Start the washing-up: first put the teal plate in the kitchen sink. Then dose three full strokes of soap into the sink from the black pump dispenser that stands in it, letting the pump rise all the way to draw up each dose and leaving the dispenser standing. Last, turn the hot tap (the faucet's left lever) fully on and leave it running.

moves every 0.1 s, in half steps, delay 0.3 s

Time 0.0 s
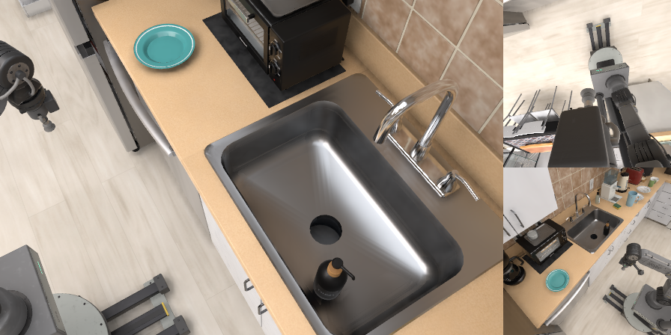C560 R387703396500600500550500413040e340692333

hold
B504500500
B513500500
B525500500
B537500500
B548500501
B556500501
B560500501
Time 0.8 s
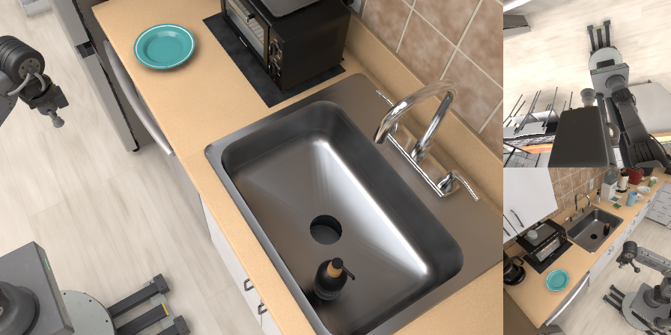C560 R393703400500600500550500413040e345692336

B562499501
B561499500
B558500500
B551500501
B543500501
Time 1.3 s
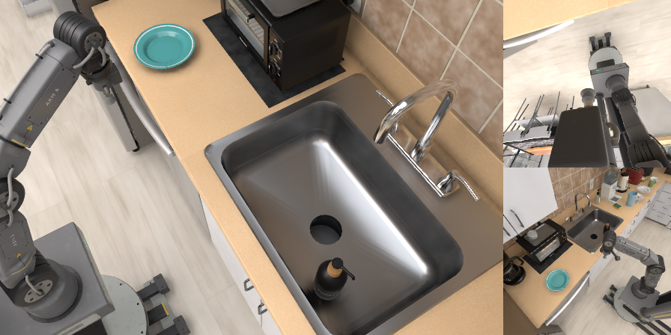C560 R421703416500600500550500414040e372692351

B530500500
hold
hold
hold
hold
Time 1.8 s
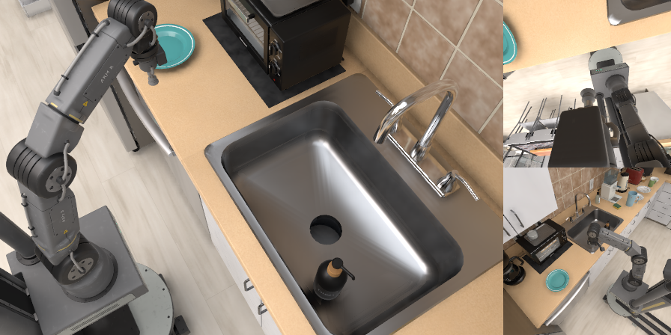C560 R442704428500600500550500414040e394692364

hold
hold
hold
R500502500e497492497
Re495482493
Re493476492
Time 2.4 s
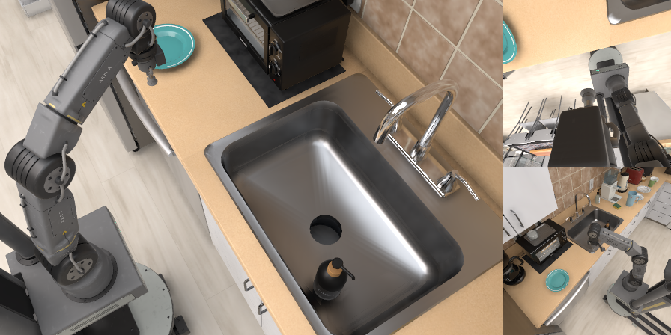C560 R440703428500600500550500414040e394692364

Re492474490
Re492470490
Re489464489
Re489460489
Re491458488
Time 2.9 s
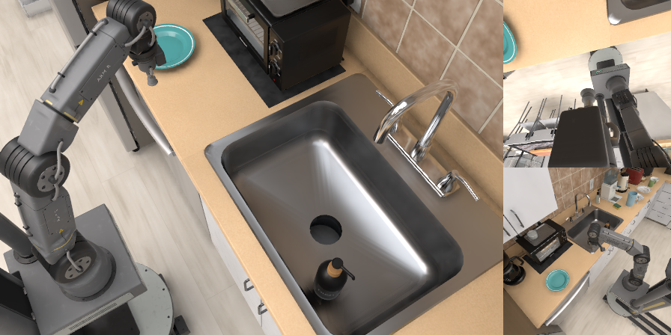C560 R440704428500600500550500414040e392686362

Re492458490
Re493458492
Re493458492
Re493458494
Re493458494
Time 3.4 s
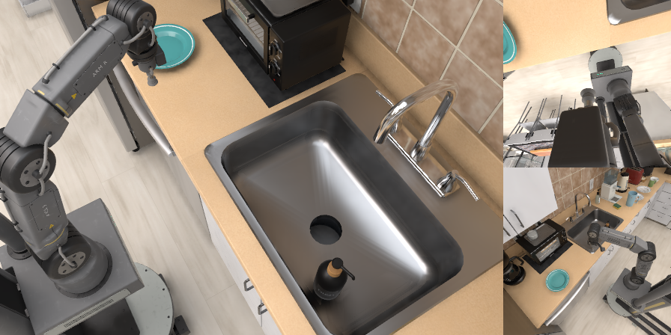C560 R441704428500600500550500414040e390677360

Re496458495
Re496458495
Re497462497
Re497468499
R500498500e499472498
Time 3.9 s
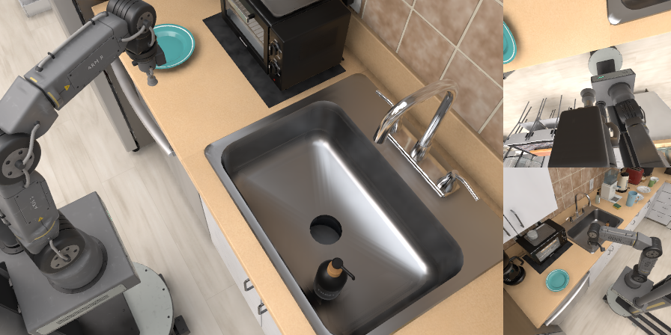C560 R440704428500600500550500414040e389665358

Re499478498
Re500484500
hold
hold
hold
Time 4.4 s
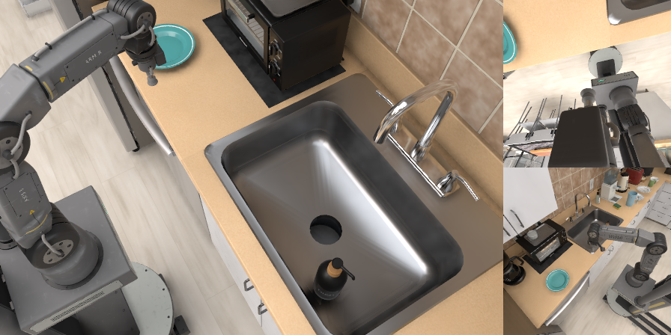C560 R441704428500600500550500414040e388656358

hold
R497506519
R493514537500502500500
R492520555500504500500
R490522566500504500500
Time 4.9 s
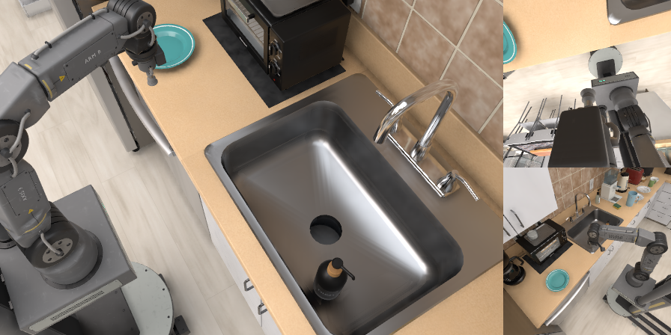C560 R440704429500600500550500414040e389656359

R487528581500504500500
R486534589500506500500
R485534592502506499500
R485534592502506499500
R484532590502506499500
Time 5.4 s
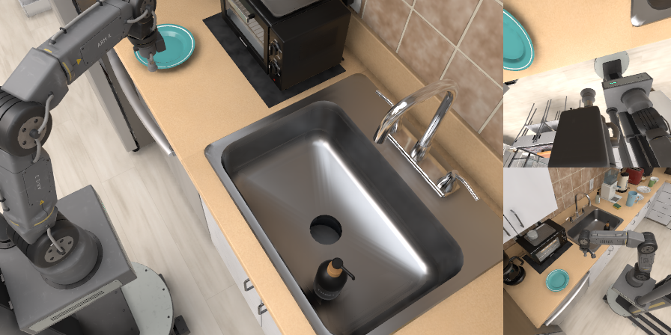C560 R437710446500600499547500412040e395658368

R486534589500506500500
R484534590500506500500
R485536592502504499500
R485542588502504499500
R487548581
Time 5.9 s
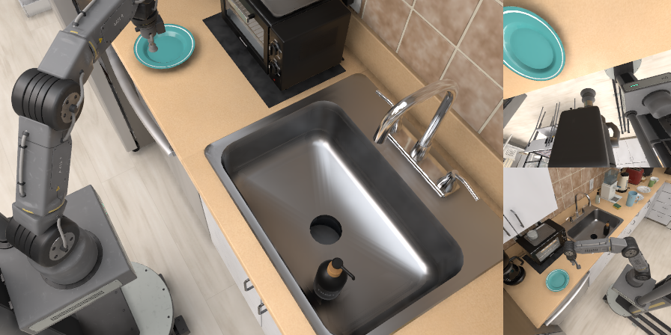C560 R433721474500600499541499409040e404672392

R490550566502502499500
R493548552
R496538538
R496530527
R498514512
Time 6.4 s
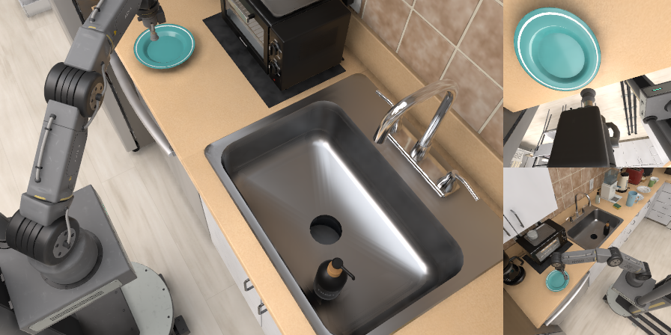C560 R429732493500600500539500408040e405686408

R499504503
hold
hold
R502518510
R504540520
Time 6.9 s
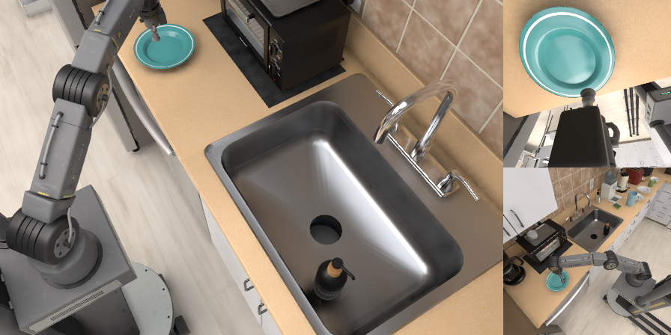C560 R429737498500600500539500408040e405694414

R505560528
R505566528500500500460
R504564520
R504552509
R501534502
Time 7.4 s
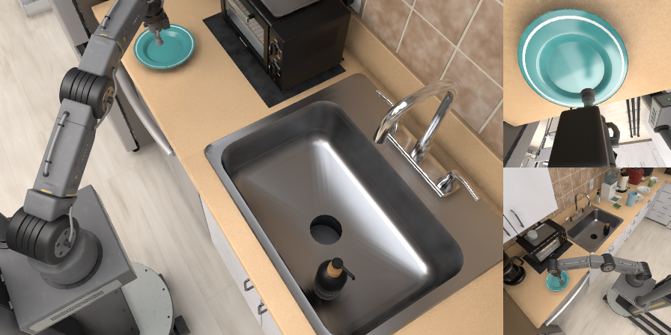C560 R429747502500600500539500408040e406700418

R500522500
R500510500
hold
hold
R505490496
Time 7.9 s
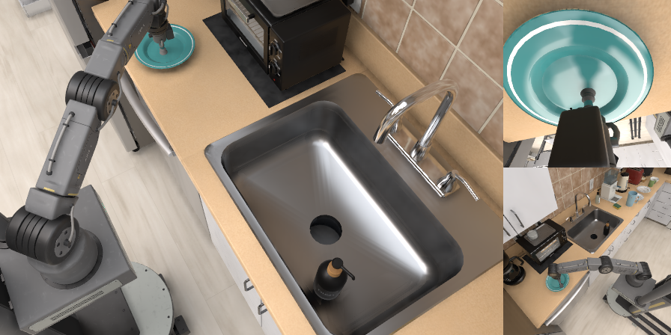C560 R430757504500600500539500408000e406706420

R510476492
R513456484
R518446476500502500500
R535448458500506500500
R549458440500510500500
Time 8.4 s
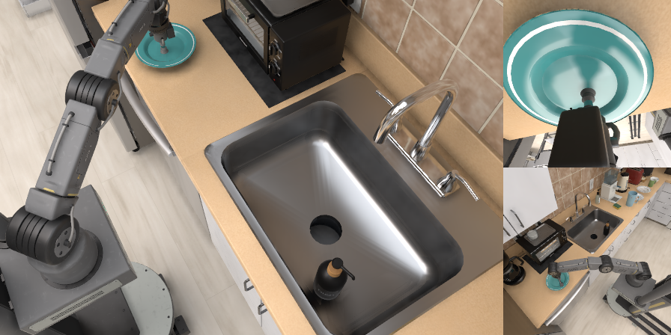C560 R431754503500600500539500408000e407705419

R559474427500512500500
R565488421500514500500
R569496419500516500500
R567496418500516500500
R565498419500516500500
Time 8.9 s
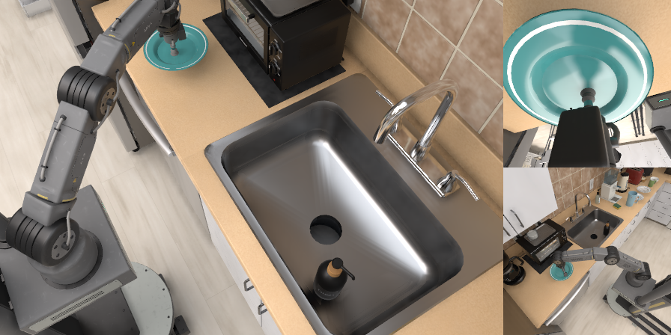C560 R443744488500600500531500405000e411690409

R567498420500516500500
R569498419500516500500
R567498420500514500500
R567496420500514500500
R567498420498516501500
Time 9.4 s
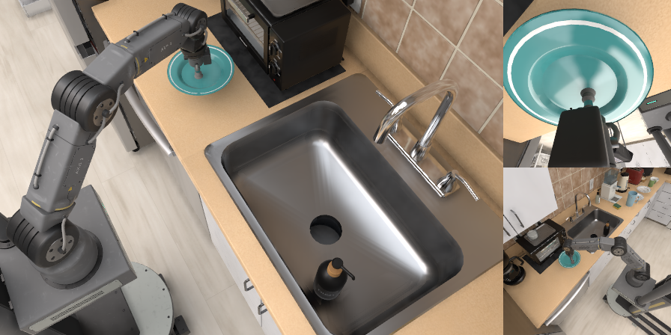C560 R462744466500600500516500401000e416679394

R567498420500516500500
R567498418500516500500
R567496418499516498500
R567498420499516498500
R567498420500516500500
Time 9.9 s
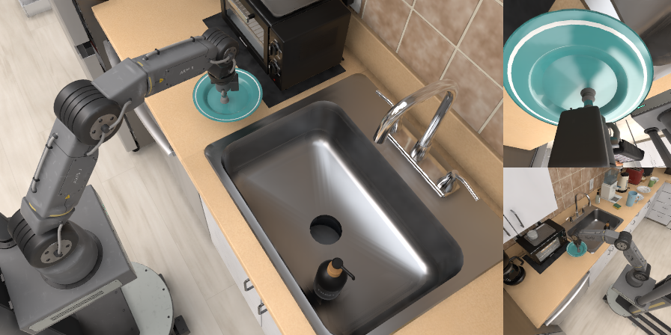C560 R481744443500600500502500400000e420675384

R567498420500514500500
R567498420500516500500
R567498418500516500500
R567498418499516498500
R565502421499514498500
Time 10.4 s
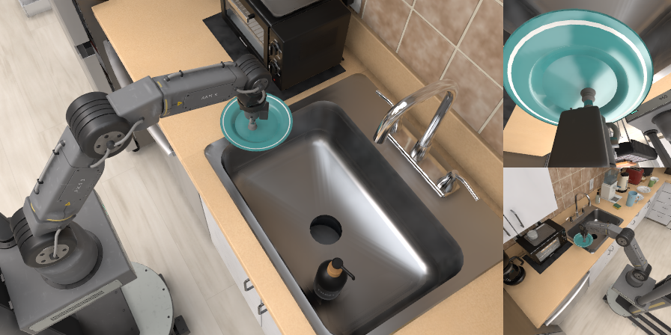C560 R500744421500600500487500401000e427675377

R561520426500514500500
R554540436500512500500
R535568458499508498500
R516592481
R504602494
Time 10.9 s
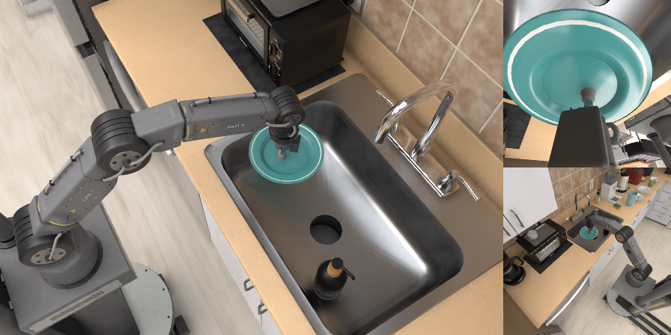C560 R519748398500600500472500404000e438683370

R503602497
R503602497e530536499
R503602497e532540498
R502594495e529542504
R501582497502500499500e522540506
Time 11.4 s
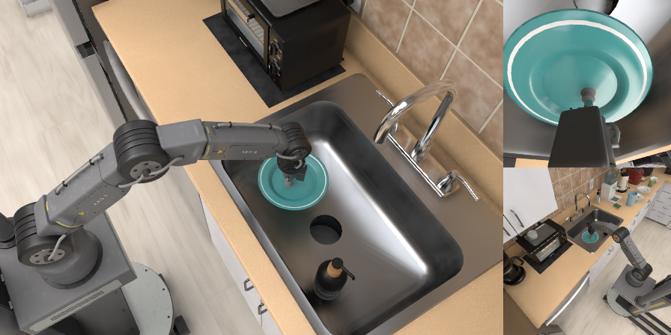C560 R522776395500600499471500404000e446692371

R501566497e517534506
R502550499e514528503
R500532500
R500518500
R500506500
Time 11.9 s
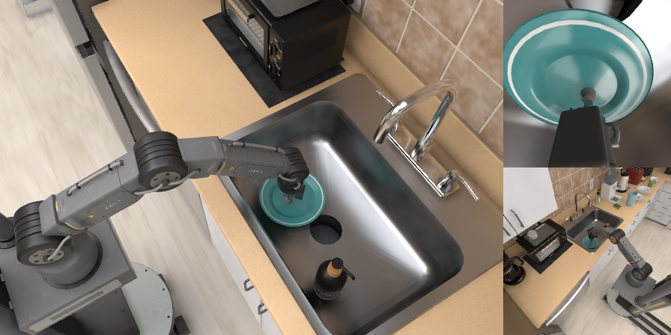C560 R523796394500600500470500404000e451701372

hold
hold
R500504500500500500530
hold
hold
hold
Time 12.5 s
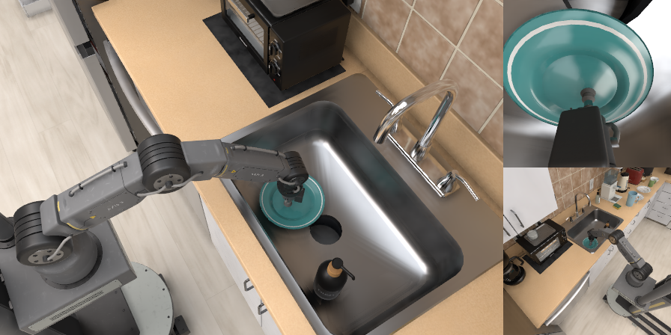C560 R523800394500600500470500404000e452703372

hold
hold
R500494500
R500482500
R500464500
R500448500
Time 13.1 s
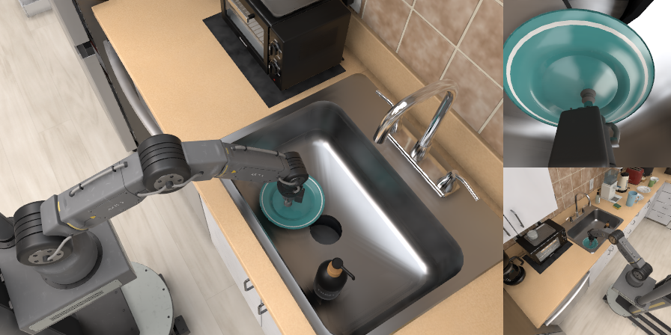C560 R523800394500600500470500404040e452704372

R499432498
R499416498
R502406493501506497500
R504404483503512490500
R506412472505518485500
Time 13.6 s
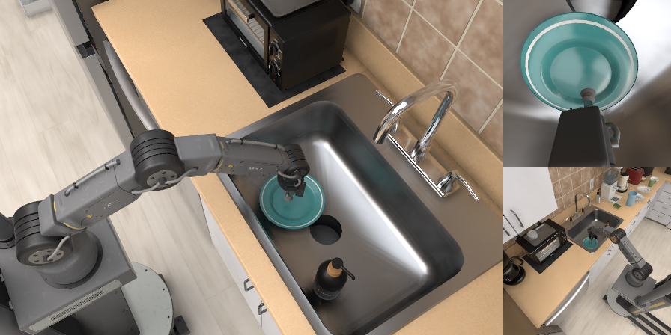C560 R523789394501600500470500404040e449697371

R508428465508524482500
R507440463509526479500
R509442462508526477500
R509444462508526477500
R508448460508526477500
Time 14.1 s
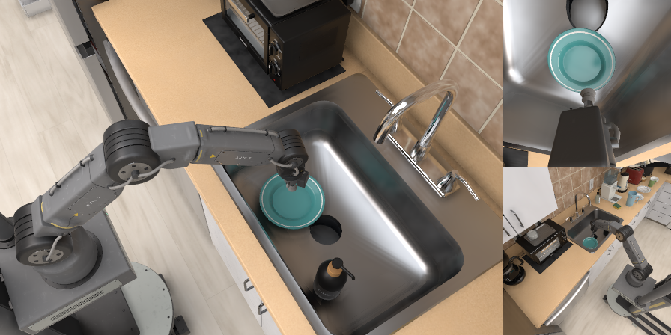C560 R524763387513599504456510411040e438680365

R508454456508526477500
R511462453509524479500
R513472445509524479500
R513480441511526479500
R513486439511526479500
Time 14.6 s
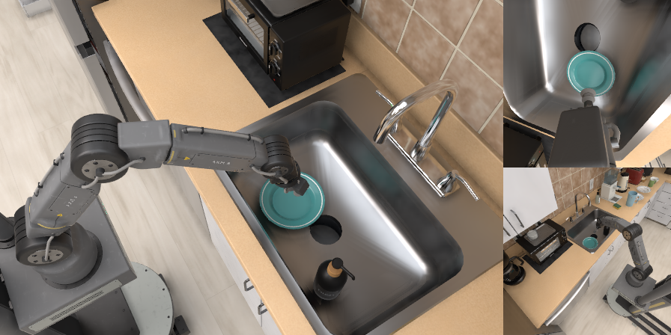C560 R526750377534594506441526424040e429672361

R514488437510524477500
R514488437510524477500
R514488437511526479500
R514488437511526479500
R514488437510524477500
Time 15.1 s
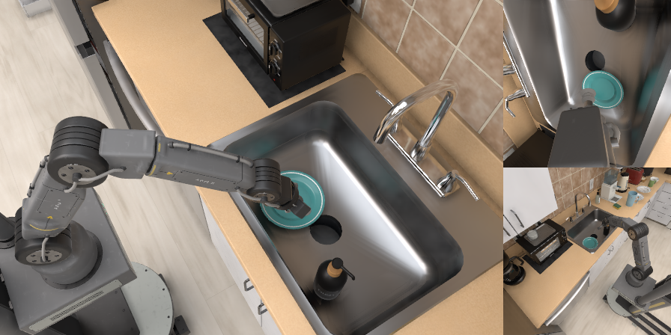C560 R530744361554584505432546443040e424667356

R513490441511522479500
R510492449508520482500
R508492460507516484500
R507494469506512489500
R505498479504508494500
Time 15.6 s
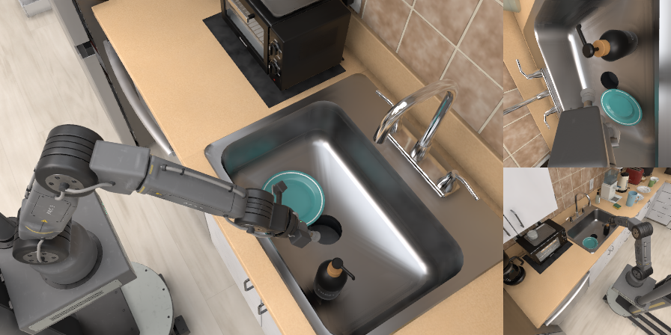C560 R534741344570571498433565465040e422665351

hold
hold
hold
R512504497499500492500
R523508493499500486500
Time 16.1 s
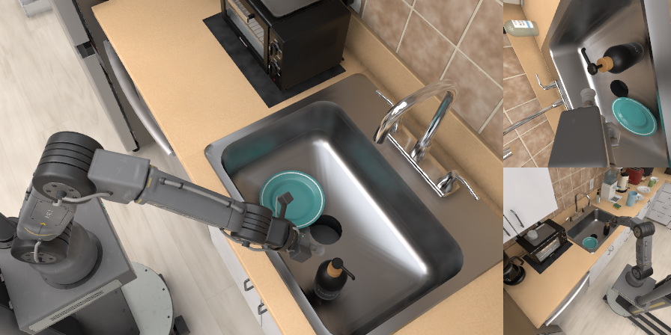C560 R535740336576565494436572475040e422665348

R532512489497500482500
R537512490498500479500
R537516490498500479500
R533518491499500481500
R526518496
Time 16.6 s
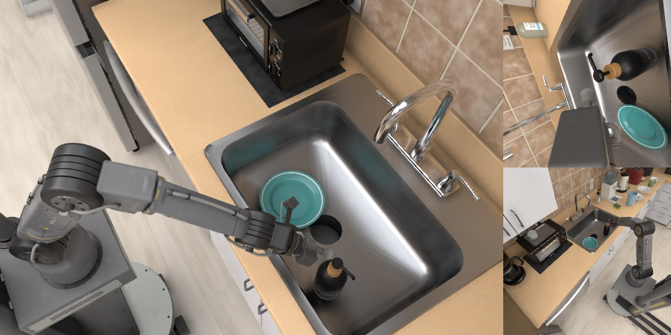C560 R541742335583556493444579474040e425667343

R516520498499500496500
R508526499499500498500
R502534499
R499540498
R498544501
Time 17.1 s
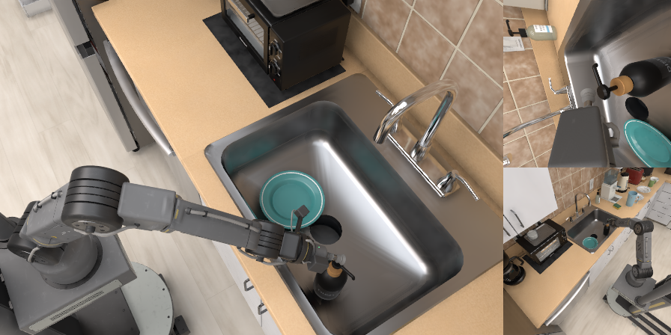C560 R548747333588547492453584473040e432673337

R500530500
hold
hold
hold
hold
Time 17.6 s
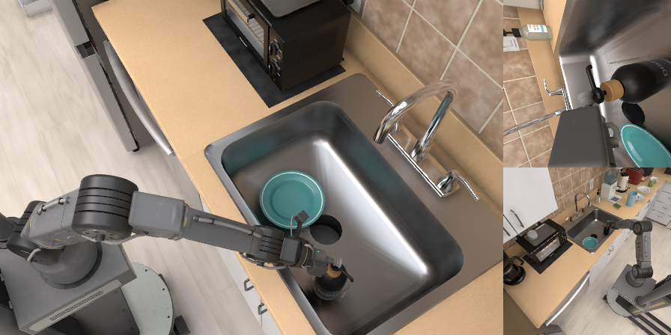C560 R548753333589546492454585473040e436677334

hold
hold
R497500499
R497482499
R500470500
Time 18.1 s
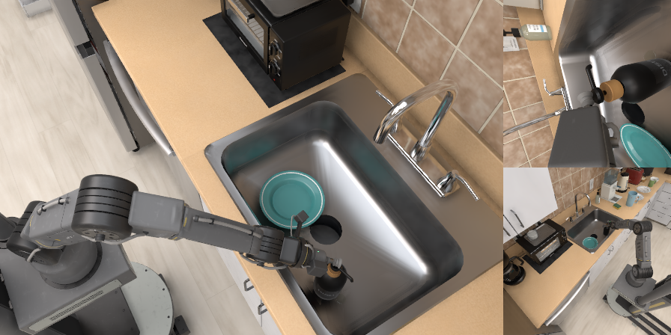C560 R548753333589546492454584473040e436677334

R502468499
R502480499
hold
R500498500
R500502500
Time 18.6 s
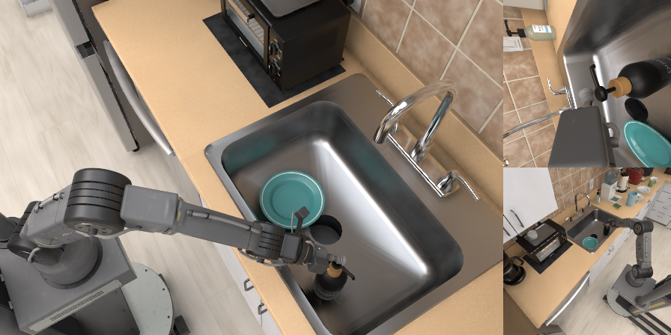C560 R548747333588547493453584473040e433674336

R498516501
R500532500
R500540500
R500542500
R500528500
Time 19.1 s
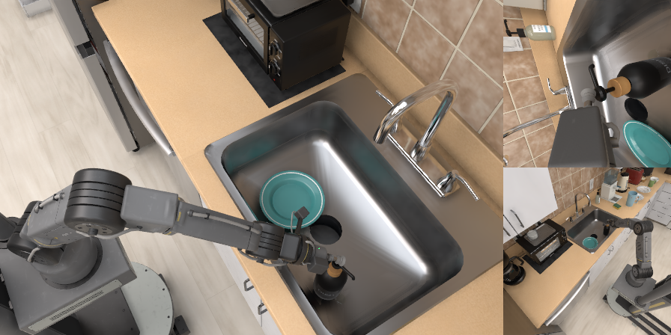C560 R548749333588547492453584473040e433674336

R500514500
R499500498
R499482498
R499470498
R500468500
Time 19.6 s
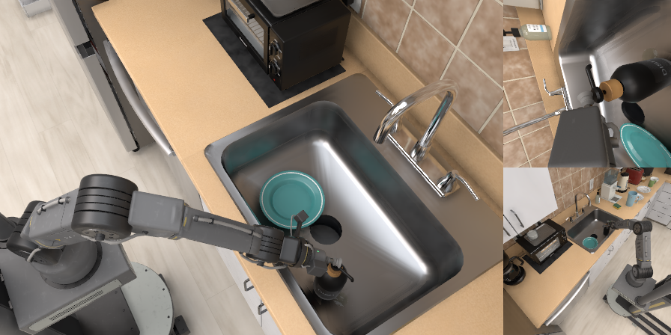C560 R548753333588546493453584473040e436677334

R503480501
hold
R500498500
R499502498
R499516498
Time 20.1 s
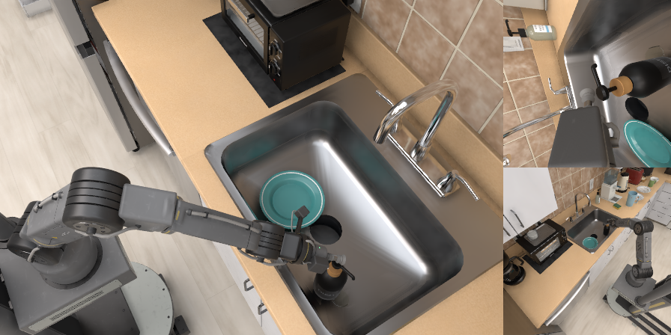C560 R548747333588547493453584473040e433674336

R500532500
R501540502
R501542502
R501528502
R500514500
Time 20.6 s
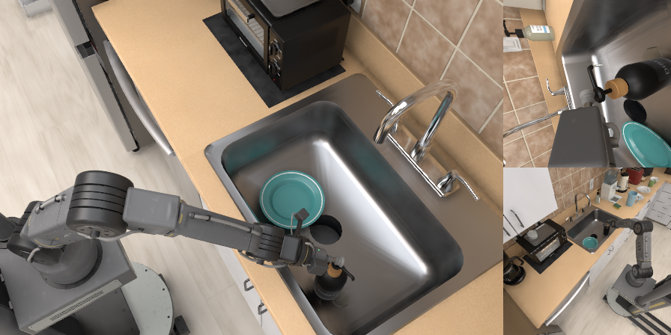C560 R548751333588547492453584473040e434675335

R497500499
R499482498
R500468500
R499466503501500502500
R487472516503502507500
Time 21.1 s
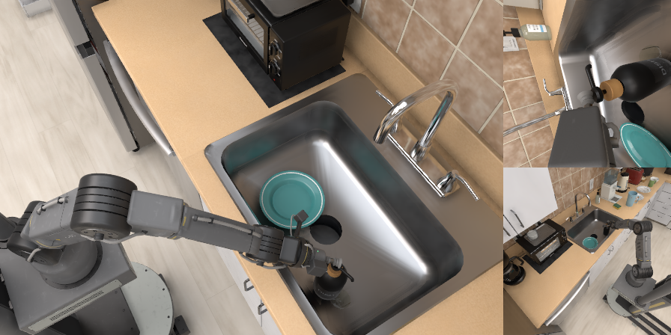C560 R548752333588547492453584473040e435676335

R472476533506504515500
R464484551509502522500
R466490561509502529500
R478500571511502532500
R489508582509500533500e504514593
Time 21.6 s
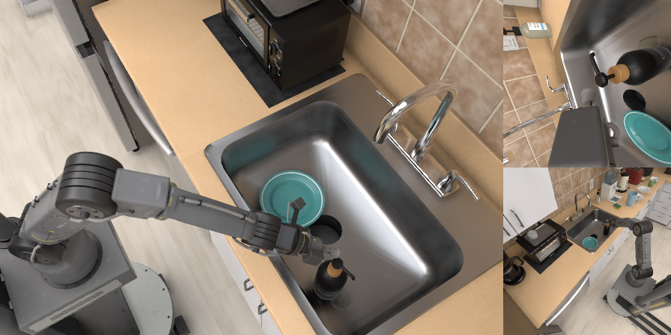C560 R544745338584554493446581476040e430671342

R495516581508498536500e513524570
R497520581508498538500e520530557
R498522582508498538500
R497524581508498536500
R495526581508496536500
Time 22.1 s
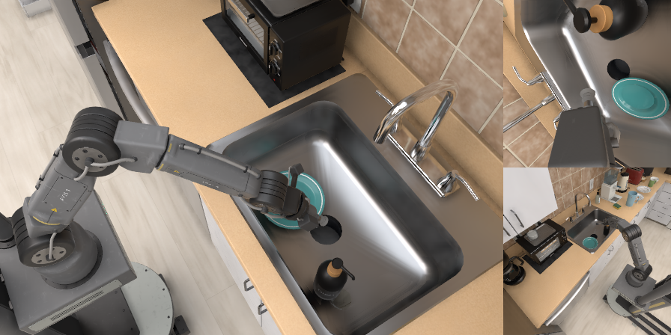C560 R539746359563578499423562482040e428672365

R494532584506496536500
R492548578501496536500
R490564577498496537500
R489574575495496536500
R487580570494496533500
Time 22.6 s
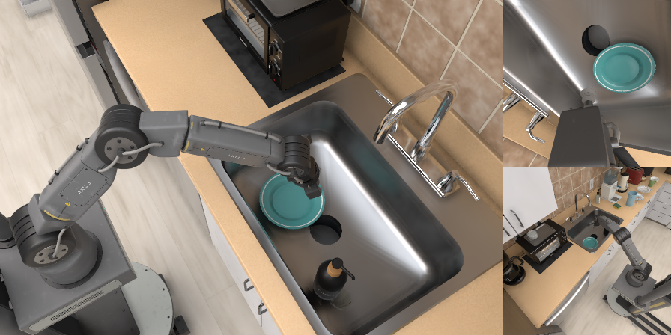C560 R538754382533594505407533483040e436683375

R489576554494496524500
R492568540498496516500
R494554524500498511500
R498540512
R500522504501500502500
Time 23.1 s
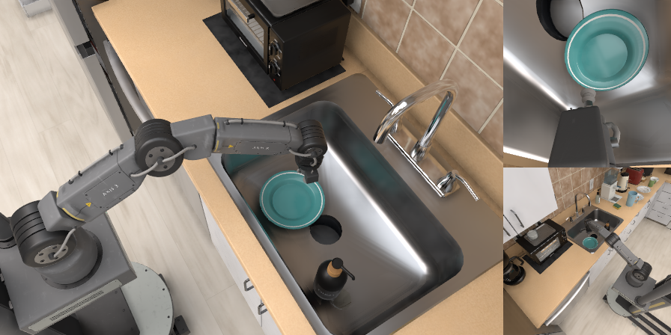C560 R535774400504600500402504478040e448704383

hold
hold
hold
R500518500
R501538502
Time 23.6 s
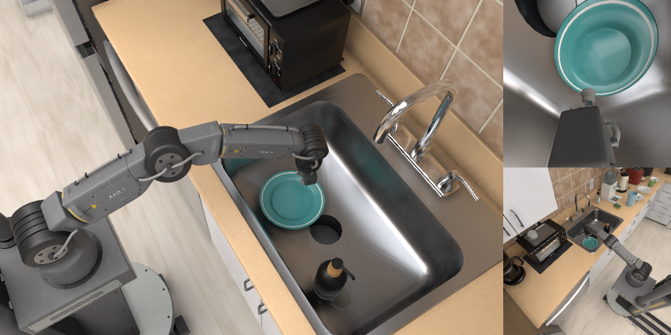C560 R534782402500600500402500478040e451712383

R503554501
R502560499500500500460
R500556500
R500544500
R500530500
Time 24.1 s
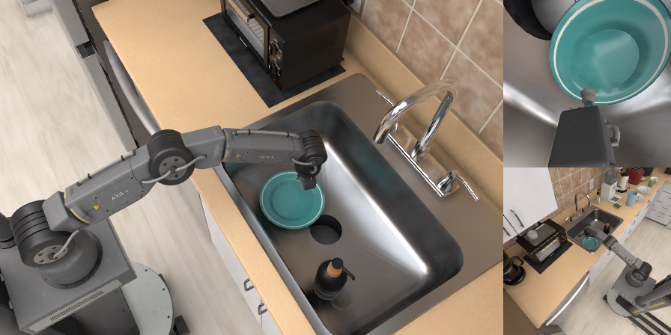C560 R534792402500600500402500478040e453718384

R500520500
hold
hold
R500488500
R500472500
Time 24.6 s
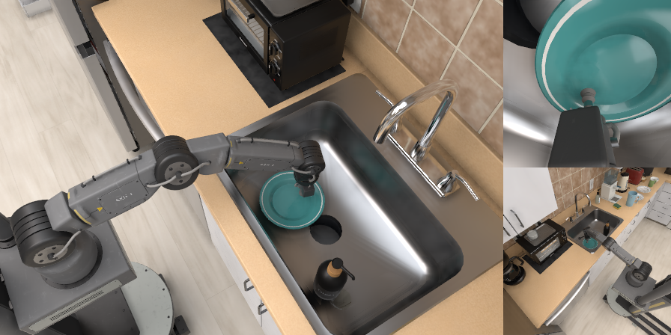C560 R534800402500600500402500478000e454722384

R500452500
R500436500498500501500
R500418500
R500404500
R500396500500500500500
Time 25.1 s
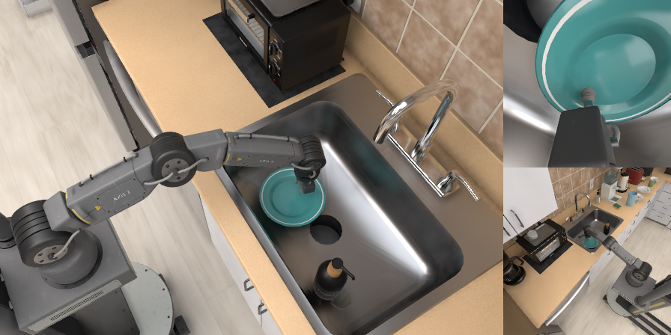C560 R534793402500600501402501478000e453719384

R503396501501500497500
R508408503506500487500
R514424508508500476500
R515442511509502468500
R518458512511502468500
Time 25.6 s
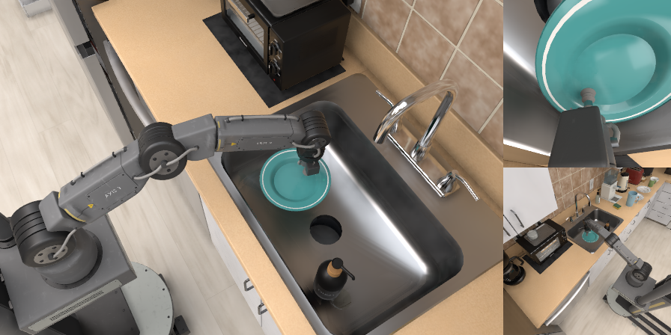C560 R535766403503600501403504478000e450707382

R517464510513502467500
R519464510512502465500
R518464512512500465500
R518466512511500468500
R517466510511502468500
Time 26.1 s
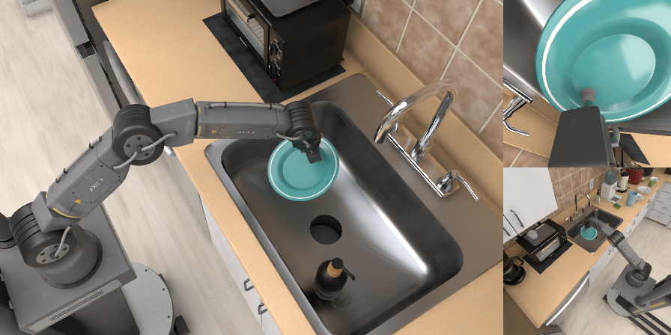C560 R540753406533594512408535482000e440691382

R518464512513502467500
R518464512513502467500
R519464510511502468500
R517466510512502465500
R517466510512500465500
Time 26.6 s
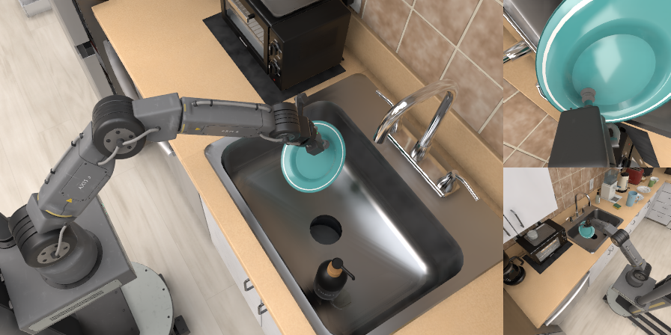C560 R545743409561576522424564488000e433682381

R519466510511500468500
R519466510511502468500
R517468510513502467500
R517464510513502467500
R519462510512502465500
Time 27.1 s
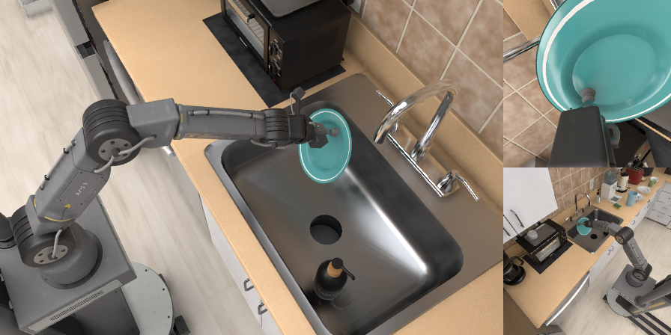C560 R550734412582550528448586498000e432678374

R518464512512500465500e532520455
R518466512513500467500e531524464
R517464515512498465500e529526480
R512466525510494466500
R511470532506490467500
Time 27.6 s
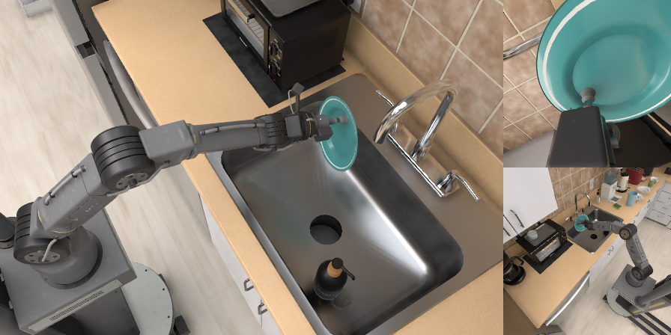C560 R555725415594518530478597509000e439680361

R505472541504488466500
R501474547502484467500
R499474552500482468500
R499474552500484468500
R499474552501484470500
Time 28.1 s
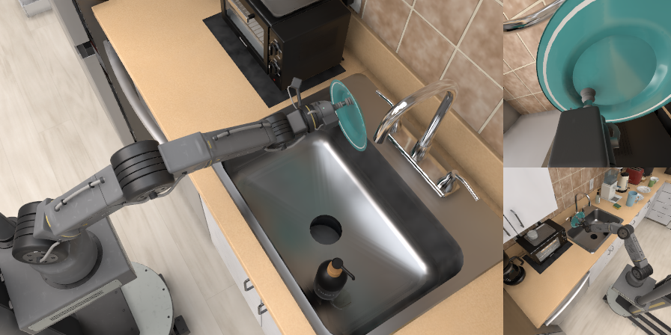C560 R558715425590483540511598517000e448690359

R500474549501482470500
R500474549500482468500
R500476549499484470500
R500478543501486474500
R500482532500488478500
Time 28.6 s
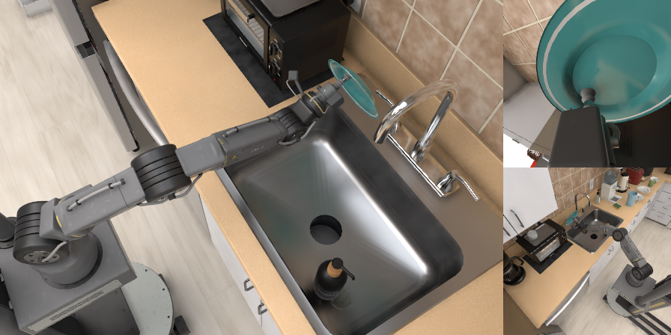C560 R558708440573458553537590521000e454703366

R501486523500492483500
R498490518499494487500
R500494511
R499496503501500497500
hold
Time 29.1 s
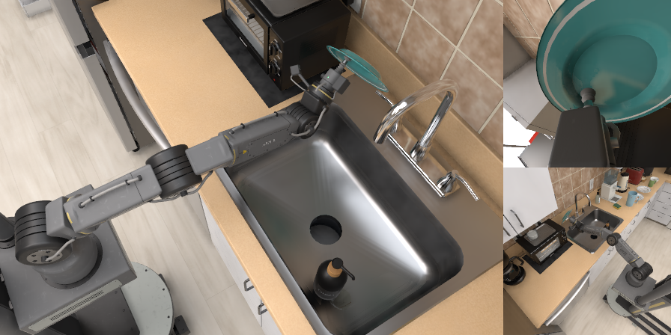C560 R558704448559446560550583525000e456713373

R500500500
hold
R501500502499500498500
R506502510496500495500
R513506521495502493500
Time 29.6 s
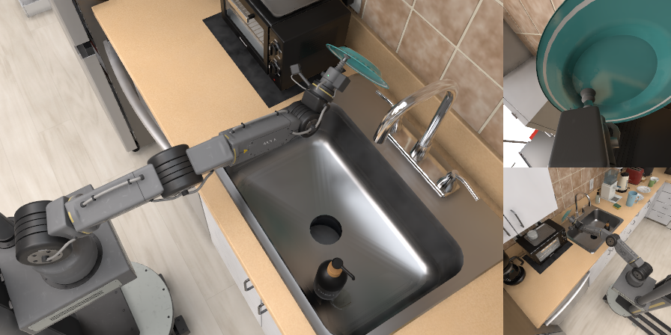C560 R558704449558444560552582526000e456716374

R514514520496502495500
R513520512498502501500
R512524502499502503500
R508526499499500503500
R509530494497500503500e500514496
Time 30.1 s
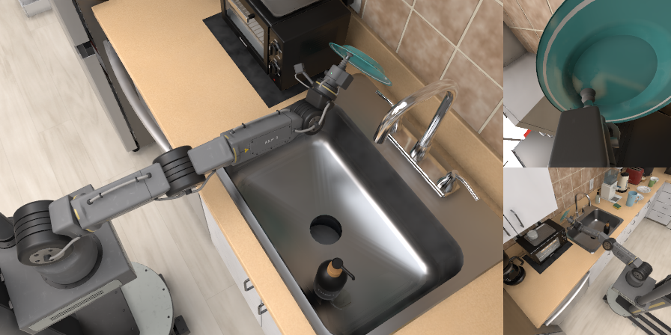C560 R561706452557445561554581523000e456727380

R505530491497500503500
R495518483499486503500
R487506473500472500500
R486498469500470500500
R488498475498476501500
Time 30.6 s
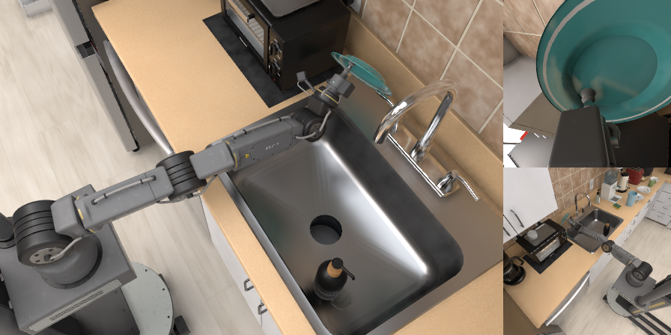C560 R563714451558448563551583522000e456734382

R487498477500480500500
R489498477500480500500
R486500471499478498500
R486500465499480498500
R488498468500488500500
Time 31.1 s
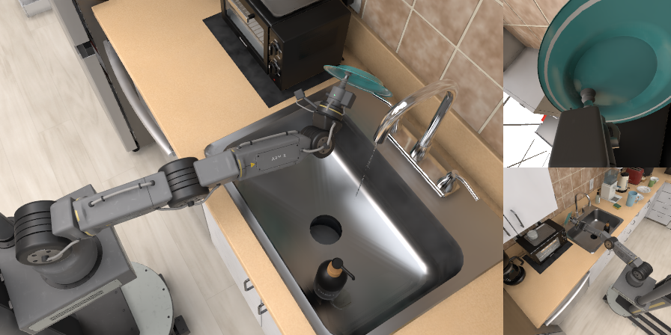C560 R559714444541448574544583534000e459729374

R488498475
R491498482
R495498487498500501500
R498500494
hold
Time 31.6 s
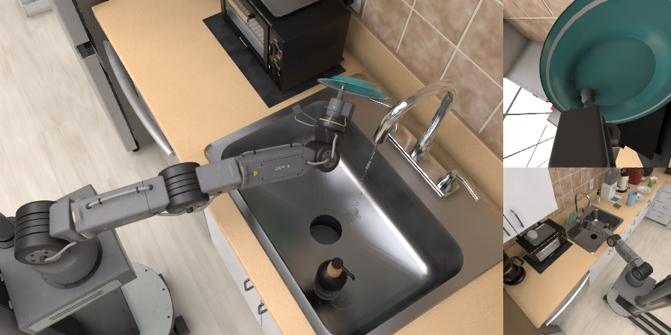C560 R556714436532447579540583539000e460724368

hold
R493488505
R487476510
R471462507
R461460500499504503500
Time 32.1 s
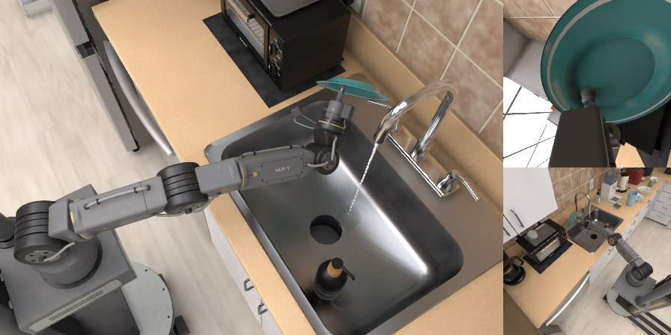C560 R555714435532448579540583539000e460721366

R459474484497512510500
R464496469494518517500
R477512464494524522500
R489524468492526524500
R495530472492526524500
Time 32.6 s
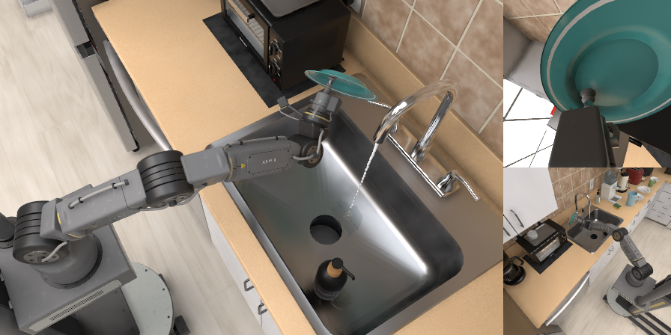C560 R546707433543453577536587533000e452697360

R496528469492526524500
R495526472492526524500
R495526472492526524500
R496526469493528526500
R496526469493528526500
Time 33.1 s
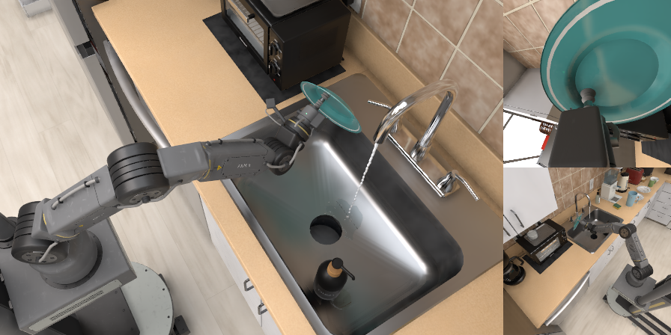C560 R544715424570471565521596519000e443684356

R496526469492526524500
R497528471492524524500
R496528474492520529500
R493526481489516532500
R493526483487510533500
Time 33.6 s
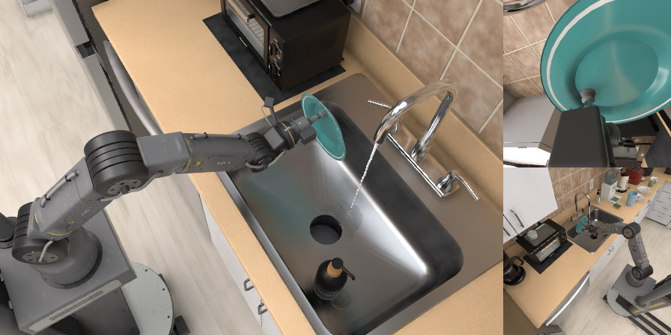C560 R543722416587492548503599510000e437677357

R493526488486504536500
R494526490486502536500
R492524490486502536500
R492524490486502536500
R492526490486502536500
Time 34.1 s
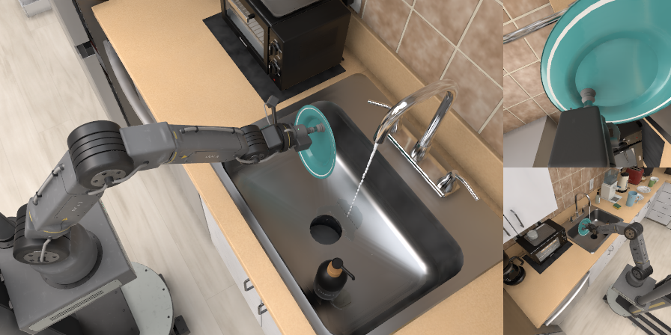C560 R541730411589525538473596500000e431672358

R494526490488502535500
R493524488488502535500
R493524488486502536500
R492526490485502534500
R494526490485502534500e518520514
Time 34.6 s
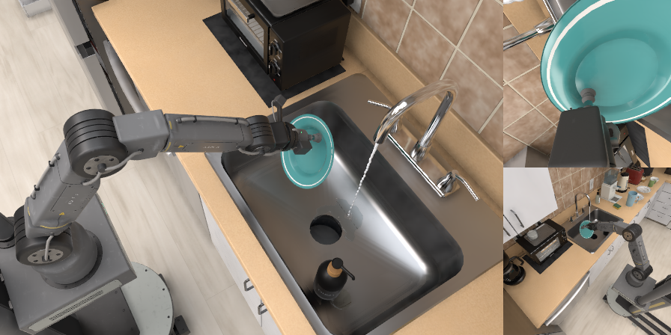C560 R539738408574560531440579488000e428671365

R493526488486502536500e525524509
R493526488486502536500
R492526490486502536500
R494526490486502536500
R494526490486502536500
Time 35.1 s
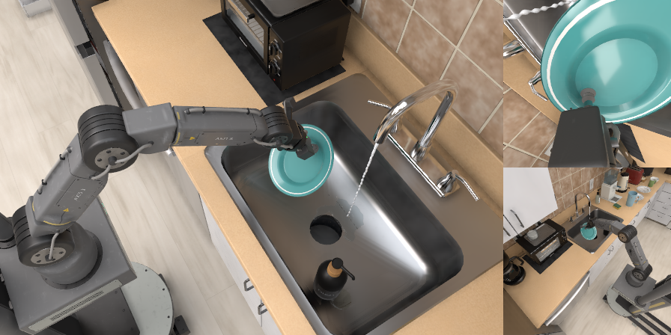C560 R537745405552583521419556481000e432675369

R491526488486502536500
R491528488488502535500
R494534490488502535500
R494546491488502535500
R498574494491502525500
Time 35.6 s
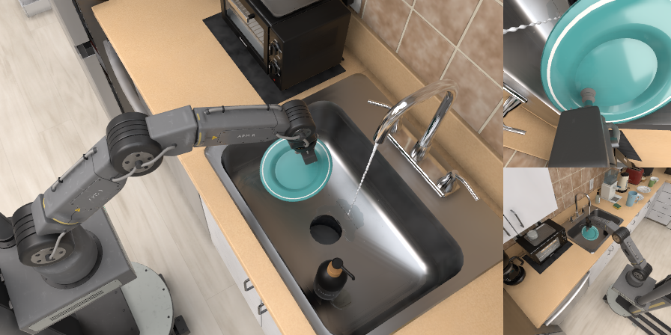C560 R535752402522597508405523478000e441686373

R502598499494500513500
R505606502
R505606502
R505598502
R503586503
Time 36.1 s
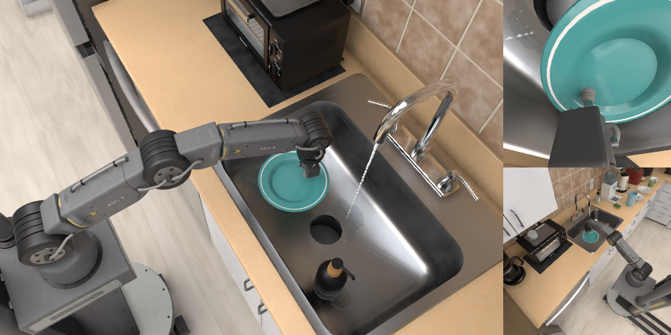C560 R535772401500600500403500478000e452705375

R503570503
R503554501
R502534499
R500518500
hold
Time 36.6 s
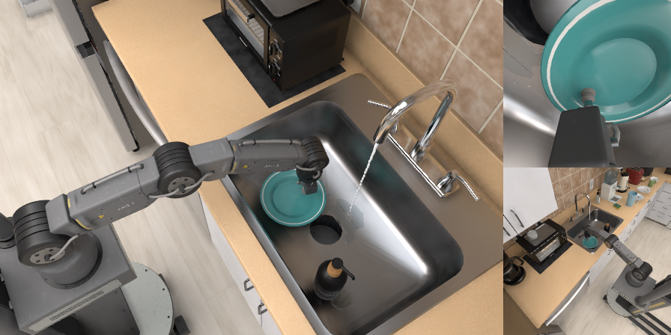C560 R536796402500600500403500478000e456719377

R500504500
hold
hold
hold
hold
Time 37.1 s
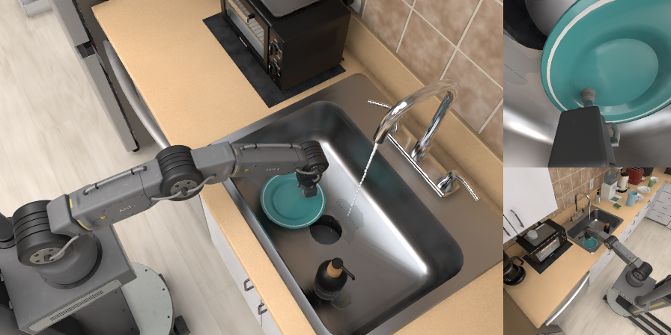C560 R536800402500600500403500478000e457723377

hold
hold
R500504500500500500530
hold
hold
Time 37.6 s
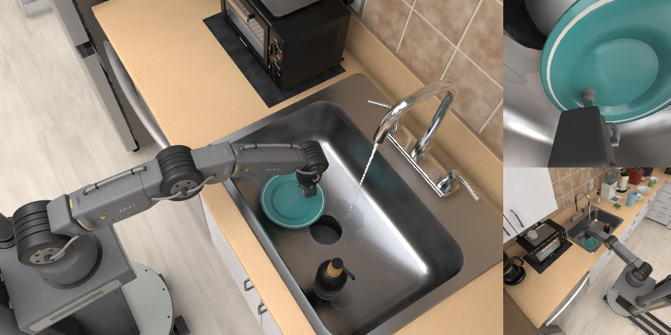C560 R536800402500600500403500478000e457723377

hold
hold
hold
R500496500
R500482500
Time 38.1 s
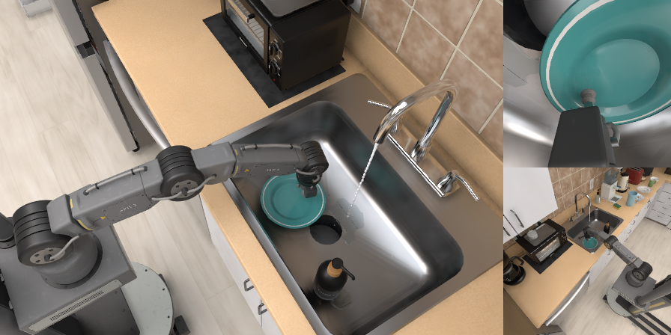C560 R536800402500600500403500478040e457723377

R505464502501500497500
R513448506503500492500
R521444511508500486500
R533450519510500477500
R544456526512500470500
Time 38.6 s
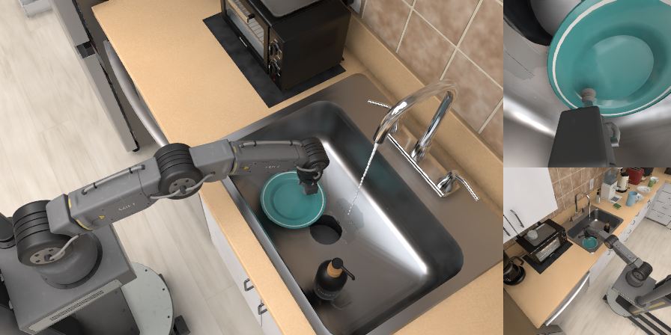C560 R537795402502600501403502478040e456721377

R547460527513500467500
R549462526515500466500
R549462526515500466500
R545462527513500467500
R539460528510498466500
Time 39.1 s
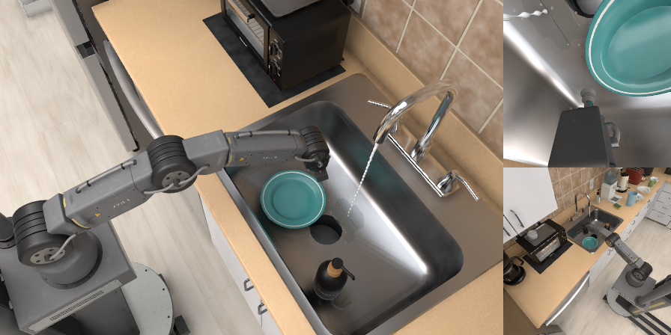C560 R548782408527596511406529479040e454712377

R529458530508494465500
R517458532504490466500
R510458531501490465500
R505458530501490465500
R504456533499488466500
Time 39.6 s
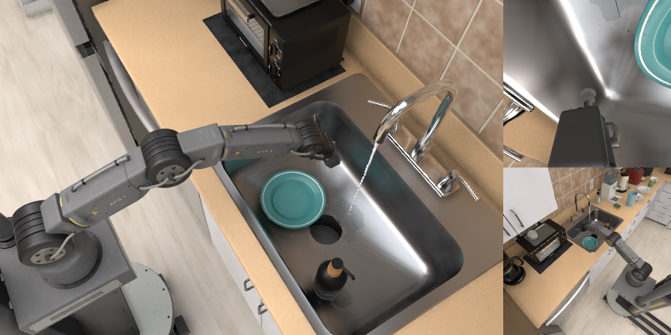C560 R558771416555581522421558481040e452708378

R504458533499488466500
R504458533499488466500
R504458531499490466500
R504456531499490466500
R505456535502490467500
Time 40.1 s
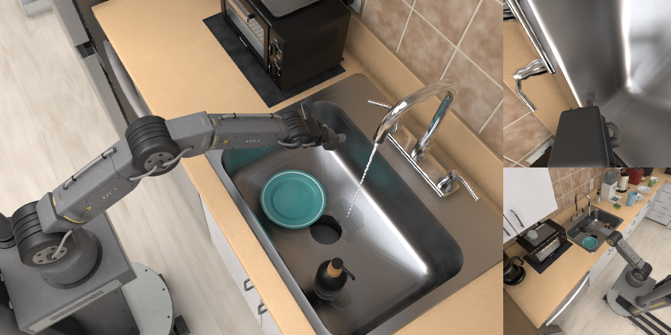C560 R559759425575559529447580474040e447699380

R507454534504492466500
R510452537508496467500
R514452540511498468500
R525460542512500470500
R533468541510500477500
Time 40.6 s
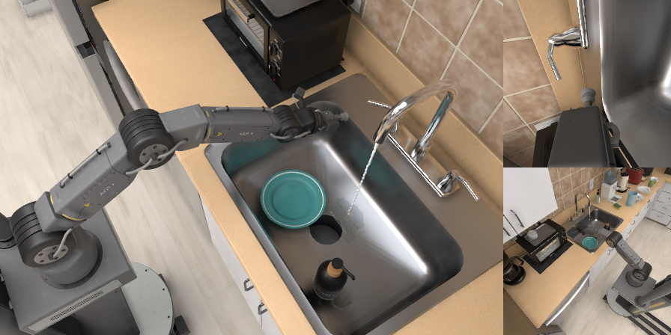C560 R561746434587532537477593472040e444697383

R538484537506500487500
R539496528
R536502514501500497500
R531500496
R527498481
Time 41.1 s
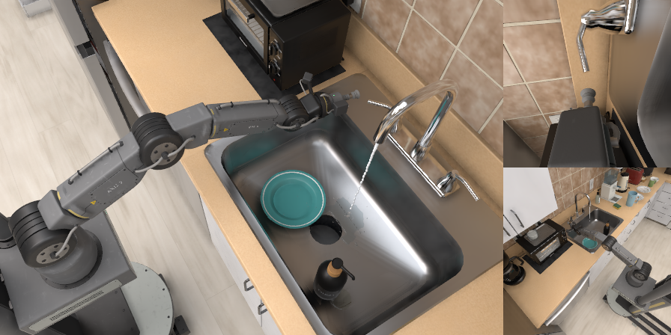C560 R569738445591511539496598480040e446709390

R520500469
R515502457
R508500454
R505500453
R503500458
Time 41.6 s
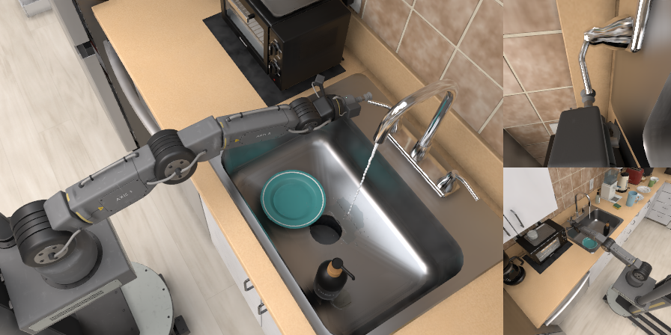C560 R576738441592511539497598480040e452721387

R502500463
R502500467
R502500473e499486487
R505500479
R505500485
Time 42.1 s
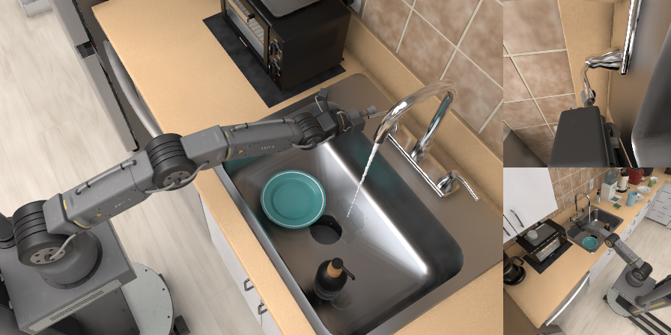C560 R577738429592510539497598480040e454713378

R506500489
R505500490
hold
hold
hold
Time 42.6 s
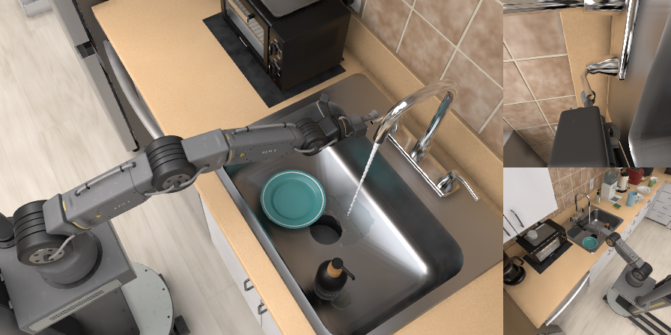C560 R578738426591510539497598480040e454711376

hold
hold
hold
hold
hold
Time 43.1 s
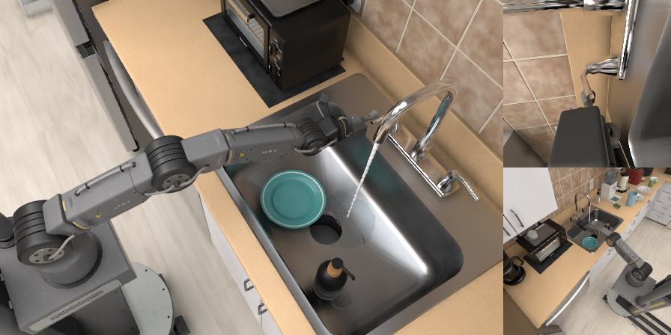C560 R578738426591510539497598480040e454711376

hold
hold
hold
hold
hold
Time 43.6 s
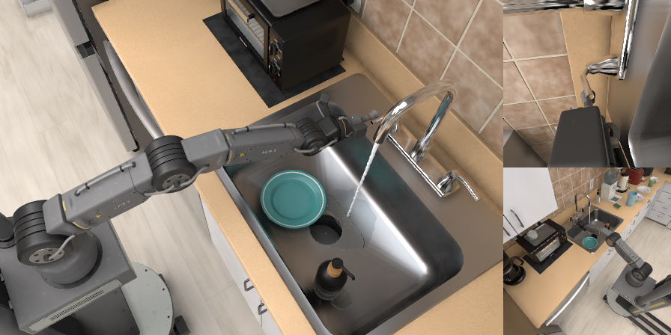C560 R578738426591510539497598480040e454711376

hold
hold
hold
hold
hold
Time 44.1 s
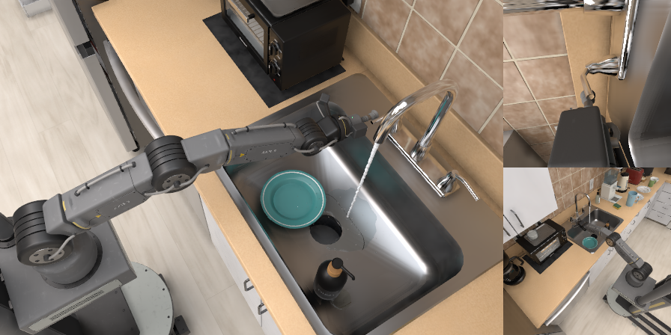C560 R578738426591510539497598480040e454711376

hold
hold
hold
R494498491
R483496494
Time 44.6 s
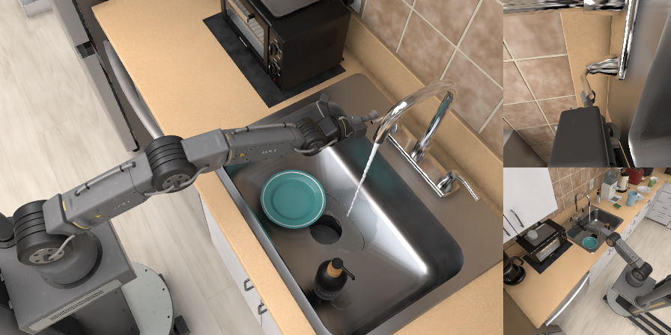C560 R578738426591510539497598480040e454711376

R465494499
R450492505499500503500
R438484501495500510500
R427478494493500516500
R419476491492500518500
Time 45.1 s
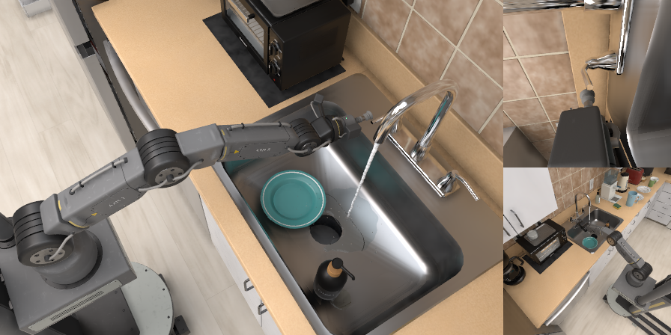C560 R572737426592511539497598480040e451705376

R418478489491500521500
R420476488491500521500
R425476489492500518500
R434480491494500517500
R448484493495500515500
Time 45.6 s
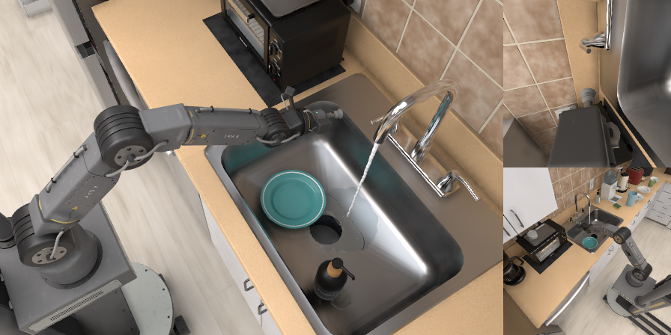C560 R551731423589527538483595474040e437682374

R462488496495500510500
R473492498497500508500
R487496499
hold
hold
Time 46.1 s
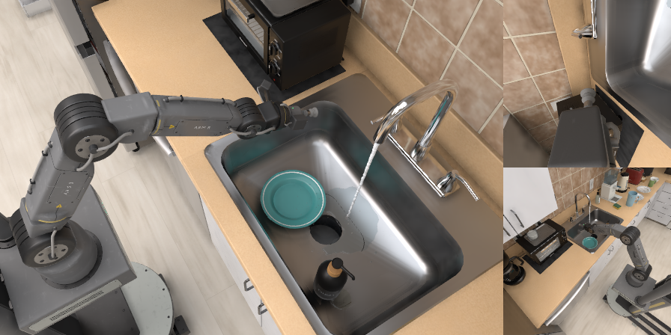C560 R536727421584540536470590469040e422669372

hold
hold
hold
hold
hold
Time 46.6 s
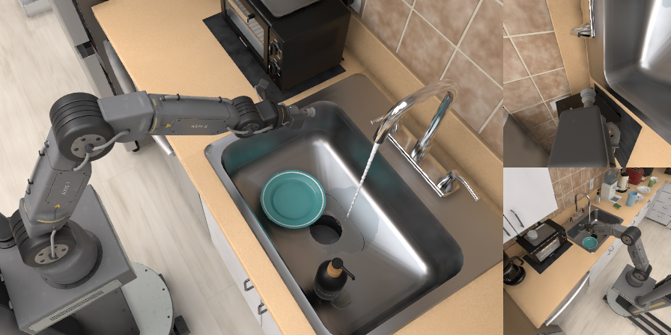C560 R535726421584541536470590469040e422669371

hold
hold
hold
hold
hold
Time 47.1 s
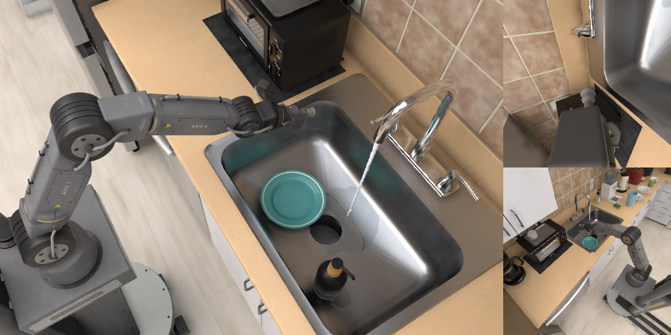C560 R536726421584541536470590469040e422669371

hold
hold
hold
hold
hold
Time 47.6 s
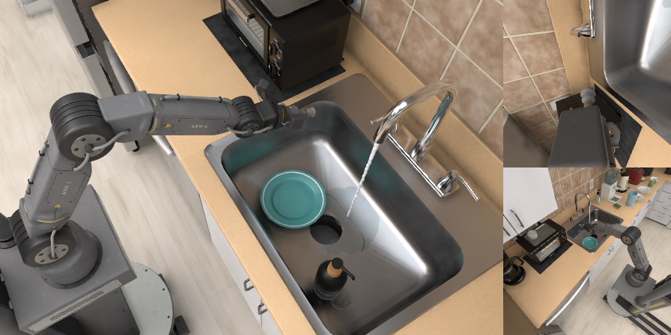C560 R536726421584541536470590469040e422669371

done
